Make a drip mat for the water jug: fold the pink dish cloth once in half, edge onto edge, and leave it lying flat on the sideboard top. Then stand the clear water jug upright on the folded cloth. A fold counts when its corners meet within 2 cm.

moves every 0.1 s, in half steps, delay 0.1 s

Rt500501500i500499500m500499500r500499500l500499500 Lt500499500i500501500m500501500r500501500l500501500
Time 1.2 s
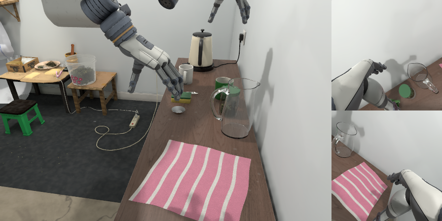C531 R493564385500600500599500484096t515488623i521606624m504606625r487607622l472604602e427464388 L554539473500600500401500517096t515512623i521394624m504394625r487393622l472396602e505525531

R499502498500498500500t500512501i500488501m500488500r500488500l500491505 L493506493500504500500t500489501i500512501m500512500r500512500l500509505
R497506495500494500500t500511501i500487501l500492504 L481516479500512500500i500513501l500508504e501500509
R493510490500490500500t500514501i500487501m500488500r500489500 L466528466500520500500t500485501i500513501m500512500r500512500e506496518
R492512486500488500500t500513500i500488500m500488500r500489500l501490504 L456538455500528500500t500487500i500512500m500512500r500512500l501510504e500502514
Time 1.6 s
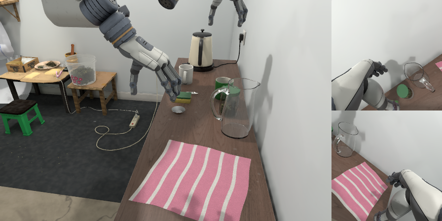C531 R493565384500600501599500487081t515498624i521594625m504596625r488596622l472596607e427465388 L552541470500600500403500523081t515502624i521406625m504405625r487404622l472404607e505525532

R490514485500484500500t500513500i500489500m500488500r500488500l500487502 L447546447500532500500t500487500i500511500m500512500r500512500l500513502e490516500
R487516482500480500500t500512500i500490500m500488500r500488500l500487501 L443548445500534500500t500488500i500510500m500512500r500512500l500513501
R486518480500480500500t500511500i500490500m500488500r500488500l500490500 L442546443500534500500t500489500i500510500m500512500r500512500l500510500
R487520478500480500500t500506500i500497500m500499500r500494500l500498499 L441548441500536500500t500494500i500503500m500501500r500506500l500502499
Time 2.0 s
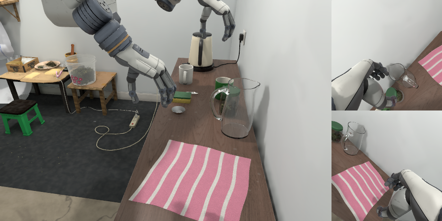C531 R491569380500600501600500500053t515513624i521580626m504581625r488582622l473580609e426468386 L540551459500600500411500546053t515487624i521419626m504419625r488418622l473420609e503528532

R488520479500478500500t501520496i500489498m500495499r500495500l500497500 L442548443498534501500t501480496i500511498m500505499r500505500l500503500
R486520480500478500500t500501500i500497500m500498500l500498500 L442550443500534503500t500499500i500503500m500501500l500502500
R486520480498480501500t501514497i500489498m500492499 L443548445500534500500t501486497i500511498m500508499
R488518479500480500500t499492502i500503501m500498501 L442548443500534500500t499508502i500497501m500502501e494502482
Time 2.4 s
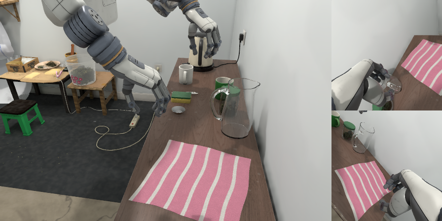C531 R488573376500600501599500516034t515525623i521572625m504576625r488576622l473577609e425473385 L527561446500600500426500567034t515475623i521428625m504424625r488425622l473423609e499532528

R488518479500480500500 L441546441500536500500m500501500e509482481
R486518480500480500500m500501500 L445546443500534500500e515470480
R488516484500482500500 L446546445498532501500e513470474
R491514487500486500500 L450542450498530501500e504478468
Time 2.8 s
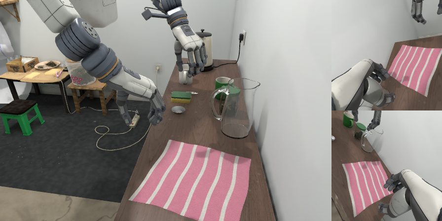C531 R485576372500600501596500529039t515520625i521574626m504574626r488575622l473577609e425478383 L516571435500600501443500582039t515480625i521426626m504426625r488425622l473423609e500530523

R495510489497488500500 L458534459498526501500e494492470
R496506491497492500500 L471524469500520500500
R497504495500496500500 L483514483500510500500
L494506495
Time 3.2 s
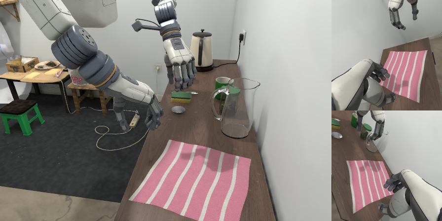C531 R483579370500600500593500538040t514519625i521574626m504574625r488575622l473577609e425482383 L507579426500600501461499592040t515481625i521426626m504426625r488425622l473423609e499527517

hold
R500500500 L501500502
hold
R500504500 L500502500
R500512500e500512500 L500512500e501510502
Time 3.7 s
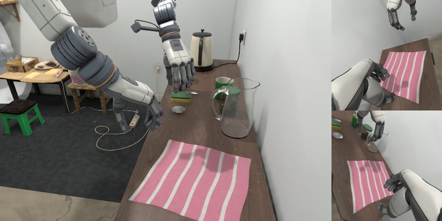C531 R483579370500600500592500538040t514519625i521574626m504574625r488575622l473577609e425483383 L506579425500600500461500592040t515481625i521426626m504426625r488425622l473423609e498527516

R500524500e500524500 L500524500e501524502
R500534500e500536500 L500534500e501536502
R500544500e500546500 L500544500e500544500
R500554500e499554498 L500554500e497548500
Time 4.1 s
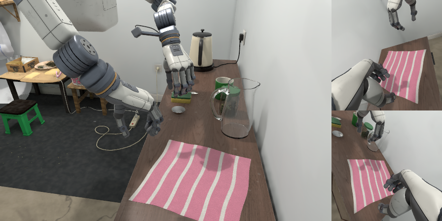C531 R483583370500600500592500538040t514519625i521574626m504574625r488575622l473577609e425487383 L506583425500600500461500592040t515481625i521426626m504426625r488425622l473423609e498532516

R500550500e499550498 L500552500e497546500
R500546500e500546500 L500546500e498544501
R500540500e500540500 L500540500e500542500
R500540500e500542500 L500540500e500542500
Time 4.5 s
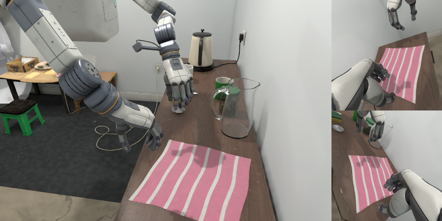C531 R483595370500600500592500538040t514519625i521574626m504574625r488575622l473577609e424498383 L506595425500600500461500592040t515481625i521426626m504426625r488425622l473423609e498542516

R500542500e500542500 L500542500e500542500
R500542500e502542499 L500542500e500542500
R500542500e500542500 L500542500e500542500
R500540500e500540500 L500540500e500540500
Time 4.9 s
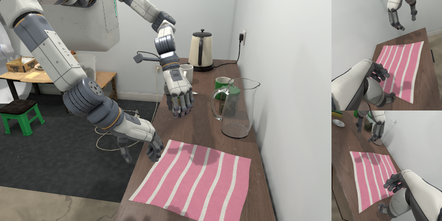C531 R483604370500600500592500538040t514519625i521574626m504574625r488575622l473577609e424508383 L506604425500600500461500592040t515481625i521426626m504426625r488425622l473423609e498552516

R500540500e500540500 L500540500e500540500
R500538500e500538500 L500538500e501540502
R500542500e500542500 L500542500e500542500
R500542500e500542500 L502542499e500542500
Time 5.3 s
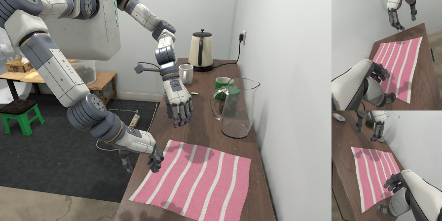C531 R483613370500600500592500538040t514519625i521574626m504574625r488575622l473577609e424516383 L506613425500600500461500592040t515481625i521426626m504426625r488425622l473423609e498560516

R500540500e500540500 L500540500e500540500
R500534500e500536500 L500534500e503538500
R500526500e501526502 L500526500e504534502
R500514500 L500516500e503522500
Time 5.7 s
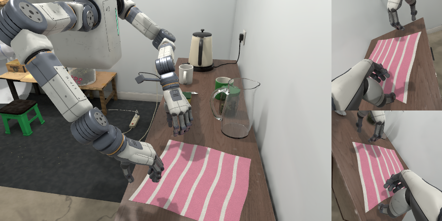C531 R483622370500600500592500538040t514519625i521574626m504574625r488575622l473577609e424525383 L506621425500600500461500592040t515481625i521426626m504426625r488425622l473423609e498569516

hold
L500500500
R500502500
hold
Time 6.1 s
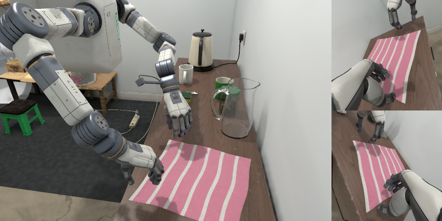C531 R483623370500600500592500538040t514519625i521574626m504574625r488575622l473577609e425527383 L506623425500600500461500592040t515481625i521426626m504426625r488425622l473423609e498572516

hold
R498522501 L500522503500502500500
R498542501 L501542504
R497550502 L501550504
R500546503500502500500 L500544503500502500500
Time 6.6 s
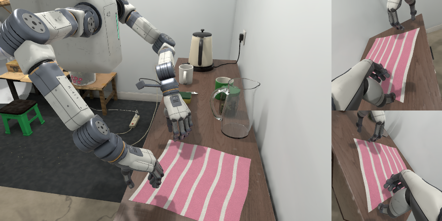C531 R483628370500600500592500538040t514519625i521574626m504574625r488575622l473577609e424531382 L506628426500600500462500593040t515481625i521426626m504426625r488425622l473423609e497574516

R500538503 L500538503
R500530500 L501530502
R499524498 L500524500
R500522500 L498522501
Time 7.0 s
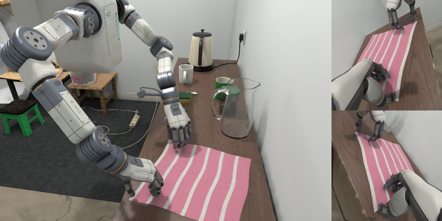C531 R483636370500600500593500537040t514519625i521574626m504574625r488575622l473577609e424539382 L506636426500600500463500593040t515481625i521426626m504426625r488425622l473423609e495576516

R500514500 L500512500
L500510503500500500500
hold
Rt501500499 Lt501499499
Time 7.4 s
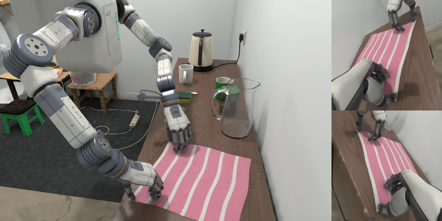C531 R483639370500600500593500538040t514519625i521574626m504574625r488575622l473577609e423542383 L506638426500600499463501593040t514481625i521426625m504426625r488425622l473423609e494577516

hold
R500508500
R500514500t501501500
Lt501500500
hold
Ri500502500 Lt501500501i501499500
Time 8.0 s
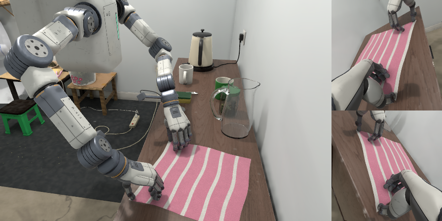C531 R483639370501600500593499538040t515518624i521573625m504574625r488575622l473577609e423543383 L506638426500600499463501593039t515480624i521426625m504426625r488425622l473423609e494577516

hold
Rt500505500i500496500m500496500r500495500l500496500 Lt501496501i500504500m500505500r500505500l500504500
R500514500 L502512499t500496500
R501514502m500496500r500495500l500496500 L502514496t500495500i500505500r500505500l500504500
R501516502t500504500i500496500m500496500r500495500l500495500 L503514498t501494500i500505500m500505500r500505500l500505500
R501516502t500504500i500496500m500496500r500495500l500495500 L503514498i500505500r500505500l500505500
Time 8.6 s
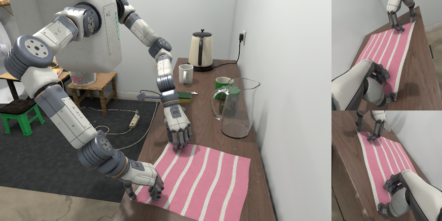C531 R484639370501600500593500538035t515520624i521571625m504570625r488571622l472573609e423544383 L506638425500600499463501593035t514480625i521429625m504430625r488430622l472427609e494577515

R501516502i500496500m500496500r500494500l500495500 L505514497t501494500i500505500m500505500r500505500l500505500
R502516503t500505500i500496500m500496500r500494500l500495500 L505516497t501493500i500506500m500505500r500505500l500505500
R502516503t500505500i500496500m500496500r500494500l500495500 L503516498t501492499i500506500m500505500r500505500l500505500
R502516503t501506500i500496500m500496500r500494500l500494500 L503516498t501497499i500506500m500505500r500505500l500506500
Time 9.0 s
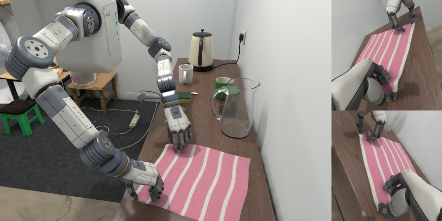C531 R485639371500600500593500538032t515520624i521568625m504566625r488565622l472568609e424544383 L507638424500600499463501593029t514478625i521433626m504435625r488435622l472432609e493577514

R502516503t501501500i500501500m500496500r500494500l500494500 L503516498i500506499m500505500r500505500l500506500
R502516503m500496500r500494500l500494500 L504516499i500506500m500505500r500505500l500506500
R502516503m500496500r500494500l500494500 L504514499i500505500m500505500r500505500l500506500
R504516502m500496500r500494500l500494500 L504514499i500505500m500505500r500506500l500506500
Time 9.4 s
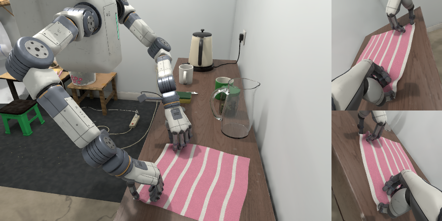C531 R485639371500600499593500538028t514520625i521564625m504561625r488557622l472560609e424544383 L507638423500600499463501593020t514475624i521440625m504441625r488441622l472440609e493576513

R505516504m500496500r500494500l500494500 L503514500i500506500m500505500r500506500l500506500
Rm500496501r500494499l501494500 L503514500i500505500m500505500r500506500l501506500
R503516505m500496501l501495500 L504516499i500503500m500505500r500506500l501505500
R503516505m500495500 L503516500i500499499m500505500
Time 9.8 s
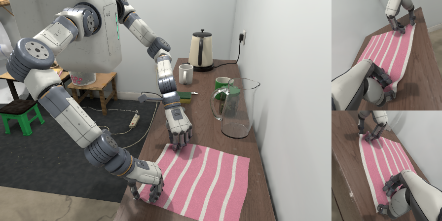C531 R487639371500600499593501538029t515517625i521565625m504557625r487549622l472552610e424545383 L508638422500600498463502593013t515475624i521446626m504448625r487449622l472448610e492576512

Rm500495500 Lt501494499i500502499m500500499
Rm500495500 Lt501487498i500506498m500501499
R498516501t501508500m499500500r500506500l500503500 Lt502482497i499509498m500502499
Rt501514498i500498500m500499499r500507500l500507500 Lt502485497m500503499
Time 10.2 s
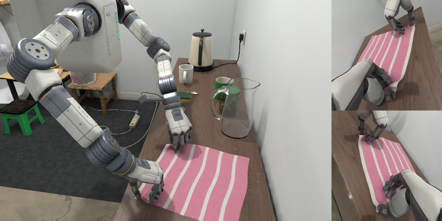C531 R487639372500600499593500538026t514518625i521565625m504551625r487547621l473549610e424545383 L508638421500600499463501593007t515472623i521449625m504451624r487453622l473451610e492576511

Rt502520497i499495499m500498499 Li499507498m500503499
Rt502521496i499492499m501496499r500502501l500504500 Lt501490497i500508497m500504499
Rm500496499r500499500l500500499 Lt501489497
Rt501508498i500493499m500497499r500498500l500498500
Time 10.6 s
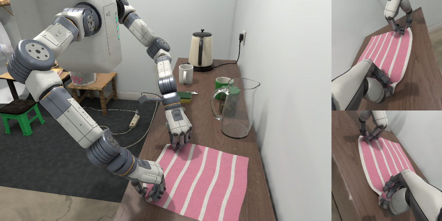C531 R488639372501600500593499538007t516534622i521563624m504549624r487554621l473556610e424546383 L508638421500600498463502593000t515466623i521452625m504453624r487453622l473451610e492576511

Rt500505499i500494499m500497499r500497500l500497500 Lt501488497i499508497m501504499
Ri500494499m500496499
Rt500504499i500494499r500498500l500498500
Rt500505499m500495499r500498500l500498500 Lt501487496
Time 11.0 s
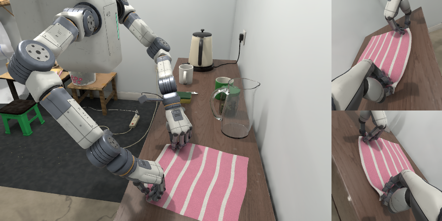C531 R488639372501600501593499537000t517540622i521559624m504547624r487551622l473553609e424546383 L508638421500600499463501593000t516465624i522452625m504454625r487453622l473451610e492576511

Ri500495499r500498500l500498500
Rt499506498i499495499m501496499r500498500l500498500
Rt499506498r500498500l500498500
Ri499495499
hold
Rt499507498
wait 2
Ri500495498e509498499
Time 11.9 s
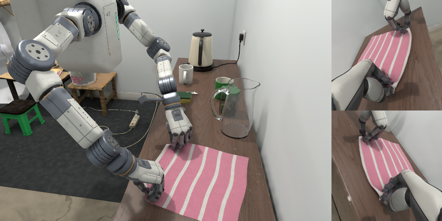C531 R488639372501600500593499538000t517540622i521556625m504546625r487547622l472549609e424546383 L508638421501600499463501593000t516465624i522452625m504454625r487453622l473451610e492576511

hold
hold
R490514497
Re509496499
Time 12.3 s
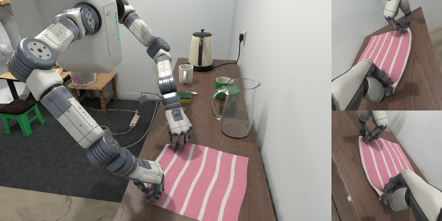C531 R488639372501600500593499538000t518540622i521556624m504546625r487547622l472549609e425545383 L508638421501600499463501593000t516465624i522452625m504454625r487453622l473451610e492576511

hold
hold
hold
R490512497 L502510506
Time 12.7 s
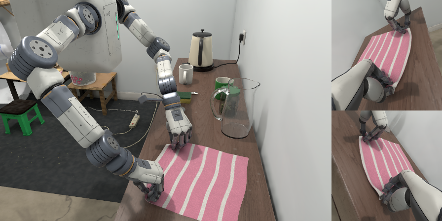C531 R488639372501600500593499538000t518540622i521556624m504546625r487547622l472549609e426544383 L508638421501600499463501593000t516465624i522452625m504454625r487453622l473451610e492576511

R489494498501498504500 L500492507503496505500
R486472498502496506500 L496468508504494509500
R490450500502496506500 L491444504504496512500
R488438501502496506500e474462501 L485434503505496514500e525470504
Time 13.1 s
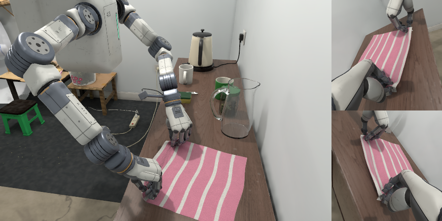C531 R486637372499600501592501539000t518540622i521556624m504546625r487547622l472549609e425541382 L507635422497600501461498592000t516465624i522453625m504454625r487453622l473451610e493575512

R482430503502494506500 L473428507504494517500e533458506
R471418504503494508500 L461420511506492518500e533456508
R460412506501492509500 L450414513507492520500e531450505
R460412506503490508500 L446412514505492521500e530440501
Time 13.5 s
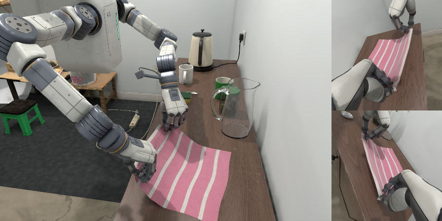C531 R481619373493600502590505543000t518540622i521556624m504546625r487547622l472549609e418532383 L499617424484599504457489590000t516465624i522453625m504454625r487453622l473451610e500567513

R460408506504492509500e457454518 L446412514505492521500e527436500
R459406507504492509500e455464522 L444410515508492521500e523428498
R459408507503490508500e453480524 L444410515508494521500e520418498
R457406506503490510500e455492522 L443408513506494523500e517408496
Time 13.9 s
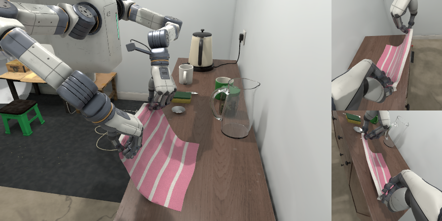C531 R473601374488599503587509548000t518540622i521556624m504546625r487547622l472549609e408522387 L489600427470595506454480587000t516465624i522452625m504454625r487453622l473451610e506554513

R457406506503492510500e461494521 L443412513506492523500e510406497
R457410506504492509500e468498518 L444412515506492523500e504406499
R459412505503492508500e475500513 L446414514505492521500e495408503
R463420504503492508500e483500510 L450422513506494518500e490416503
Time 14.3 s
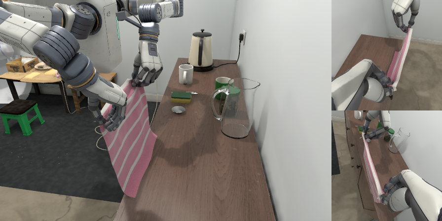C531 R464581376481598503583514554000t518540622i521556624m504546625r487547622l472549609e399520392 L475580431455589508454469583000t516465624i522452625m504454625r487453622l473451610e508533513

R471438504502492506500e492498506 L461438511504496517500e488432504
R482458503503496505500e497504502 L473458507504498512500e490454503
R493478500502498503500e500506497 L488480504e494476502
R499494498
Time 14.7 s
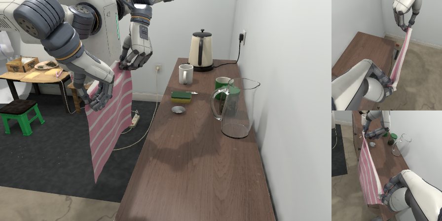C531 R457567377476597504580517558000t518541622i521556624m504546625r487547622l472549609e396520394 L466566433445583509454460580000t516465624i522452625m504454625r487453622l473451610e506518513

R502500499 L500502500
Li498509496
hold
R504516499 L503518500
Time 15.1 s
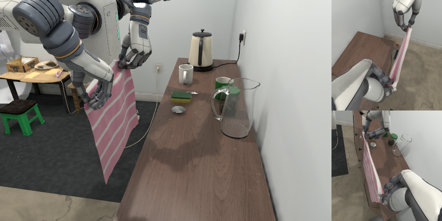C531 R456567377476597504579517558000t518541622i521556624m504546625r487547622l472549609e396521394 L466565433444583510454460579000t516465624i522452625m504454625r487453622l473451610e505517513

R508538497500498497500 L507540500499500498500
R514564495 L513566498499500496500
R521584495499500496500 L522586497499500491500e510550497
R543582492498500494500 L541584493497500485500e513568501
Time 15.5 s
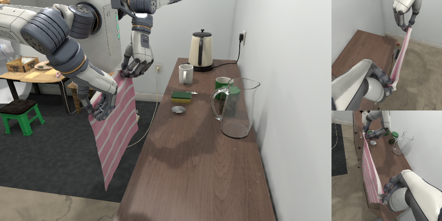C531 R458574377477597504579516559000t518541622i521556624m504546625r487547622l472549609e397522393 L467573433445583509453461579000t516464624i522452625m504454625r487453622l473451610e506520513

R571562486497500490500 L566562490495500476500e511574502
R592538484496500488500 L587538487495500469500e507548503
R599520484497500485500 L597522485494500467500e505524507
R598512482497500485500 L600514485494502467500e503520505
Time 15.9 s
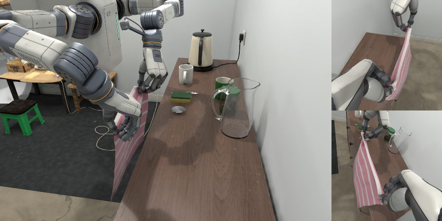C531 R474588374484599503580511558000t518541622i521556624m504546625r487547622l472549609e406527388 L483586430462592506447473580000t516464624i522452625m504454625r487453622l473451610e508532513

R600510483498500487500 L602514484496500466500
R600510483498500487500 L604514485496500466500
R602510481496500488500 L604514485496500466500
R593522483496500488500e545522495 L597524485495500469500e499538498
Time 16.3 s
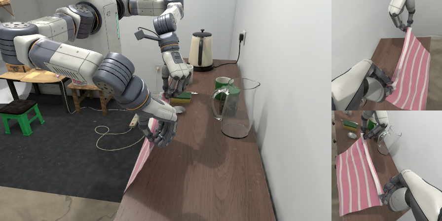C531 R496590370493600502581504558000t518541622i521556624m504546625r487547622l472549609e421534383 L505589426484599502443489581000t516464624i522452625m504454625r487453622l473451610e508534513

R586538486497500490500e574534501 L588542486496500473500e494560495
R564558486498500494500 L566566492497500482500
R539584492 L544584496e488566494
R523572494 L526578499e487562495
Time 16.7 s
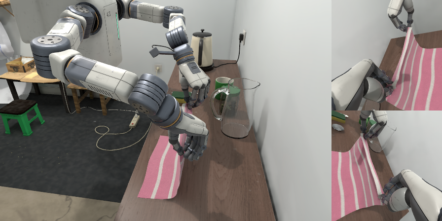C531 R513601368499600501581500558000t518541622i521556624m504546625r487547622l472549609e438542382 L522599423499600500442500581000t516464624i522452625m504454625r487453622l473451610e507543512

R512552496499500498500 L517560500
R505530497 L511534502
L504518502
hold
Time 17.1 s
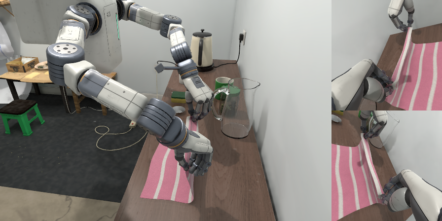C531 R516610367500600500581500558000t518541622i521556624m504546625r487547622l472549609e444547384 L525608423499600499442500581000t516464624i522452625m504454625r487453622l473451610e505552511

hold
hold
R479508508 L483514510
R457520516 L462526519e501530522
R435532522 L441540527502502499500e496548530
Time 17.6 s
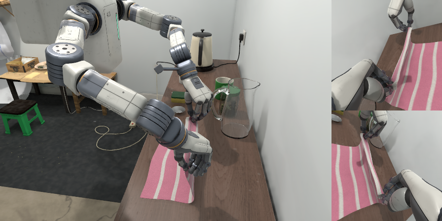C531 R514611368500600500581500558000t518541622i521556624m504546625r487547622l472549609e442546383 L523610423500600499442500581000t516464624i522452625m504454625r487453622l473451610e505553512

R424546527 L429552531e488564531
R424560527500502500500 L429564528e480570527
R432570521 L436572524500502500500e469572522
R446566517 L449568519e466566517
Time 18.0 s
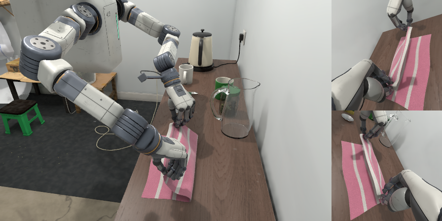C531 R500621373500600500582500558000t518541622i521556624m504546625r487547622l472549609e429542382 L509620429500600499443501582000t516464624i522451625m504454625r487453622l473451610e503566518

R461554511 L468556513e466554512
R482544506 L489546508e475536506
R500536500 L504536502
R508532497 L512532499
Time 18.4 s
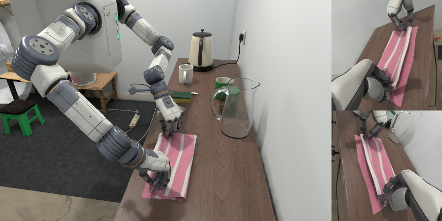C531 R491633376500600500582500557000t518541622i521556624m504546625r487547622l472549609e428544382 L501632432500600499443501582000t516464624i522451625m504454625r487453622l473451610e496577521

R509528499 L513530501
R506516498 L508518501
hold
hold
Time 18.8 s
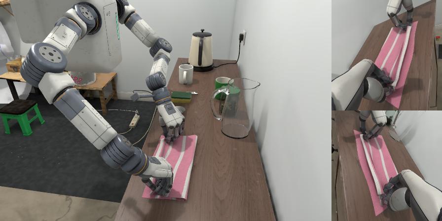C531 R493638376500600500582500557000t518541622i521556624m504546625r487547622l472549609e431547383 L502638431500600499443501582000t516464624i522451625m504454625r487453622l473451610e494579520

hold
hold
R490506493498500501500t498505498i500496499m500498499r500502500l499501500 L500504510504500502500t500489497i498507497m500501499r500498500l499498500
R481506487498500504500t497492501i500507501m499512501r499513502l497513503 L492504520t500502500i499493502m499488502r499491501l497490502
R474506481t497475503i500521502m499526503r499531502l497527502 L489504525t499519501i500473502m499475502r499474502l498473502
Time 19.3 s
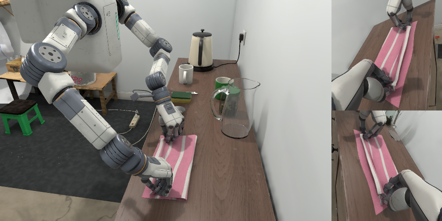C531 R492638375500600500582500557000t518542622i521558625m504547625r487548622l472550609e431547383 L502638432499600500443500582000t516464624i522450626m504453625r487452622l472450610e494579520

R472506478498500501500t497467503i500525501m500535501r500531501l501534500 L488506528t499528501i500468500m500468500r498467500l501471501e496516525
R476508483i499522499m501528499r501520499 L490508524i499471497m501472498r500475499l501476499e490520524
R485508489i499516498m501523497r501510498 L494506516t500513500i498477496m501478497r502488498l501487498e490516517
R492502496i499511498m501517497r501507498l502505498 L499500508i498485496m501483497r502492499l501491498
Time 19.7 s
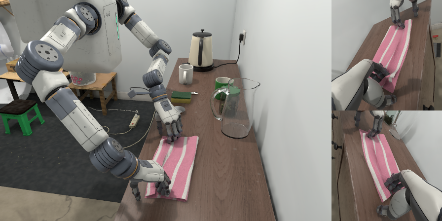C531 R487638372500600500582500557056t515511625i521584626m504580625r487580623l471585611e429546383 L499638437499600500443500582055t515489625i522418626m504420625r486420622l471419611e494582526

R497496500m501513498 L501492502t500502500i498490497m500488498
R500496503m500503500 Li500501501m500497500l501497499
Ri500497501m499494502r500501500 Li501506503m499505502
Ri500494501m499492502 Li501508503m499508503
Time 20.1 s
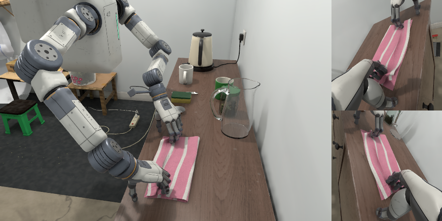C531 R487638371499600500582501557069t515508625i521592624m505593623r488586621l473588609e428546383 L499637438499600500443499582069t515492625i520408624m505407623r488414622l472412609e493583527

hold
Lm500503500
Ri500498500
hold
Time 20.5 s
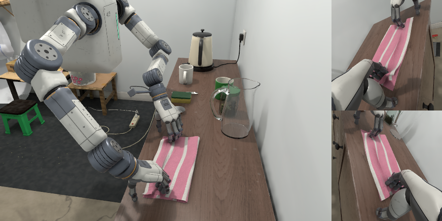C531 R487638371499600500582501557062t515508625i521585625m504586625r488586621l473588609e428545383 L499637438499600500443499582062t515492625i521414626m504415625r488414622l472412609e493583527

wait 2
Re494506502
hold
Re494506502
R503498500e490510503
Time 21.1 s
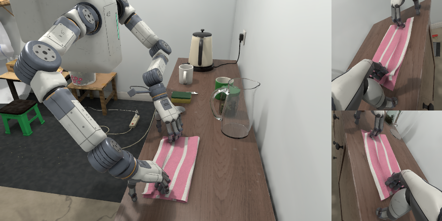C531 R487638371499600500582501557062t515508625i521585625m504586625r488586621l473588609e428546383 L499637438499600500443499582062t515492625i521414626m504415625r488414622l472412609e493582527

R500500500e490512503
Re492510503
hold
Re492512503
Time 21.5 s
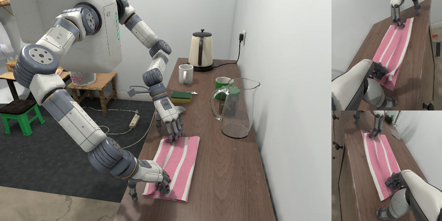C531 R487638371499600500582501557062t515508625i521585625m504586625r488586621l473588609e426548383 L499637438499600500443499582062t515492625i521414626m504415625r488414622l472412609e493583527

Re486518505
hold
R503498500e489518505
Re489526508
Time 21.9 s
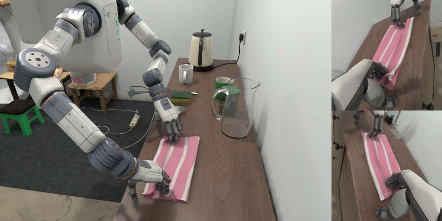C531 R487638371499600500582501557062t515508625i521585625m504586625r488586621l473588609e424551384 L499637438499600500443499582062t515492625i521414626m504415625r488414622l472412609e493583527

Re487528509
Re488530511
Re488530511
Re489532513
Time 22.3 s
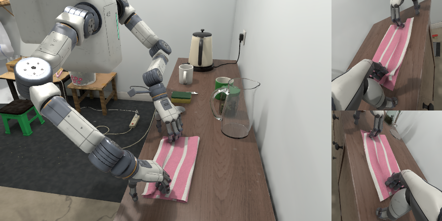C531 R487638371499600500582501557062t515508625i521585625m504586625r488586621l473588609e421557386 L499637438499600500443499582062t515492625i521414626m504415625r488414622l472412609e493582527

Re490538517
R500500500e494538519
Re495540521
Re499542523
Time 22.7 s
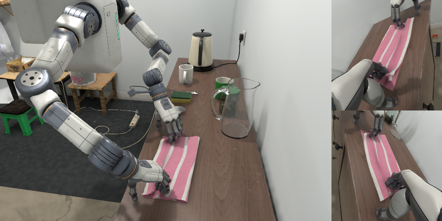C531 R487638371499600500582501557062t515508625i521585625m504586625r488586621l473588609e419564389 L499637438499600500443499582062t515492625i521414626m504415625r488414622l472412609e493582527

R500500500e502542523
Re506540525
R499500498e511540526
Re514538527
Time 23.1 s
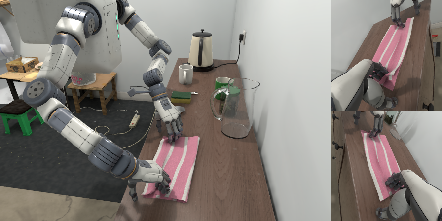C531 R487638371499600500582501557062t515508625i521585625m504586625r488586621l473588609e419574394 L499637438499600500443499582062t515492625i521414626m504415625r488414622l472412609e493583527

Re517538527
Re520536528
R500498500500504500500e517530524 L497500502
R501494502500510500500e503518518 L494500509
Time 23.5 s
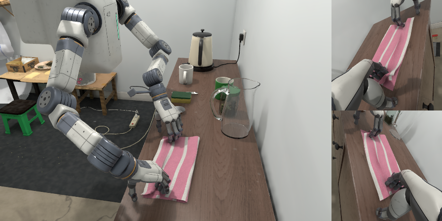C531 R487638371499600500582501557062t515508625i521585625m504586625r488586621l473588609e423582400 L499637438499600500443499582062t515492625i521414626m504415625r488414622l472412609e493583527

R502488503500516500500e489510513 L489500515
R504484502500524500500e482508513 L488500518
R508482504500530500500e480510517 L487500516
R512486506500534500500e481514518 L488502518
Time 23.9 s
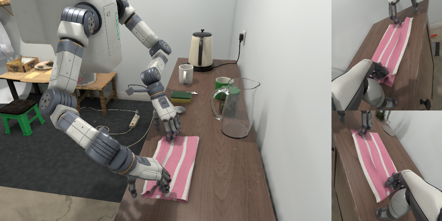C531 R487635372499600500590500544062t515508625i521585625m504586625r488586621l473588609e422585404 L497637441499600500443499582062t515492625i521414626m504415625r488414622l472412609e493583529

R516490508500534500500e487516519 L488502518
R517496510500534500500e492518523 L487500516
R520500511500534500500 L487500516
R521504512500534500500 L488500518
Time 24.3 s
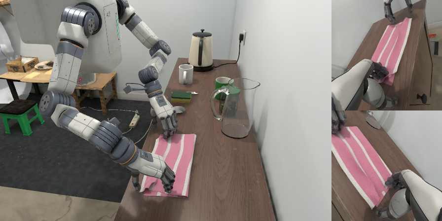C531 R491633373499600500598501520062t515508625i521585625m504586625r488586621l473588609e419588408 L494637445499600500443499582062t515492625i521414626m504415625r488414622l472412609e493584533

R522506514498534501500 L488498518
R522504514500534500500 L489496515
R519504509500530500500 L493490510
R515506507500524500500 L500480500
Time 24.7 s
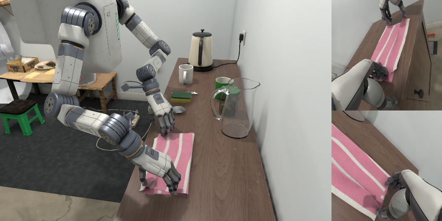C531 R495634376499600500600501494062t515508625i521585625m504586625r488586621l473588609e419592414 L491636448499600500443499582062t515492625i521414626m504415625r488414622l472412609e493585536

R509510506500516500500 L507470490
R505514504500508500500 L511466485
R504520502 L511468485
R503522500 L506474488
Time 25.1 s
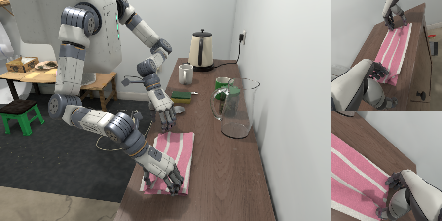C531 R497637377498600500599502484062t515508625i521585625m504586625r488586621l473588609e420594417 L493630446499600500443499582062t515492625i521414626m504415625r488414622l472412609e494583535

R501520502500500500500 L504484495
L503492498
Rm500501501
Ri501501500
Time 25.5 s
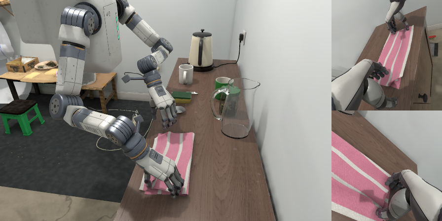C531 R498638377499600500599501484062t515508625i521585625m504585625r488586621l473588609e421595418 L494627445499600500443499582062t515492625i521414626m504415625r488414622l472412609e495582533

hold
R496504505m500502501
R498490514t500501499
R499482523502500499500
R499492526
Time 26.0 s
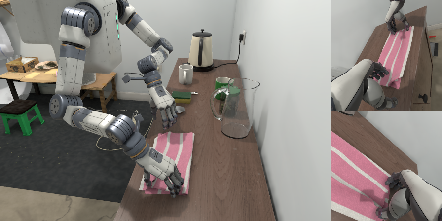C531 R498638378498600500599502484062t515508625i521585625m504586626r488586621l473588609e420595418 L494627445499600501443499582062t515492625i521414626m504415625r488414622l472412609e495582533

R499510523
R499522513t500500501m500499500
R501520504
R498512501
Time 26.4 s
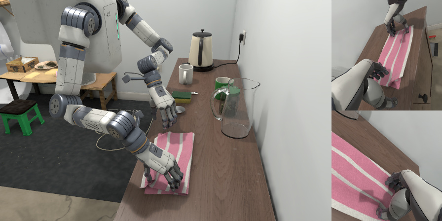C531 R498638383500600500599500484062t515508624i521585625m504586626r488586621l473588609e419596421 L494627445499600501443499582062t515492625i521414626m504415625r488414622l472412609e495582533

hold
hold
R506512498t501490500i500510500m500511500r500510500l500506499 L510512483499498498500t500492500i500508500m500509501r500509500l500510500
R513512498t501486499i500511500m500515499r500511500l500508498 L517524468t500489500i500511500m500511501r500511500l500511500
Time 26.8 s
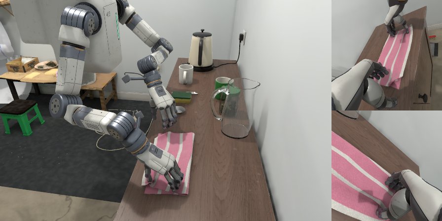C531 R498638383500600500599500484063t515507625i521586625m504585625r488586622l473588609e419596421 L494627445499600500443499582062t515492625i521415626m504415625r488414622l472412609e495582533

R513512498501500502500t501486499i499511500m500517499 L515532470500498500500t500495500i500506500m500503500r500506500l500505500
R506512498t501489499i499507500m500513500l500505498 L511532480t501489498i500505499m500503499r500504500l500503500
Rt501492499i500506500m500510500 L506532491t500497500i500502500m500502500l500501500e494504492
Ri500505499 L502528496t501489498i500508499m500506499e496504498
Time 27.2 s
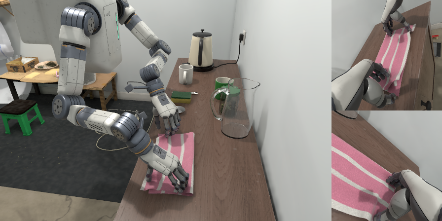C531 R500639382500600500599500484090t515493624i521597626m504599625r488597622l473596606e421596421 L497634440500600500442500581042t515480624i521424625m504423625r488424622l472422609e493583528

Rt500501501i500502500m500502501r500497500l500498501 L502518499t499502500i500501500m500502500e496504501
Rt500514502i500495501m500495501r500496500l500496502 Le497502500
Rt500525503i500488502m500491501 L502502499t499505501
R498510501t501536501i500482502m500488501
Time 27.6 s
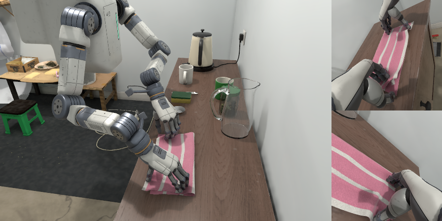C531 R501639382500600500599499484088t515496625i521598626m504601625r488594621l472595607e421596421 L497637439500600500442500582038t515480624i521427625m504426625r488425622l472423609e493584528

Rt502536498i500482501m500489500
Rt502526497i500487500m500493500r500498500l500499500
Rt501510497i500489498m500492499r500495500l500496502
Rt500502497i500486497m500486499r500483500l500484502
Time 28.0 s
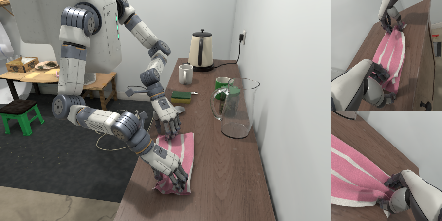C531 R501638382501600500599499484039t516531624i521583627m504588625r488592621l473593608e422596420 L497637439500600500442500581040t515481624i521426625m504426625r488425622l472423609e493584528

Rt499496499i500489498r500482500l500483501
Ri500492499m500490500r500483500l500484500
Rt499495501l500492499
Rt500496501i500497500r500494500l500495500 L500500500
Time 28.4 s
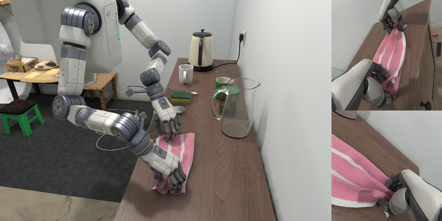C531 R501639382501600500599499484030t516529623i521573625m504574624r488572622l472574609e422596421 L497637439500600500442500581040t515481624i521426625m504426625r488425622l472423609e493584528

Rt500496501l500497500
Rr500498500l500498500
Rt500497501
Rr500499500l500499500 Lt500498500i500501500m500501500r500502500l500501500
R496510501 L502492499500494500500t501495500i500502500r500503500l500503500
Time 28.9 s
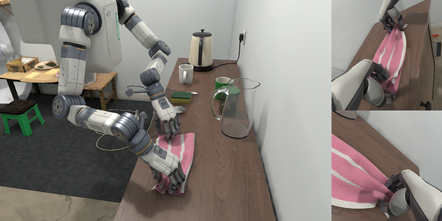C531 R501639382501600500599499484032t515526624i521572625m504572625r488568622l472570609e422596421 L497637439500600500442500581040t515481624i521426625m504426625r488425622l472423609e493584528

R496508501m500499500r500499500l500499500 L503480498500486500500t501486497i500507499m500504499r500506500l500506500
L506468498500478500500t501494499i500503500m500502500r500505500l500506500
L512460499500470500500t501487497i500507499m500505499r500505500l500505500
L524462495500464500500t499507502i500498501m500500501r500498500l500498500
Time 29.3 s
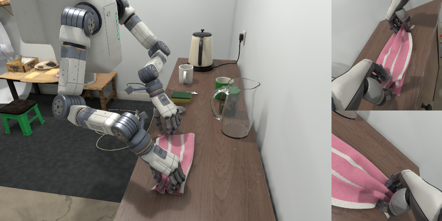C531 R501639382500600500599500484032t515525624i521572625m504572625r488567622l472569609e422596420 L498632439500600500432500574026t516471623i521431625m504429625r488431622l472429609e492584527

Rt500498500r500499500l500499500 L536476492500462500500e501488470
R498494501 L546490492500462500500e512476469
R503472500 L555498491502462499500e510476469
R525458490 L557502491502464499500e503480466
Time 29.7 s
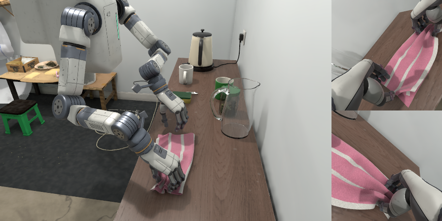C531 R501638382499600500599501484032t515524624i521571625m504572625r488566622l472568609e422596420 L505627438500600499416500555032t515477625i521429626m504429626r488429622l472427609e493581521

R551458481 L553502492500466500500e504476468
R558470478t500492501i500507501m500507501r500512500l500512500 L546502492500472500500e504476470
R548482481499500498500t500481501i500519501m500518501r500525500l500524499 L533502494499480498500
R529490489t500475500i500525500m500522501r500525501l499525498 L518502497499488498500
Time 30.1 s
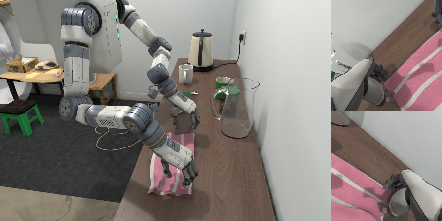C531 R511630379499600500599501484040t515519625i521574625m504575625r488572622l472574610e430594415 L517628436499600500405499530034t515478625i521429626m504429626r488428622l472426609e493576514

R512496496m500518500r500518500l501515497 L507500500
Rr500510499l501506498
Rl501504498
Rt500501500i500498500m500499500r500500499l500501500 Lt500499500m500501500r500501500l500501500
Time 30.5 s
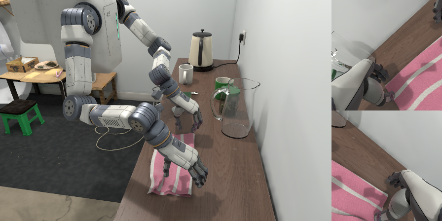C531 R513629378500600500599500484084t515498624i521596625m504596626r488596622l472595607e433593413 L519628436500600500404500527034t515478625i521429626m504429626r488428622l472426609e493576512

R494500499t500513500i500487500m500489500r500488500l500489503 L496500501500504500500
R483500497l500488502 L486500500500512500500
R469500498t500512500i500488500m500488500r500487500l500490501 L476502500500522500500
R459502497t500511500i500488500m500488500r500488500l500488500 L466502500500530500500
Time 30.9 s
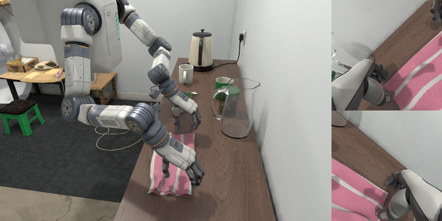C531 R512629378500600500599500484065t515507624i521586625m504588626r488587622l473587609e432593414 L517628436500600500405500531032t515477625i521429626m504430626r488429622l472427609e493576513

R453502496t500511500i500488500m500488500r500488500l500489500 L461502501500534500500
R448500495t500510500i500490500m500489499r500494500l500494500 L460500499501536502500
R452502495t500503500i500495500m500494500r500495500l500497500 L460500499501536502500
R460508496t500502500m500496500r500497500 L461500501500536500500e512496521
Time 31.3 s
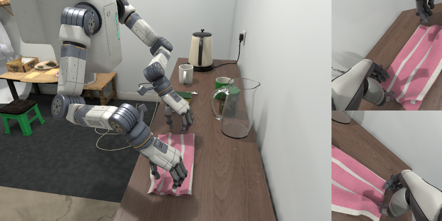C531 R502629377500600500599500484039t515519624i521573625m504574626r488574622l473574609e424594415 L510628436500600500415500553032t515477625i521429626m504430626r488429622l472427609e495577518

R472512498t500499500m500499500 L463502499500536500500e514494520
R482514498t500508498i500495499m500498499l500499500 L466504500500534500500e510496517
R490518497t500501500i501500500m500499500 L473506500498528501500e503502515
R494520499t500508499i500496500m500498500 L481512501498520501500e496508512
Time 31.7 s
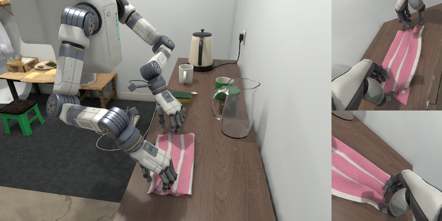C531 R495632376500600500599500484031t515523624i521569625m504570625r488571622l472573609e419594417 L501628436500600500434500575032t515477625i521429626m504430626r488429622l472427609e497577522

R498520501t500498500i500501500m500501500 L487520499500512500500e487518506
R500522500t500499500i500501500m500501500 L492528499e482522503
R500520500 L494532499e484518502
R500518500 L498532501
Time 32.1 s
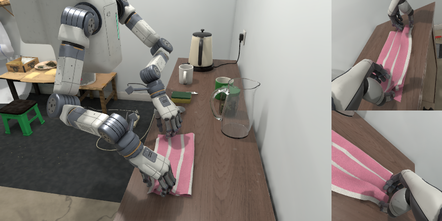C531 R494636376500600500599500484031t515524624i521569625m504570625r488571622l472573609e418594418 L498633436500600500440500580032t515477625i521429626m504430626r488429622l472427609e495580524

R500512500 L500522500
L500510500
hold
R500500500
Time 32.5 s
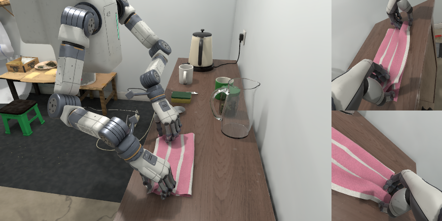C531 R494638376500600500599500484032t515523624i521570625m504570625r488571622l472573609e419595419 L498637436500600500440500580032t515477625i521429626m504430626r488429622l472427609e493582524

Rm500499500r500499500l500499500 Lt500498500i500502500m500502500r500502500l500501500
R501500502t500503500i500496500m500495500r500495500l500495500 Lt500494500i500506500m500506500r500505500l500505500
R503498508 L502500499r500505500
R503498508t500503500i500496500m500495500r500495500l500495500 Lt500494500i500506500m500506500r500505500l500505500
Rt500503500i500496500m500495500r500495500l500495500 Lt500495500i500506500m500506500r500506500l501506500
Ri500496500m500495500r500495500l500495500 Lt500495500i500506500m500506500r500505500l501506500
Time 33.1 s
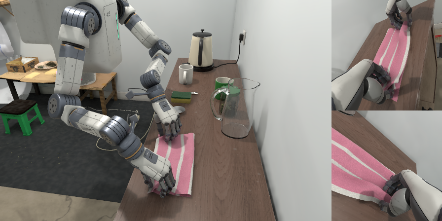C531 R495638377500600500599500484025t515526624i521566625m504565625r488566622l472568609e419595419 L498637436500600500440500580021t515471625i521435626m504436626r488434622l472432609e493582524

Rt500503500i500496500m500495500r500495500l500495500 Lt500495500i500507500m500506500r500506500l500506500
Rt500503500i500496500m500495500r500495500l500495500 Lt500494500i500507500m500506500r500506500l500505500
Rt500503500i500496500m500495500r500495500l500495500 Lt500494500i500507500m500506500r500506500l500505500
Rt500503500i500496500m500495500r500495500l500495500 Lt500494499i500507499m500506499r500506500l500506500
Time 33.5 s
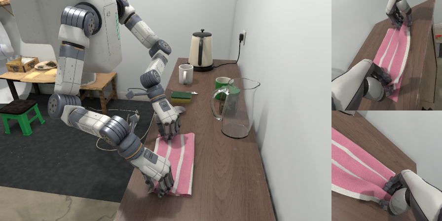C531 R495638377500600500599500484017t515529624i521561625m504559625r488560622l472562609e419595419 L498637436500600500440500580007t515465625i521443626m504443626r488442622l472439609e493582524

Rt500504500i500496500m500495500r500495500l500495500 Lt500494500i500507499m500506500r500506500l500506500
Ri500496500m500495500r500495500l500495500 Lt500493500i500507499m500506500r500506500l500506500
Rt500504500i500495500m500495500r500495500l501495500 Lm500506499r500506499l500506500
Rt500504500i500495500m500494500r500495500l501495500 Lt500492497m500503498
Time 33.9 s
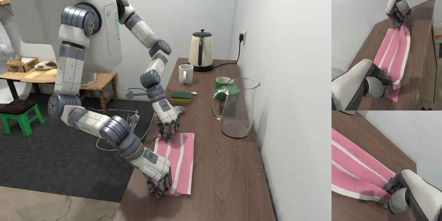C531 R495638377500600500599500484007t515533624i521556625m504553626r488554622l472556609e419595419 L498637436500600500440501580000t515462626i521448626m504448627r488449622l472447610e493582524

Rt499504501i500495500m500495500r500495500l500495500 Lt501484495i499508497m501505497
Rt500504500i500495499r500496500l500496500 Lt502477493i499512496m501507497r500501500
Rt500506500i500494499 Lt502476493
Rt500508499
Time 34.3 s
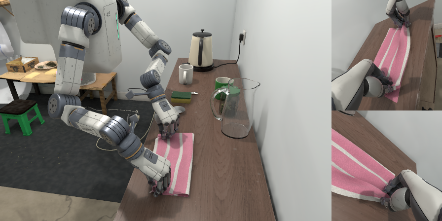C531 R495638377500600500599500484001t515535625i521552626m504549626r488548622l472550609e419595419 L498637436500600500440501580000t515462626i521450626m504450626r488453621l472451610e493582524

R501498502t500505499i500499500m500497499 L502496499
R504486499t501512496i499495498m500495497 L504484499
R509474499t501517494i499491497m501494497 L508472497
R510466497t501519493i499490496 L510466497
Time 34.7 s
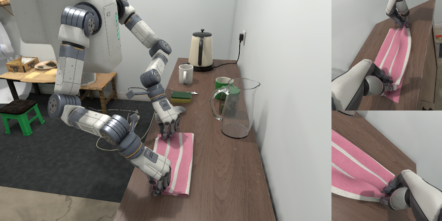C531 R495637377500600500599500484000t515536626i522551626m504549627r488547622l472549609e419595419 L498636436500600500440500580000t516460626i523448626m504451626r488453621l472451610e494581524

R510466497m501494497 L512466499
R509470499 L509470499
R507476500 L507478500
hold
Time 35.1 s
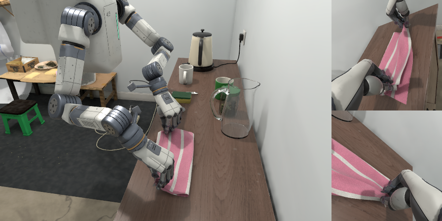C531 R497630377500600500599500484000t516537625i522551626m504548626r488547622l472549609e420594416 L501629435500600500440500580000t516460626i523448626m504451626r488453621l472451610e496579524

L500496500
R500500500
hold
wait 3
R491504501
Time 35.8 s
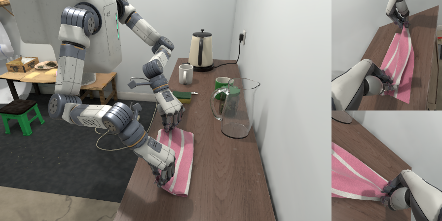C531 R498628376500600500599500484000t516537625i522551626m504548626r488547622l472549609e421594416 L501627435500600500440500580000t516460626i523448626m504451626r488453621l472451610e497578524

R482506503
R481506504
R485506503
R491504501
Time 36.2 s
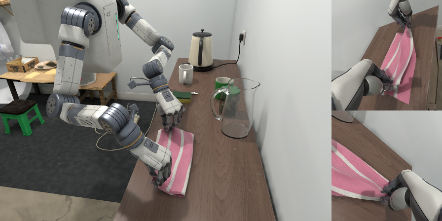C531 R495629377500600500599500484000t516537625i522551626m504548626r488547622l472549609e418594417 L501627435500600500440500580000t516460626i523448626m504451626r488453621l472451610e497578524

hold
hold
R497500500m501495497
R494500502t500509497i499498499m500502499r499507501l498507501
R491498501t499494499i499513501m500517501r499516501l498516501
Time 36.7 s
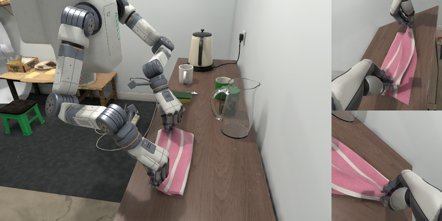C531 R493630377500600500599500484000t516537625i522551626m504548626r488547622l472549609e417594418 L501627435500600500440500580000t516460626i523448626m504451626r488453621l472451610e497578524

R491494501t499483500i500522500m500520500r499528502l499523501
R494490502t499480500i499523500m501522499r500519500l502521499
R498490501t500486500i500514499r501508498l502513499
R500494500m500507499r501504498l501506499
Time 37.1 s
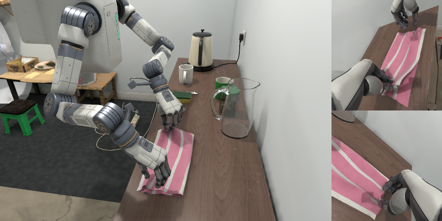C531 R492628377500600500599500484029t515524625i522570626m504568626r487571624l471571610e416594418 L501627435500600500440500580000t516460626i523448626m504451626r488453621l472451610e497578524

Ri500500499
hold
hold
L494510509
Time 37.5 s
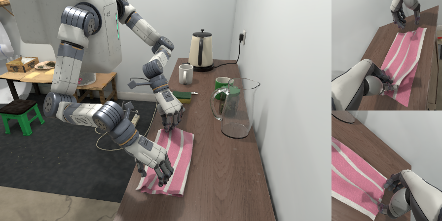C531 R492628378500600500599500484041t515519624i521574625m504574625r488575622l472576609e416594418 L501627435500600500440500580000t516460626i523448626m504451626r488453621l472451610e497578524

L486520518
L481524521
L484520516
L490514510
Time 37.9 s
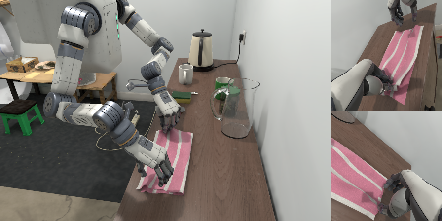C531 R492628378500600500599500484041t515519624i521574625m504574625r488575622l472576609e416594418 L498630438500600499440501580000t516460626i523448626m504451626r488453621l472451610e495580526

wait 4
L500500500
Lt500480493i498512495m500505497r500499500l500499500
L500500503t500494497i499501499m500494499r499490502l498491501
L498498504t499514499i499483501m500476502r499479502l498479502
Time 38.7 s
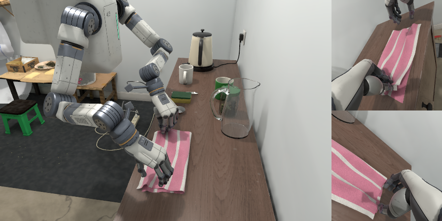C531 R492628377500600500599500484041t515519624i521574625m504574625r488575622l472576609e416594418 L497632439500600500440500580000t516460626i523448626m504451626r488453621l472451610e495581527

L498496504t499524499i499475499m501474501r499471500l500472500
L497492502t499527499i499476499m501482499r501479499l501480499
L498486501t500517499m500488498r501490499
L500484500t500507499r501494499l501494499
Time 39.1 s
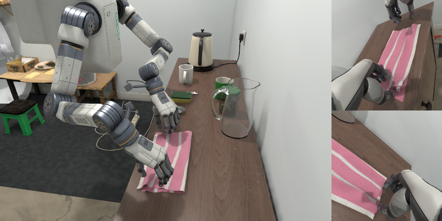C531 R492628377500600500599500484041t515519624i521574625m504574625r488575622l472576609e416594418 L497631440500600500440500580031t515475625i522430626m504429627r487429623l471427611e495581528

hold
L500498500
hold
hold
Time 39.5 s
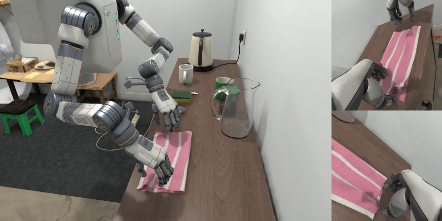C531 R492628377500600500599500484041t515519624i521574625m504574625r488575622l472576609e416594418 L497629440500600500440500580051t515486624i521421625m504420626r488420621l472419610e496581528

L500508490500508500500
L502516479497516500500
L504520478497516500500e504492488
L502522482499512498500
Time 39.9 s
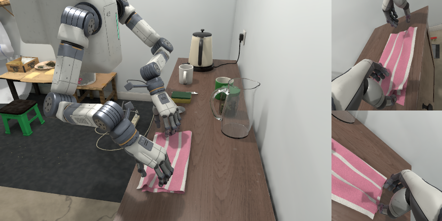C531 R492628377500600500599500484041t515519624i521574625m504574625r488575622l472576609e416594418 L497631437500600499446501584051t515486624i521421625m504420626r488420621l472418609e496580527

L501524487499508498500
L500524493
L502524496
L502522499e487514499
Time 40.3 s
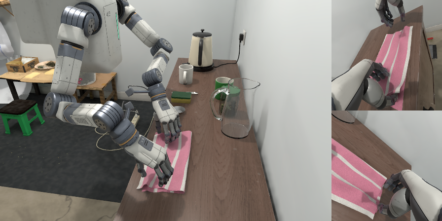C531 R492628377500600500599500484041t515519624i521574625m504574625r488575622l472576609e416594418 L497636435501600498450502587051t515486624i521421625m504420626r488420621l472418609e495580525

L502514499e488512501
Lt500499500
hold
L500508503
Lt499507500
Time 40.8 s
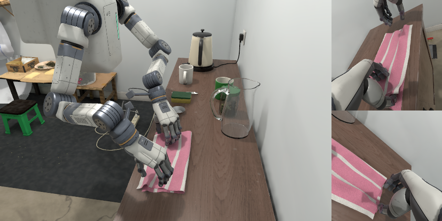C531 R492628378500600500599500484041t515519624i521574625m504574625r488575622l472576609e416594418 L497638434501600498450502587052t515487624i521421625m504421625r488420621l472418609e493582525

Lt499501502
Lt499504501
Lt499505501
Lt499509500
hold
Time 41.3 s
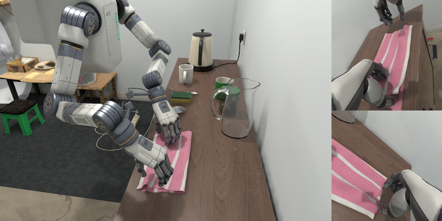C531 R492628378500600500599500484041t515519624i521574625m504574625r488575622l472576609e416594418 L497638434501600498450502587053t514489625i521421625m504420625r488420621l472418609e493582524

Lt499509500
Lt499508500
Lt499508500
Lt499509499
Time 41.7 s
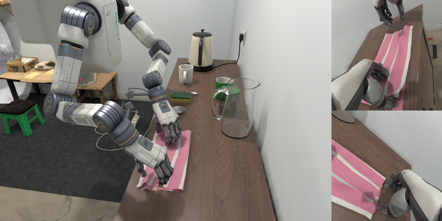C531 R492628378500600500599500484041t515519624i521574625m504574625r488575622l472576609e416594418 L497638434501600498450502587060t512496626i521421625m504421625r488420621l472418609e493582524

Lt499511498
Lt499512498
hold
Lt500509498
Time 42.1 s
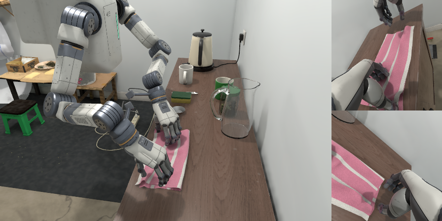C531 R492628378500600500599500484041t515519624i521574625m504574625r488575622l472576609e416594418 L497638434501600498450502587070t511506624i521421625m504421625r488420621l472418609e493582524

hold
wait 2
Lt500502499
R503502508500496500500 L501504504
R510504525500490500500 L501502504500502500500
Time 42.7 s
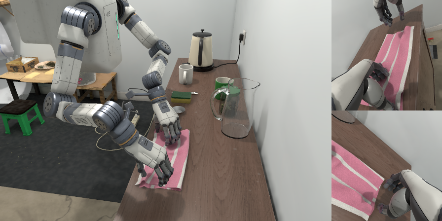C531 R492628378500600500599500484041t515519624i521574625m504574625r488575622l472576609e416594418 L497638434501600497450503587076t510512623i521421625m504421625r488420621l472418609e493582525

R521508547500482500500 L501496502500504500500
R529512565500474500500 L501490502500506500500t500500501
R534512576502468499500 L500484500499506498500
R534512576502468499500 L500482500497506500500
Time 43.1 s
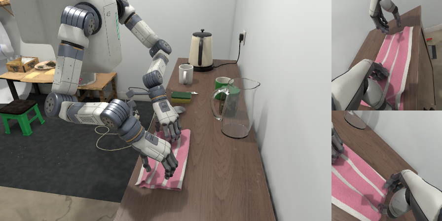C531 R496629387500600500600500497041t515519624i521574625m504574625r488575622l472576609e417595419 L497637434501600497453503588078t510513622i521421625m504420625r488420621l472418609e494582526

R530514567500472497500 L499482498497508500500
R522520548499480498500e504504502 L498484497497508500500
R511524526500490500500 L494488495497506500500
R504530512 L494490495499506498500
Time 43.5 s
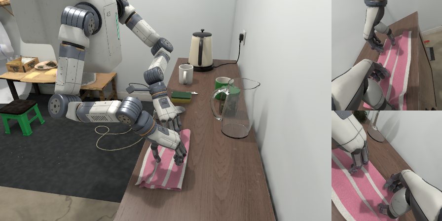C531 R502632400501600500599499516041t515519624i521574625m504575625r488575622l472576609e419596421 L497634434502600495457505590077t511513622i521421625m504420625r488420621l472418609e496580527

R501530504 L495492493499504498500
R500530500 L497494495497502500500
R499524498 L498496497497502500500
Rt500501500
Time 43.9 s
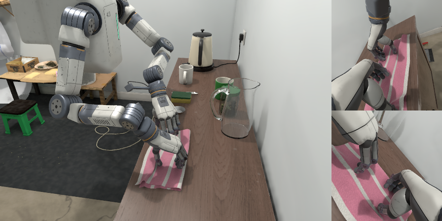C531 R503638402501600500598499518041t515519624i521574625m504575625r488575622l472576609e419597422 L496632433503600494460507591077t511513622i521421625m504420625r488420621l472418609e496580526

hold
hold
R497514500t500503500r500495500l500495500 L500502500
Rt500508499i500497500m500499500 L502502499
Rt500512499i500495500m500497500 L507512495
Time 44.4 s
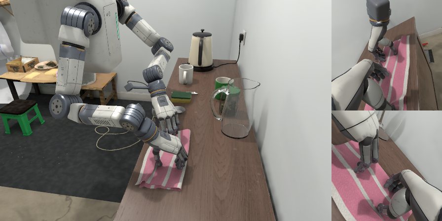C531 R503638402501600500598499518041t515518624i521574625m504574625r488575622l472576609e419597422 L496631433503600493461508592077t511513622i521421625m504420625r488420621l472418609e496580527

Rt501513498i500494499 L511524492
Rt501509499m500497500r500498500l501499500 L510526493
Rt500503500i500497500m500498500r500497500l501497500 L505522497
Rt500499501i500499501r500497500 L500516500
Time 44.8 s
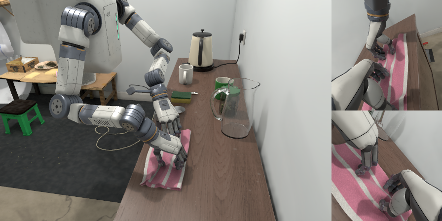C531 R503639402501600500598499518028t515528623i521570625m504572625r488570622l472572609e419597422 L497634432503600493461507592077t511513622i521421625m504420625r488420621l472418609e495581525

Rt500498501r500497500l500497500 L498510504
Rt500497501l500498500 L496504508
Rm500499500r500498500l500498500 L494502512
R496514501 L494502512
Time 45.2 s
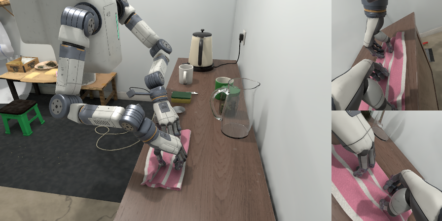C531 R503638402502600500598498518026t515529623i521569625m504570625r488566622l473568609e419597422 L497637433503600493461508592077t510512622i521421625m504420625r488420621l472418609e494582526

Rt500497501 L495500511
Rr500499500 L496490508
Rt500496501l500499500 L498476504
L502466499e514482500
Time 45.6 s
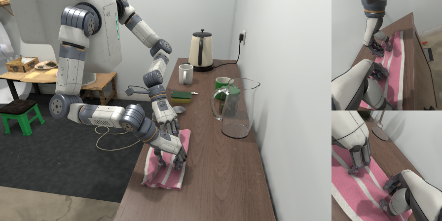C531 R503638402502600500598498518025t515529623i521568625m504570625r488565622l473567610e419597422 L496636435503600493461508592077t510512622i521421625m504420625r488420621l472418609e494582529

L502468499
L502478499
R496514501
Ri500501500
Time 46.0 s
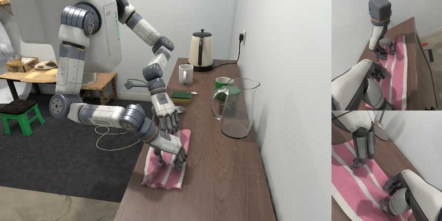C531 R503638402502600500598498518025t515528623i521568625m504570625r488564622l473566610e419596422 L496630435503600493461508592077t510512622i521421625m504420625r488420621l472418609e497579529

Rm500500501
hold
hold
hold
L500502497
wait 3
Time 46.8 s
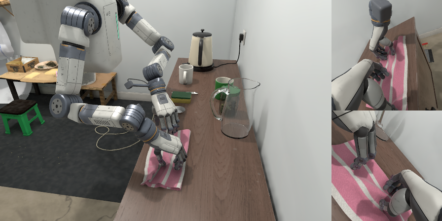C531 R503638402502600500598498518026t515528623i521568625m504569625r488564622l473566610e419596422 L496630435503600493461508592077t510512622i521421625m504420625r488420621l472418609e497579529

R496512501t500496501r500501500l500501500
R496510501503500500500t500492501i500505500m500505500r500507500l500507500
Rt500487501i500510500m500509500r500512500l500513500
R496508501t500485501i500511500m500511500r500515500l500515500
R496498501t500485501i500508500m500509500
R496484501t500486501m500506500
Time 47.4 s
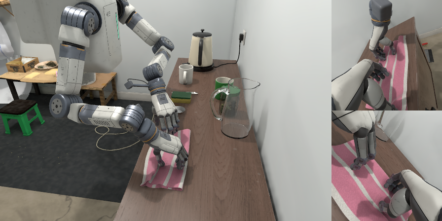C531 R503638402502600501598498518039t515523623i521577625m504577625r488575622l472578610e419596422 L496630435503600493461508592077t510512622i521421625m504420625r488420621l472418609e497579529

R497462500t500490500m500501500
R500448500t500499500
R502462499t500503500
hold
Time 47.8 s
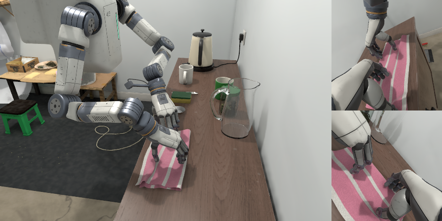C531 R503631402502600501598498518057t515509624i521580625m504581625r488581622l472583610e419596421 L496630435503600493461508592077t510512622i521421625m504420625r488420621l472418609e497579529

R500498500
hold
R498500497t500494500i500506500m500506500r500507500l500506500
R492500486500506500500t500488500i500513500m500513500r500513500l500512497
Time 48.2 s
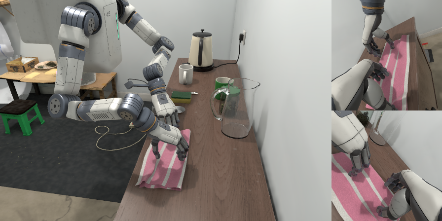C531 R503630402502600501598498518053t515512624i521580625m504581625r488581622l472583610e419595420 L496630435503600493461508592077t510512622i521421625m504420625r488420621l472418609e497579529

R485498472500516500500
R474496457499524498500i500507500m500507500
R469496446499530498500
R467498443500532500500
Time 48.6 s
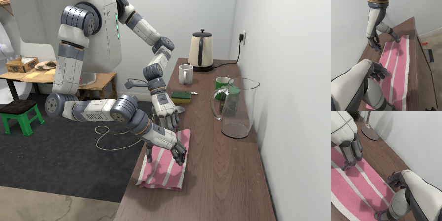C531 R499629395502600500600498505077t515501624i521593625m504593625r488593622l473591608e416595421 L496630435503600493461508592077t510512622i521421625m504420625r488420621l472418609e497579529

R469500446500530500500
R478510459500522500500
R486522473498514501500
R494532487498506501500
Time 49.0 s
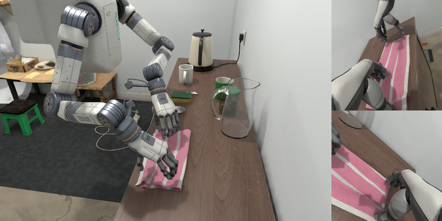C531 R493630385503600500599497486078t515500624i521593625m504593625r488594622l473591608e414595422 L496630435503600493461508592077t510512622i521421625m504420625r488420621l472418609e497579529

R499536496
R506532498
R510522500
R510518500
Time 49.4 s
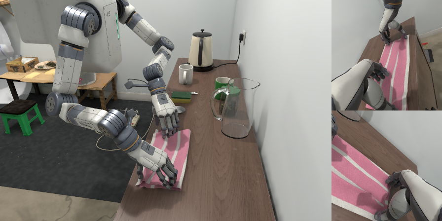C531 R493637384502600500599498484078t515500624i521593625m504593625r488594622l473591608e414596424 L496630435503600493461508592077t510512622i521421625m504420625r488420621l472418609e497579529

R509516499
R504510499
R500510500
Rt500504501
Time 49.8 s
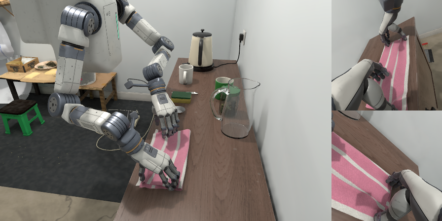C531 R495639384502600499599498484081t515497624i521593625m504593625r488594622l473591608e416597424 L496630435503600493461508592077t510512622i521421625m504420625r488420621l472418609e497579529

hold
R500510500t499500501i500505500m500507500r500506500l499507497
R509510499t500491499i500510500m500517500r500511500l499512494
R516510498t499490498m500518500
R513510498t499491497i500507499m500515499r500507500l499509495
R509508499t500494497m500510499r500504500
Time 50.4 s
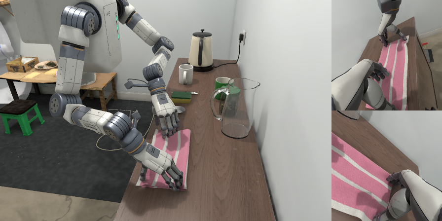C531 R497639383502600499599498484096t515490623i521603625m504605625r488603622l473599605e418597423 L496630435503600493461508592077t510512622i521421625m504420625r488420621l472418609e497579529

R504498499m500509499
R500482500t501498499
R500458500t500502502m500499500
R500446500t500503503m500493501
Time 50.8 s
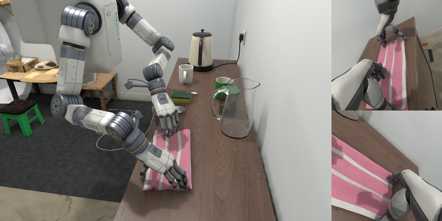C531 R498637383502600500599498484096t515485621i521606624m504615625r488607622l473601604e419597423 L496630435503600493461508592077t510512622i521421625m504420625r488420621l472418609e497579529

R502460499t500502502m500492501
hold
L500500500
hold
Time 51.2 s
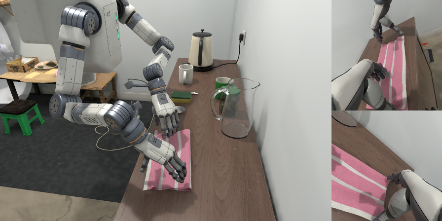C531 R498630383502600499599498484096t515487623i521606624m504607625r488607622l473601604e419596421 L496630435503600493461508592077t510512622i521421625m504420625r488420621l472418609e497579529

R502498503 L501498502t500501500
R511486512500494500500 L506484515
R523474523499484498500 L512468534503496500500
R538458537496476498500 L519452551503494500500
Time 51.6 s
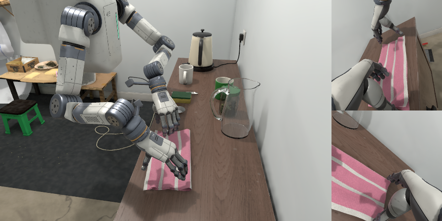C531 R500628385502600499599498487096t515488623i521606624m504607625r488607622l473601604e420596421 L497628437503600493461507592078t510513622i521421625m504420625r488420621l472418609e498579530

R548446547496470498500 L524438561501494502500
R550440550496466498500 L527434569501494502500
R553438553496464498500 L528432574504492502500
R554438552496466498500 L528436578504492502500e521458568
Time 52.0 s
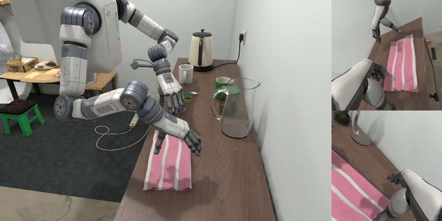C531 R510616394504600497599496511096t515488623i521606624m504607625r488607622l473601604e426594415 L502615451502600494456506590078t510513622i521421625m504420625r488420621l472418609e502574542

R554438552496466498500 L529440582503492500500e516454574
R554440552496464498500 L531448586503492500500
R554438552496464498500 L534454589504492502500
R553440551496466498500 L534464589504494502500
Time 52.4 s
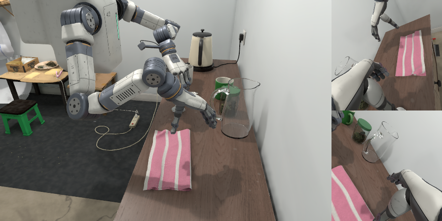C531 R522603406507600494593496537096t515488623i521606624m504607625r488607622l473601604e439589409 L508602469502600496450504587078t510513622i521421625m504420625r488420621l472418609e505565558

R554438552497466495500 L536470595502494503500
R554444552497466495500 L533476594502492503500
R555448554498466497500 L534476596503492500500
R558458557496466498500 L533478592503494500500
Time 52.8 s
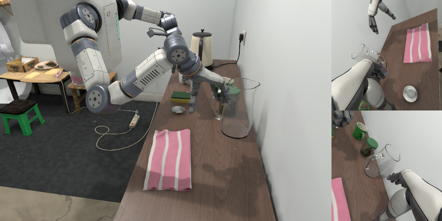C531 R532591416510599493582495557096t515488623i521606624m504607625r488607622l473601604e455582406 L515597487501600498446502584078t510513622i521421625m504420625r488420621l472418609e499557577

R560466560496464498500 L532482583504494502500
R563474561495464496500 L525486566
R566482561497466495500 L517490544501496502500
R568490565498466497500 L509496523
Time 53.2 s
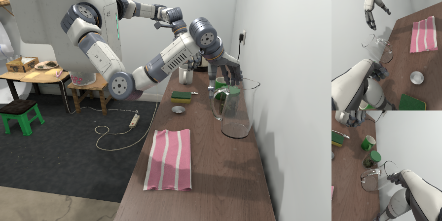C531 R547583430514599493561497579096t515488623i521606624m504607625r488607622l473601604e472574411 L522592506500600499443500582078t510513622i521421625m504420625r488420621l472418609e490550591

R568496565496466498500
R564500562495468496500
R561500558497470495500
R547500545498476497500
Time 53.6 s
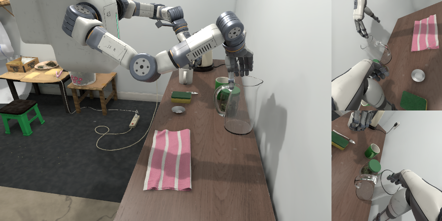C531 R560582443516598493542499591096t515488623i521606624m504607625r488607622l473601604e486563420 L523592508500600500442500581078t510513622i521421625m504420625r488420621l472418609e488549593

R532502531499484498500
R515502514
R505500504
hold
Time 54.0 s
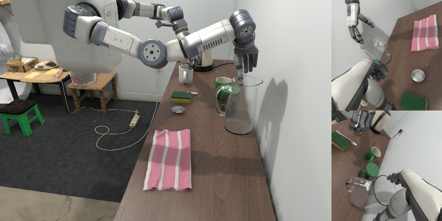C531 R567582450518598494530500595096t515488623i521606624m504607625r488607622l473601604e492555427 L522592508500600500442500581078t510513622i521421625m504420625r488420621l472418609e488549593

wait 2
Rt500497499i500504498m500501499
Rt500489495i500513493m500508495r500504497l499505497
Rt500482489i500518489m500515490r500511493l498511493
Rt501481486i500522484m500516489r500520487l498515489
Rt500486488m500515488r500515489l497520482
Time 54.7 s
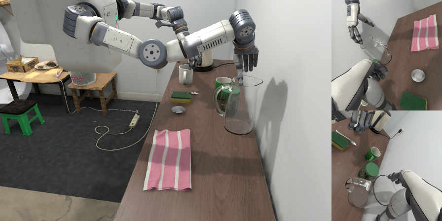C531 R567582450519598494530500595096t515477618i521614621m504614621r487611619l472604602e492555427 L522592508500600500442500581078t510513622i521421625m504420625r488420621l472418609e488549593

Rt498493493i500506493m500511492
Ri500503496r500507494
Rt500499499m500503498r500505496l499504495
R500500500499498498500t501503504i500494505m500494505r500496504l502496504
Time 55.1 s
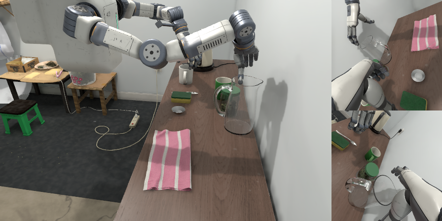C531 R567582450519598494530500595096t514464607i521628609m504630609r487627608l469623586e492555427 L522592508500600500442500581078t510513622i521421625m504420625r488420621l472418609e488549593

R506502508499494496500t501504505i500495505m500494505r500495504
R513504515499488491500t500505505i500494505m500494505r500494504
R520504525497482485500t500505503m500497502r500497502
R524506530496478483500t500505502i500495502
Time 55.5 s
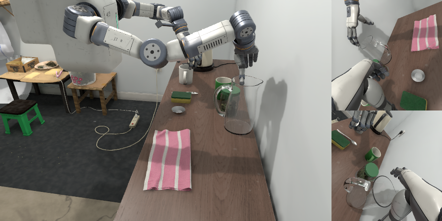C531 R569582451522597495526500597096t515468611i521624613m504625614r487624610l472617592e493555428 L522592508500600500442500581078t510513622i521421625m504420625r488420621l472418609e488549593

R520512528497480485500t500501500i500499500m500499501
R514520520499486488500t500502501i500497502m500498501
R507532510500492493500t500508505i500495503m500496502
R502540503t500499500i500501500m500499500
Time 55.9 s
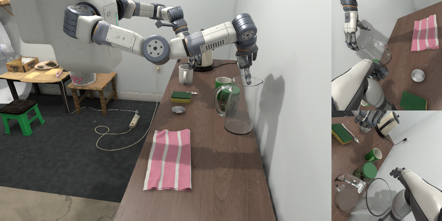C531 R573584457532595496513500599096t515471613i521620614m504623615r488623611l472616593e494554432 L522592508500600500442500581078t510513622i521421625m504420625r488420621l472418609e488549592

R500542500t500501500i500500499
R500536500t500496497i500504497m500502499
R499522498i500502499
R500506500
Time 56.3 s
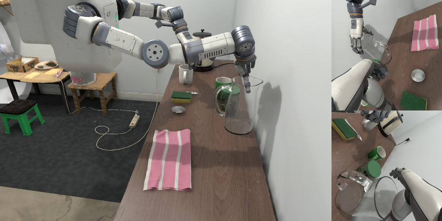C531 R574593457534594497511500599096t515474615i521619615m504622615r488623611l472616593e493557433 L522592508500600500442500581078t510513622i521421625m504420625r488420621l472418609e488549593

Rt501498499i500501500
R500500500
Rt501502502i500495504m500495504r500495504l500494505
Rt501505504
Ri500494504m500495504r500495504
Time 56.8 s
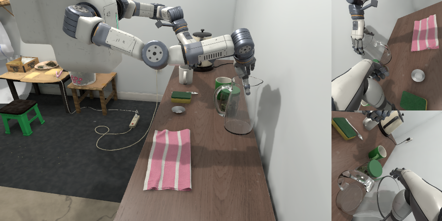C531 R574594457534594497510500599096t515473614i521620616m504620617r488620613l472613596e493558433 L522592508500600500442500581078t510513622i521421625m504420625r488420621l472418609e488549593

Ri500493504m500495504r500495503l500491506
Rt500502501i500494504m500495504r500494503
Rt500503501i500495503m500494503r500495503
Rt500504502i500494503m500493503r500496503l500496502
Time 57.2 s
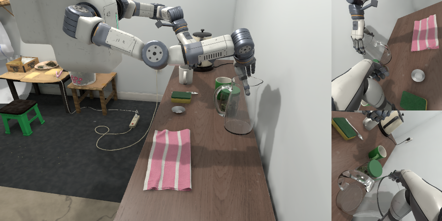C531 R574594457534594497511500599096t515478618i521612621m504614622r488613618l472602603e493558433 L522592508500600500442500581078t510513622i521421625m504420625r488420621l472418609e488549593

Rt500504502i500494503m500493503r500496503l500496502
Rt500505502r500495503
Rt500506503i500501500m500495501r500494502l500502499
Rm500495501r500494501l500499500
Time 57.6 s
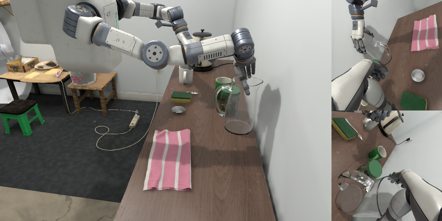C531 R574594458534594497510499599096t515483620i521609623m504606625r488608621l472598605e493558433 L522592508500600500442500581078t510513622i521421625m504420625r488420621l472418609e488549593

Rt500504502i500499500m500495500r500495500
Rt500499499m500495500r500495500l500502499
Rm500496500r500495500l499505498
Rm499500500r500495500
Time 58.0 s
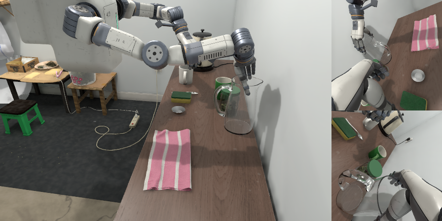C531 R574594457534594497511500599096t515485621i521610622m504601625r488601622l472600605e493558433 L522592508500600500442500581078t510513622i521421625m504420625r488420621l472418609e488549593

Rt500518505i500490503m500496500r500499500l500498501
Rt501538506i499481505m500491501
Rt502551502i499473505m501486500
R499498498m500485500
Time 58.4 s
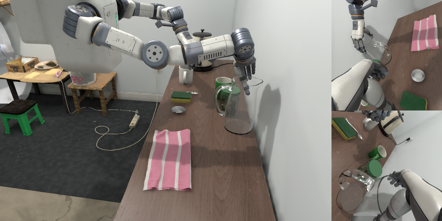C531 R574594457534594497511500599096t515492623i521607623m504601625r488599622l472600605e493558433 L522592508500600500442500581078t510513622i521421625m504420625r488420621l472418609e488549593

R492484499t502543500i499472505m500483500
R482464498500502500500m500482500
R471448494e487518482
R459442487500502500500
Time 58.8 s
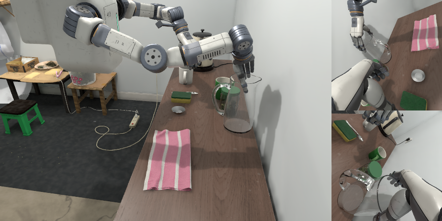C531 R571590456534594496511500599095t516493624i522607623m503601626r488599622l472599605e492560431 L523592508499600500442500581078t510513622i521421625m504420625r488420621l472418609e488549593

R446458472
R434474459500504500500
R420486446
R412490442501504502500
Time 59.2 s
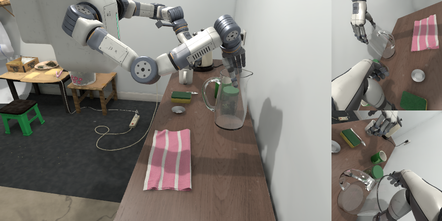C531 R559583449534594495514500599096t516493624i522607623m503601626r488599622l472599605e486566423 L523592508499600500442500581078t510513622i521421625m504420625r488420621l472418609e488549593

R409492442501504502500
R412492442500504500500t500542500m501482500
R413492439500504500500e426516440
R415492443501504502500e424506441
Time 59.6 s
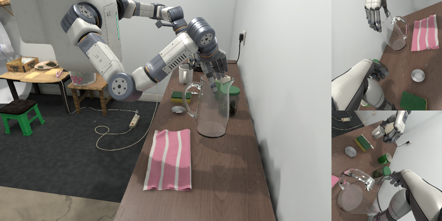C531 R540583436534594494517500599096t516493624i522607623m504601626r488599622l472599605e471575411 L523592508499600500442500581078t510513622i521421625m504420625r488420621l472418609e488549593

R411492440e413498439
R412492442501504502500e407488441
R415492443498504501500
R415494443498504501500
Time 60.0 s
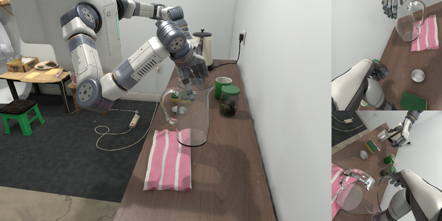C531 R521583423534594493520500598096t516493624i522607623m504601626r488599622l472599605e452575398 L523592507499600500442500581078t510513622i521421625m504420625r488420621l472418609e488549593

R418500443
R425508450501504502500e417498490
R447516464e432496494
R468518479e456498500
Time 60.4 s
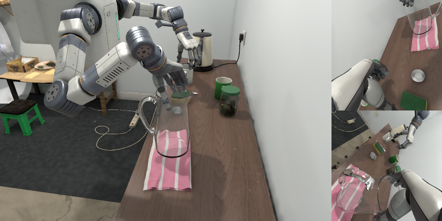C531 R504585412533594492523500597096t516493624i522607623m504601626r488599622l472599605e433574394 L523592507500600500442500581078t510513622i521421625m504420625r488420621l472418609e488549593

R486510490t499541500i498471505e480502502
R496500498e494500499
hold
hold
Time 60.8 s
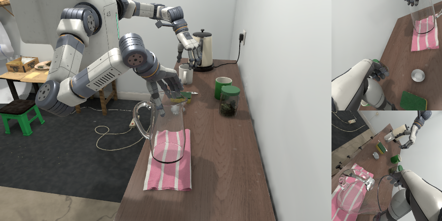C531 R501587410533594492523500597096t515493624i522607623m504601626r488599622l472599605e427575394 L523592508499600500442500581078t510513622i521421625m504420625r488420621l472418609e488549593

R500506500
R500516500
R498516501
R498510501
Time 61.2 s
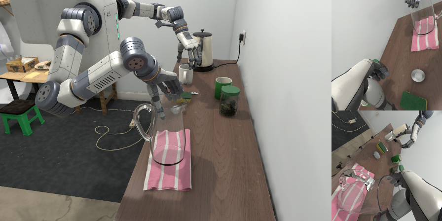C531 R501590410533594492523500597096t515493624i522607623m504601626r488599622l472599605e427575395 L523592507500600500442500581078t510513622i521421625m504420625r488420621l472418609e488549593

R498506501
R498506501
R498502501
hold
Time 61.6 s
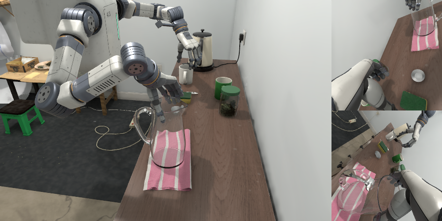C531 R501593410533594492523500597096t515493624i522607623m504601626r488599622l472599605e426576396 L523592507500600500442500581078t510513622i521421625m504420625r488420621l472418609e488549593

hold
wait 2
R500498500t499520503i499485504m501491501
Rt499500500i500500501m500499500
Rt500498500i500502499m500502500r500502500l500502499
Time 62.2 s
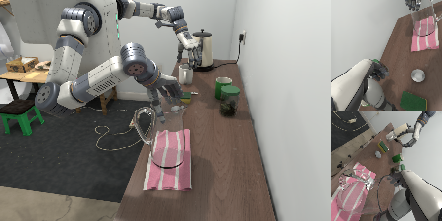C531 R501593410533594492523500597096t515493624i522607623m504601626r488599622l472599605e425577396 L523592507500600500442500581078t510513622i521421625m504420625r488420621l472418609e488549593

Rt500498500i500502498m500504500r500505500l500505497
Rt500493498i499506494m500511496r500513496l500510494
Rt500486492i499516486m500515492r500517493l500514490
Rt504485490i498512489r500514493l500509494
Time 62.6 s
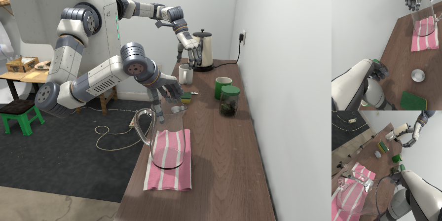C531 R501593410533594492523500597096t515485622i522612622m504606625r488605621l472604602e426576396 L522592508500600500442500581078t510513622i521421625m504420625r488420621l472418609e488549593

Rt499491493i499506495l500505496
Rt499500499i500496504l500503497
Ri500494506l500502498
Rt500502501
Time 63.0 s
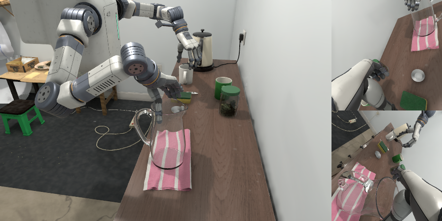C531 R501593410533594492523500597096t515473614i521623612m504618618r488619614l472614595e426576396 L522592508500600500442500581078t510513622i521421625m504420625r488420621l472418609e488549593

Rt500501501i500497502
R500490500
R500468500
R500450500
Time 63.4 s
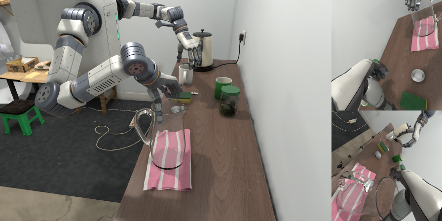C531 R501592410533594492523500597096t515475616i521618617m504618618r488619614l473613596e426576395 L522592508500600500442500581078t510513622i521421625m504420625r488420621l472418609e488549593

R499440498
R499434491
R497428482e508446470
R497432478e501440470
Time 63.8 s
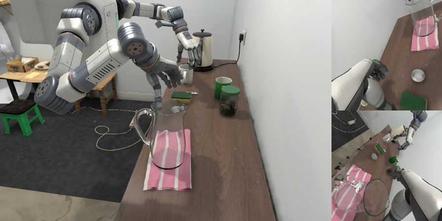C531 R501580409533594492523500597096t515475616i521617617m504618618r488619614l473613596e429570391 L522592508500600500442500581078t510513622i521421625m504420625r488420621l472418609e488549593

R497446482e499452478
R499468488
R501488494
hold
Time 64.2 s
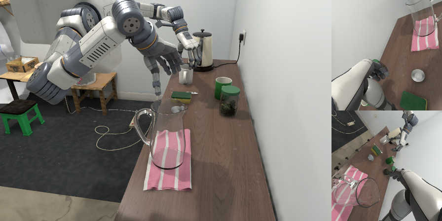C531 R500568405533594492523500597096t515475616i521617617m504618618r488619614l473613596e429560386 L522592508500600500442500581078t510513622i521421625m504420625r488420621l472418609e488549593

R500500500
hold
hold
hold
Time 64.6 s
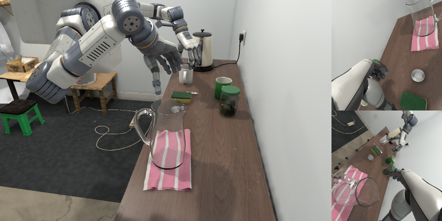C531 R500568405533594492523500597096t515475616i521617617m504618618r488619614l473613596e430559386 L522592508500600500442500581078t510513622i521421625m504420625r488420621l472418609e488549593

hold
hold
hold
hold
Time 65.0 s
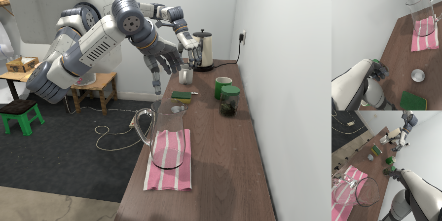C531 R500568405533594492523500597096t515475616i521617617m504618618r488619614l473613596e430559386 L522592508500600500442500581078t510513622i521421625m504420625r488420621l472418609e488549593

done
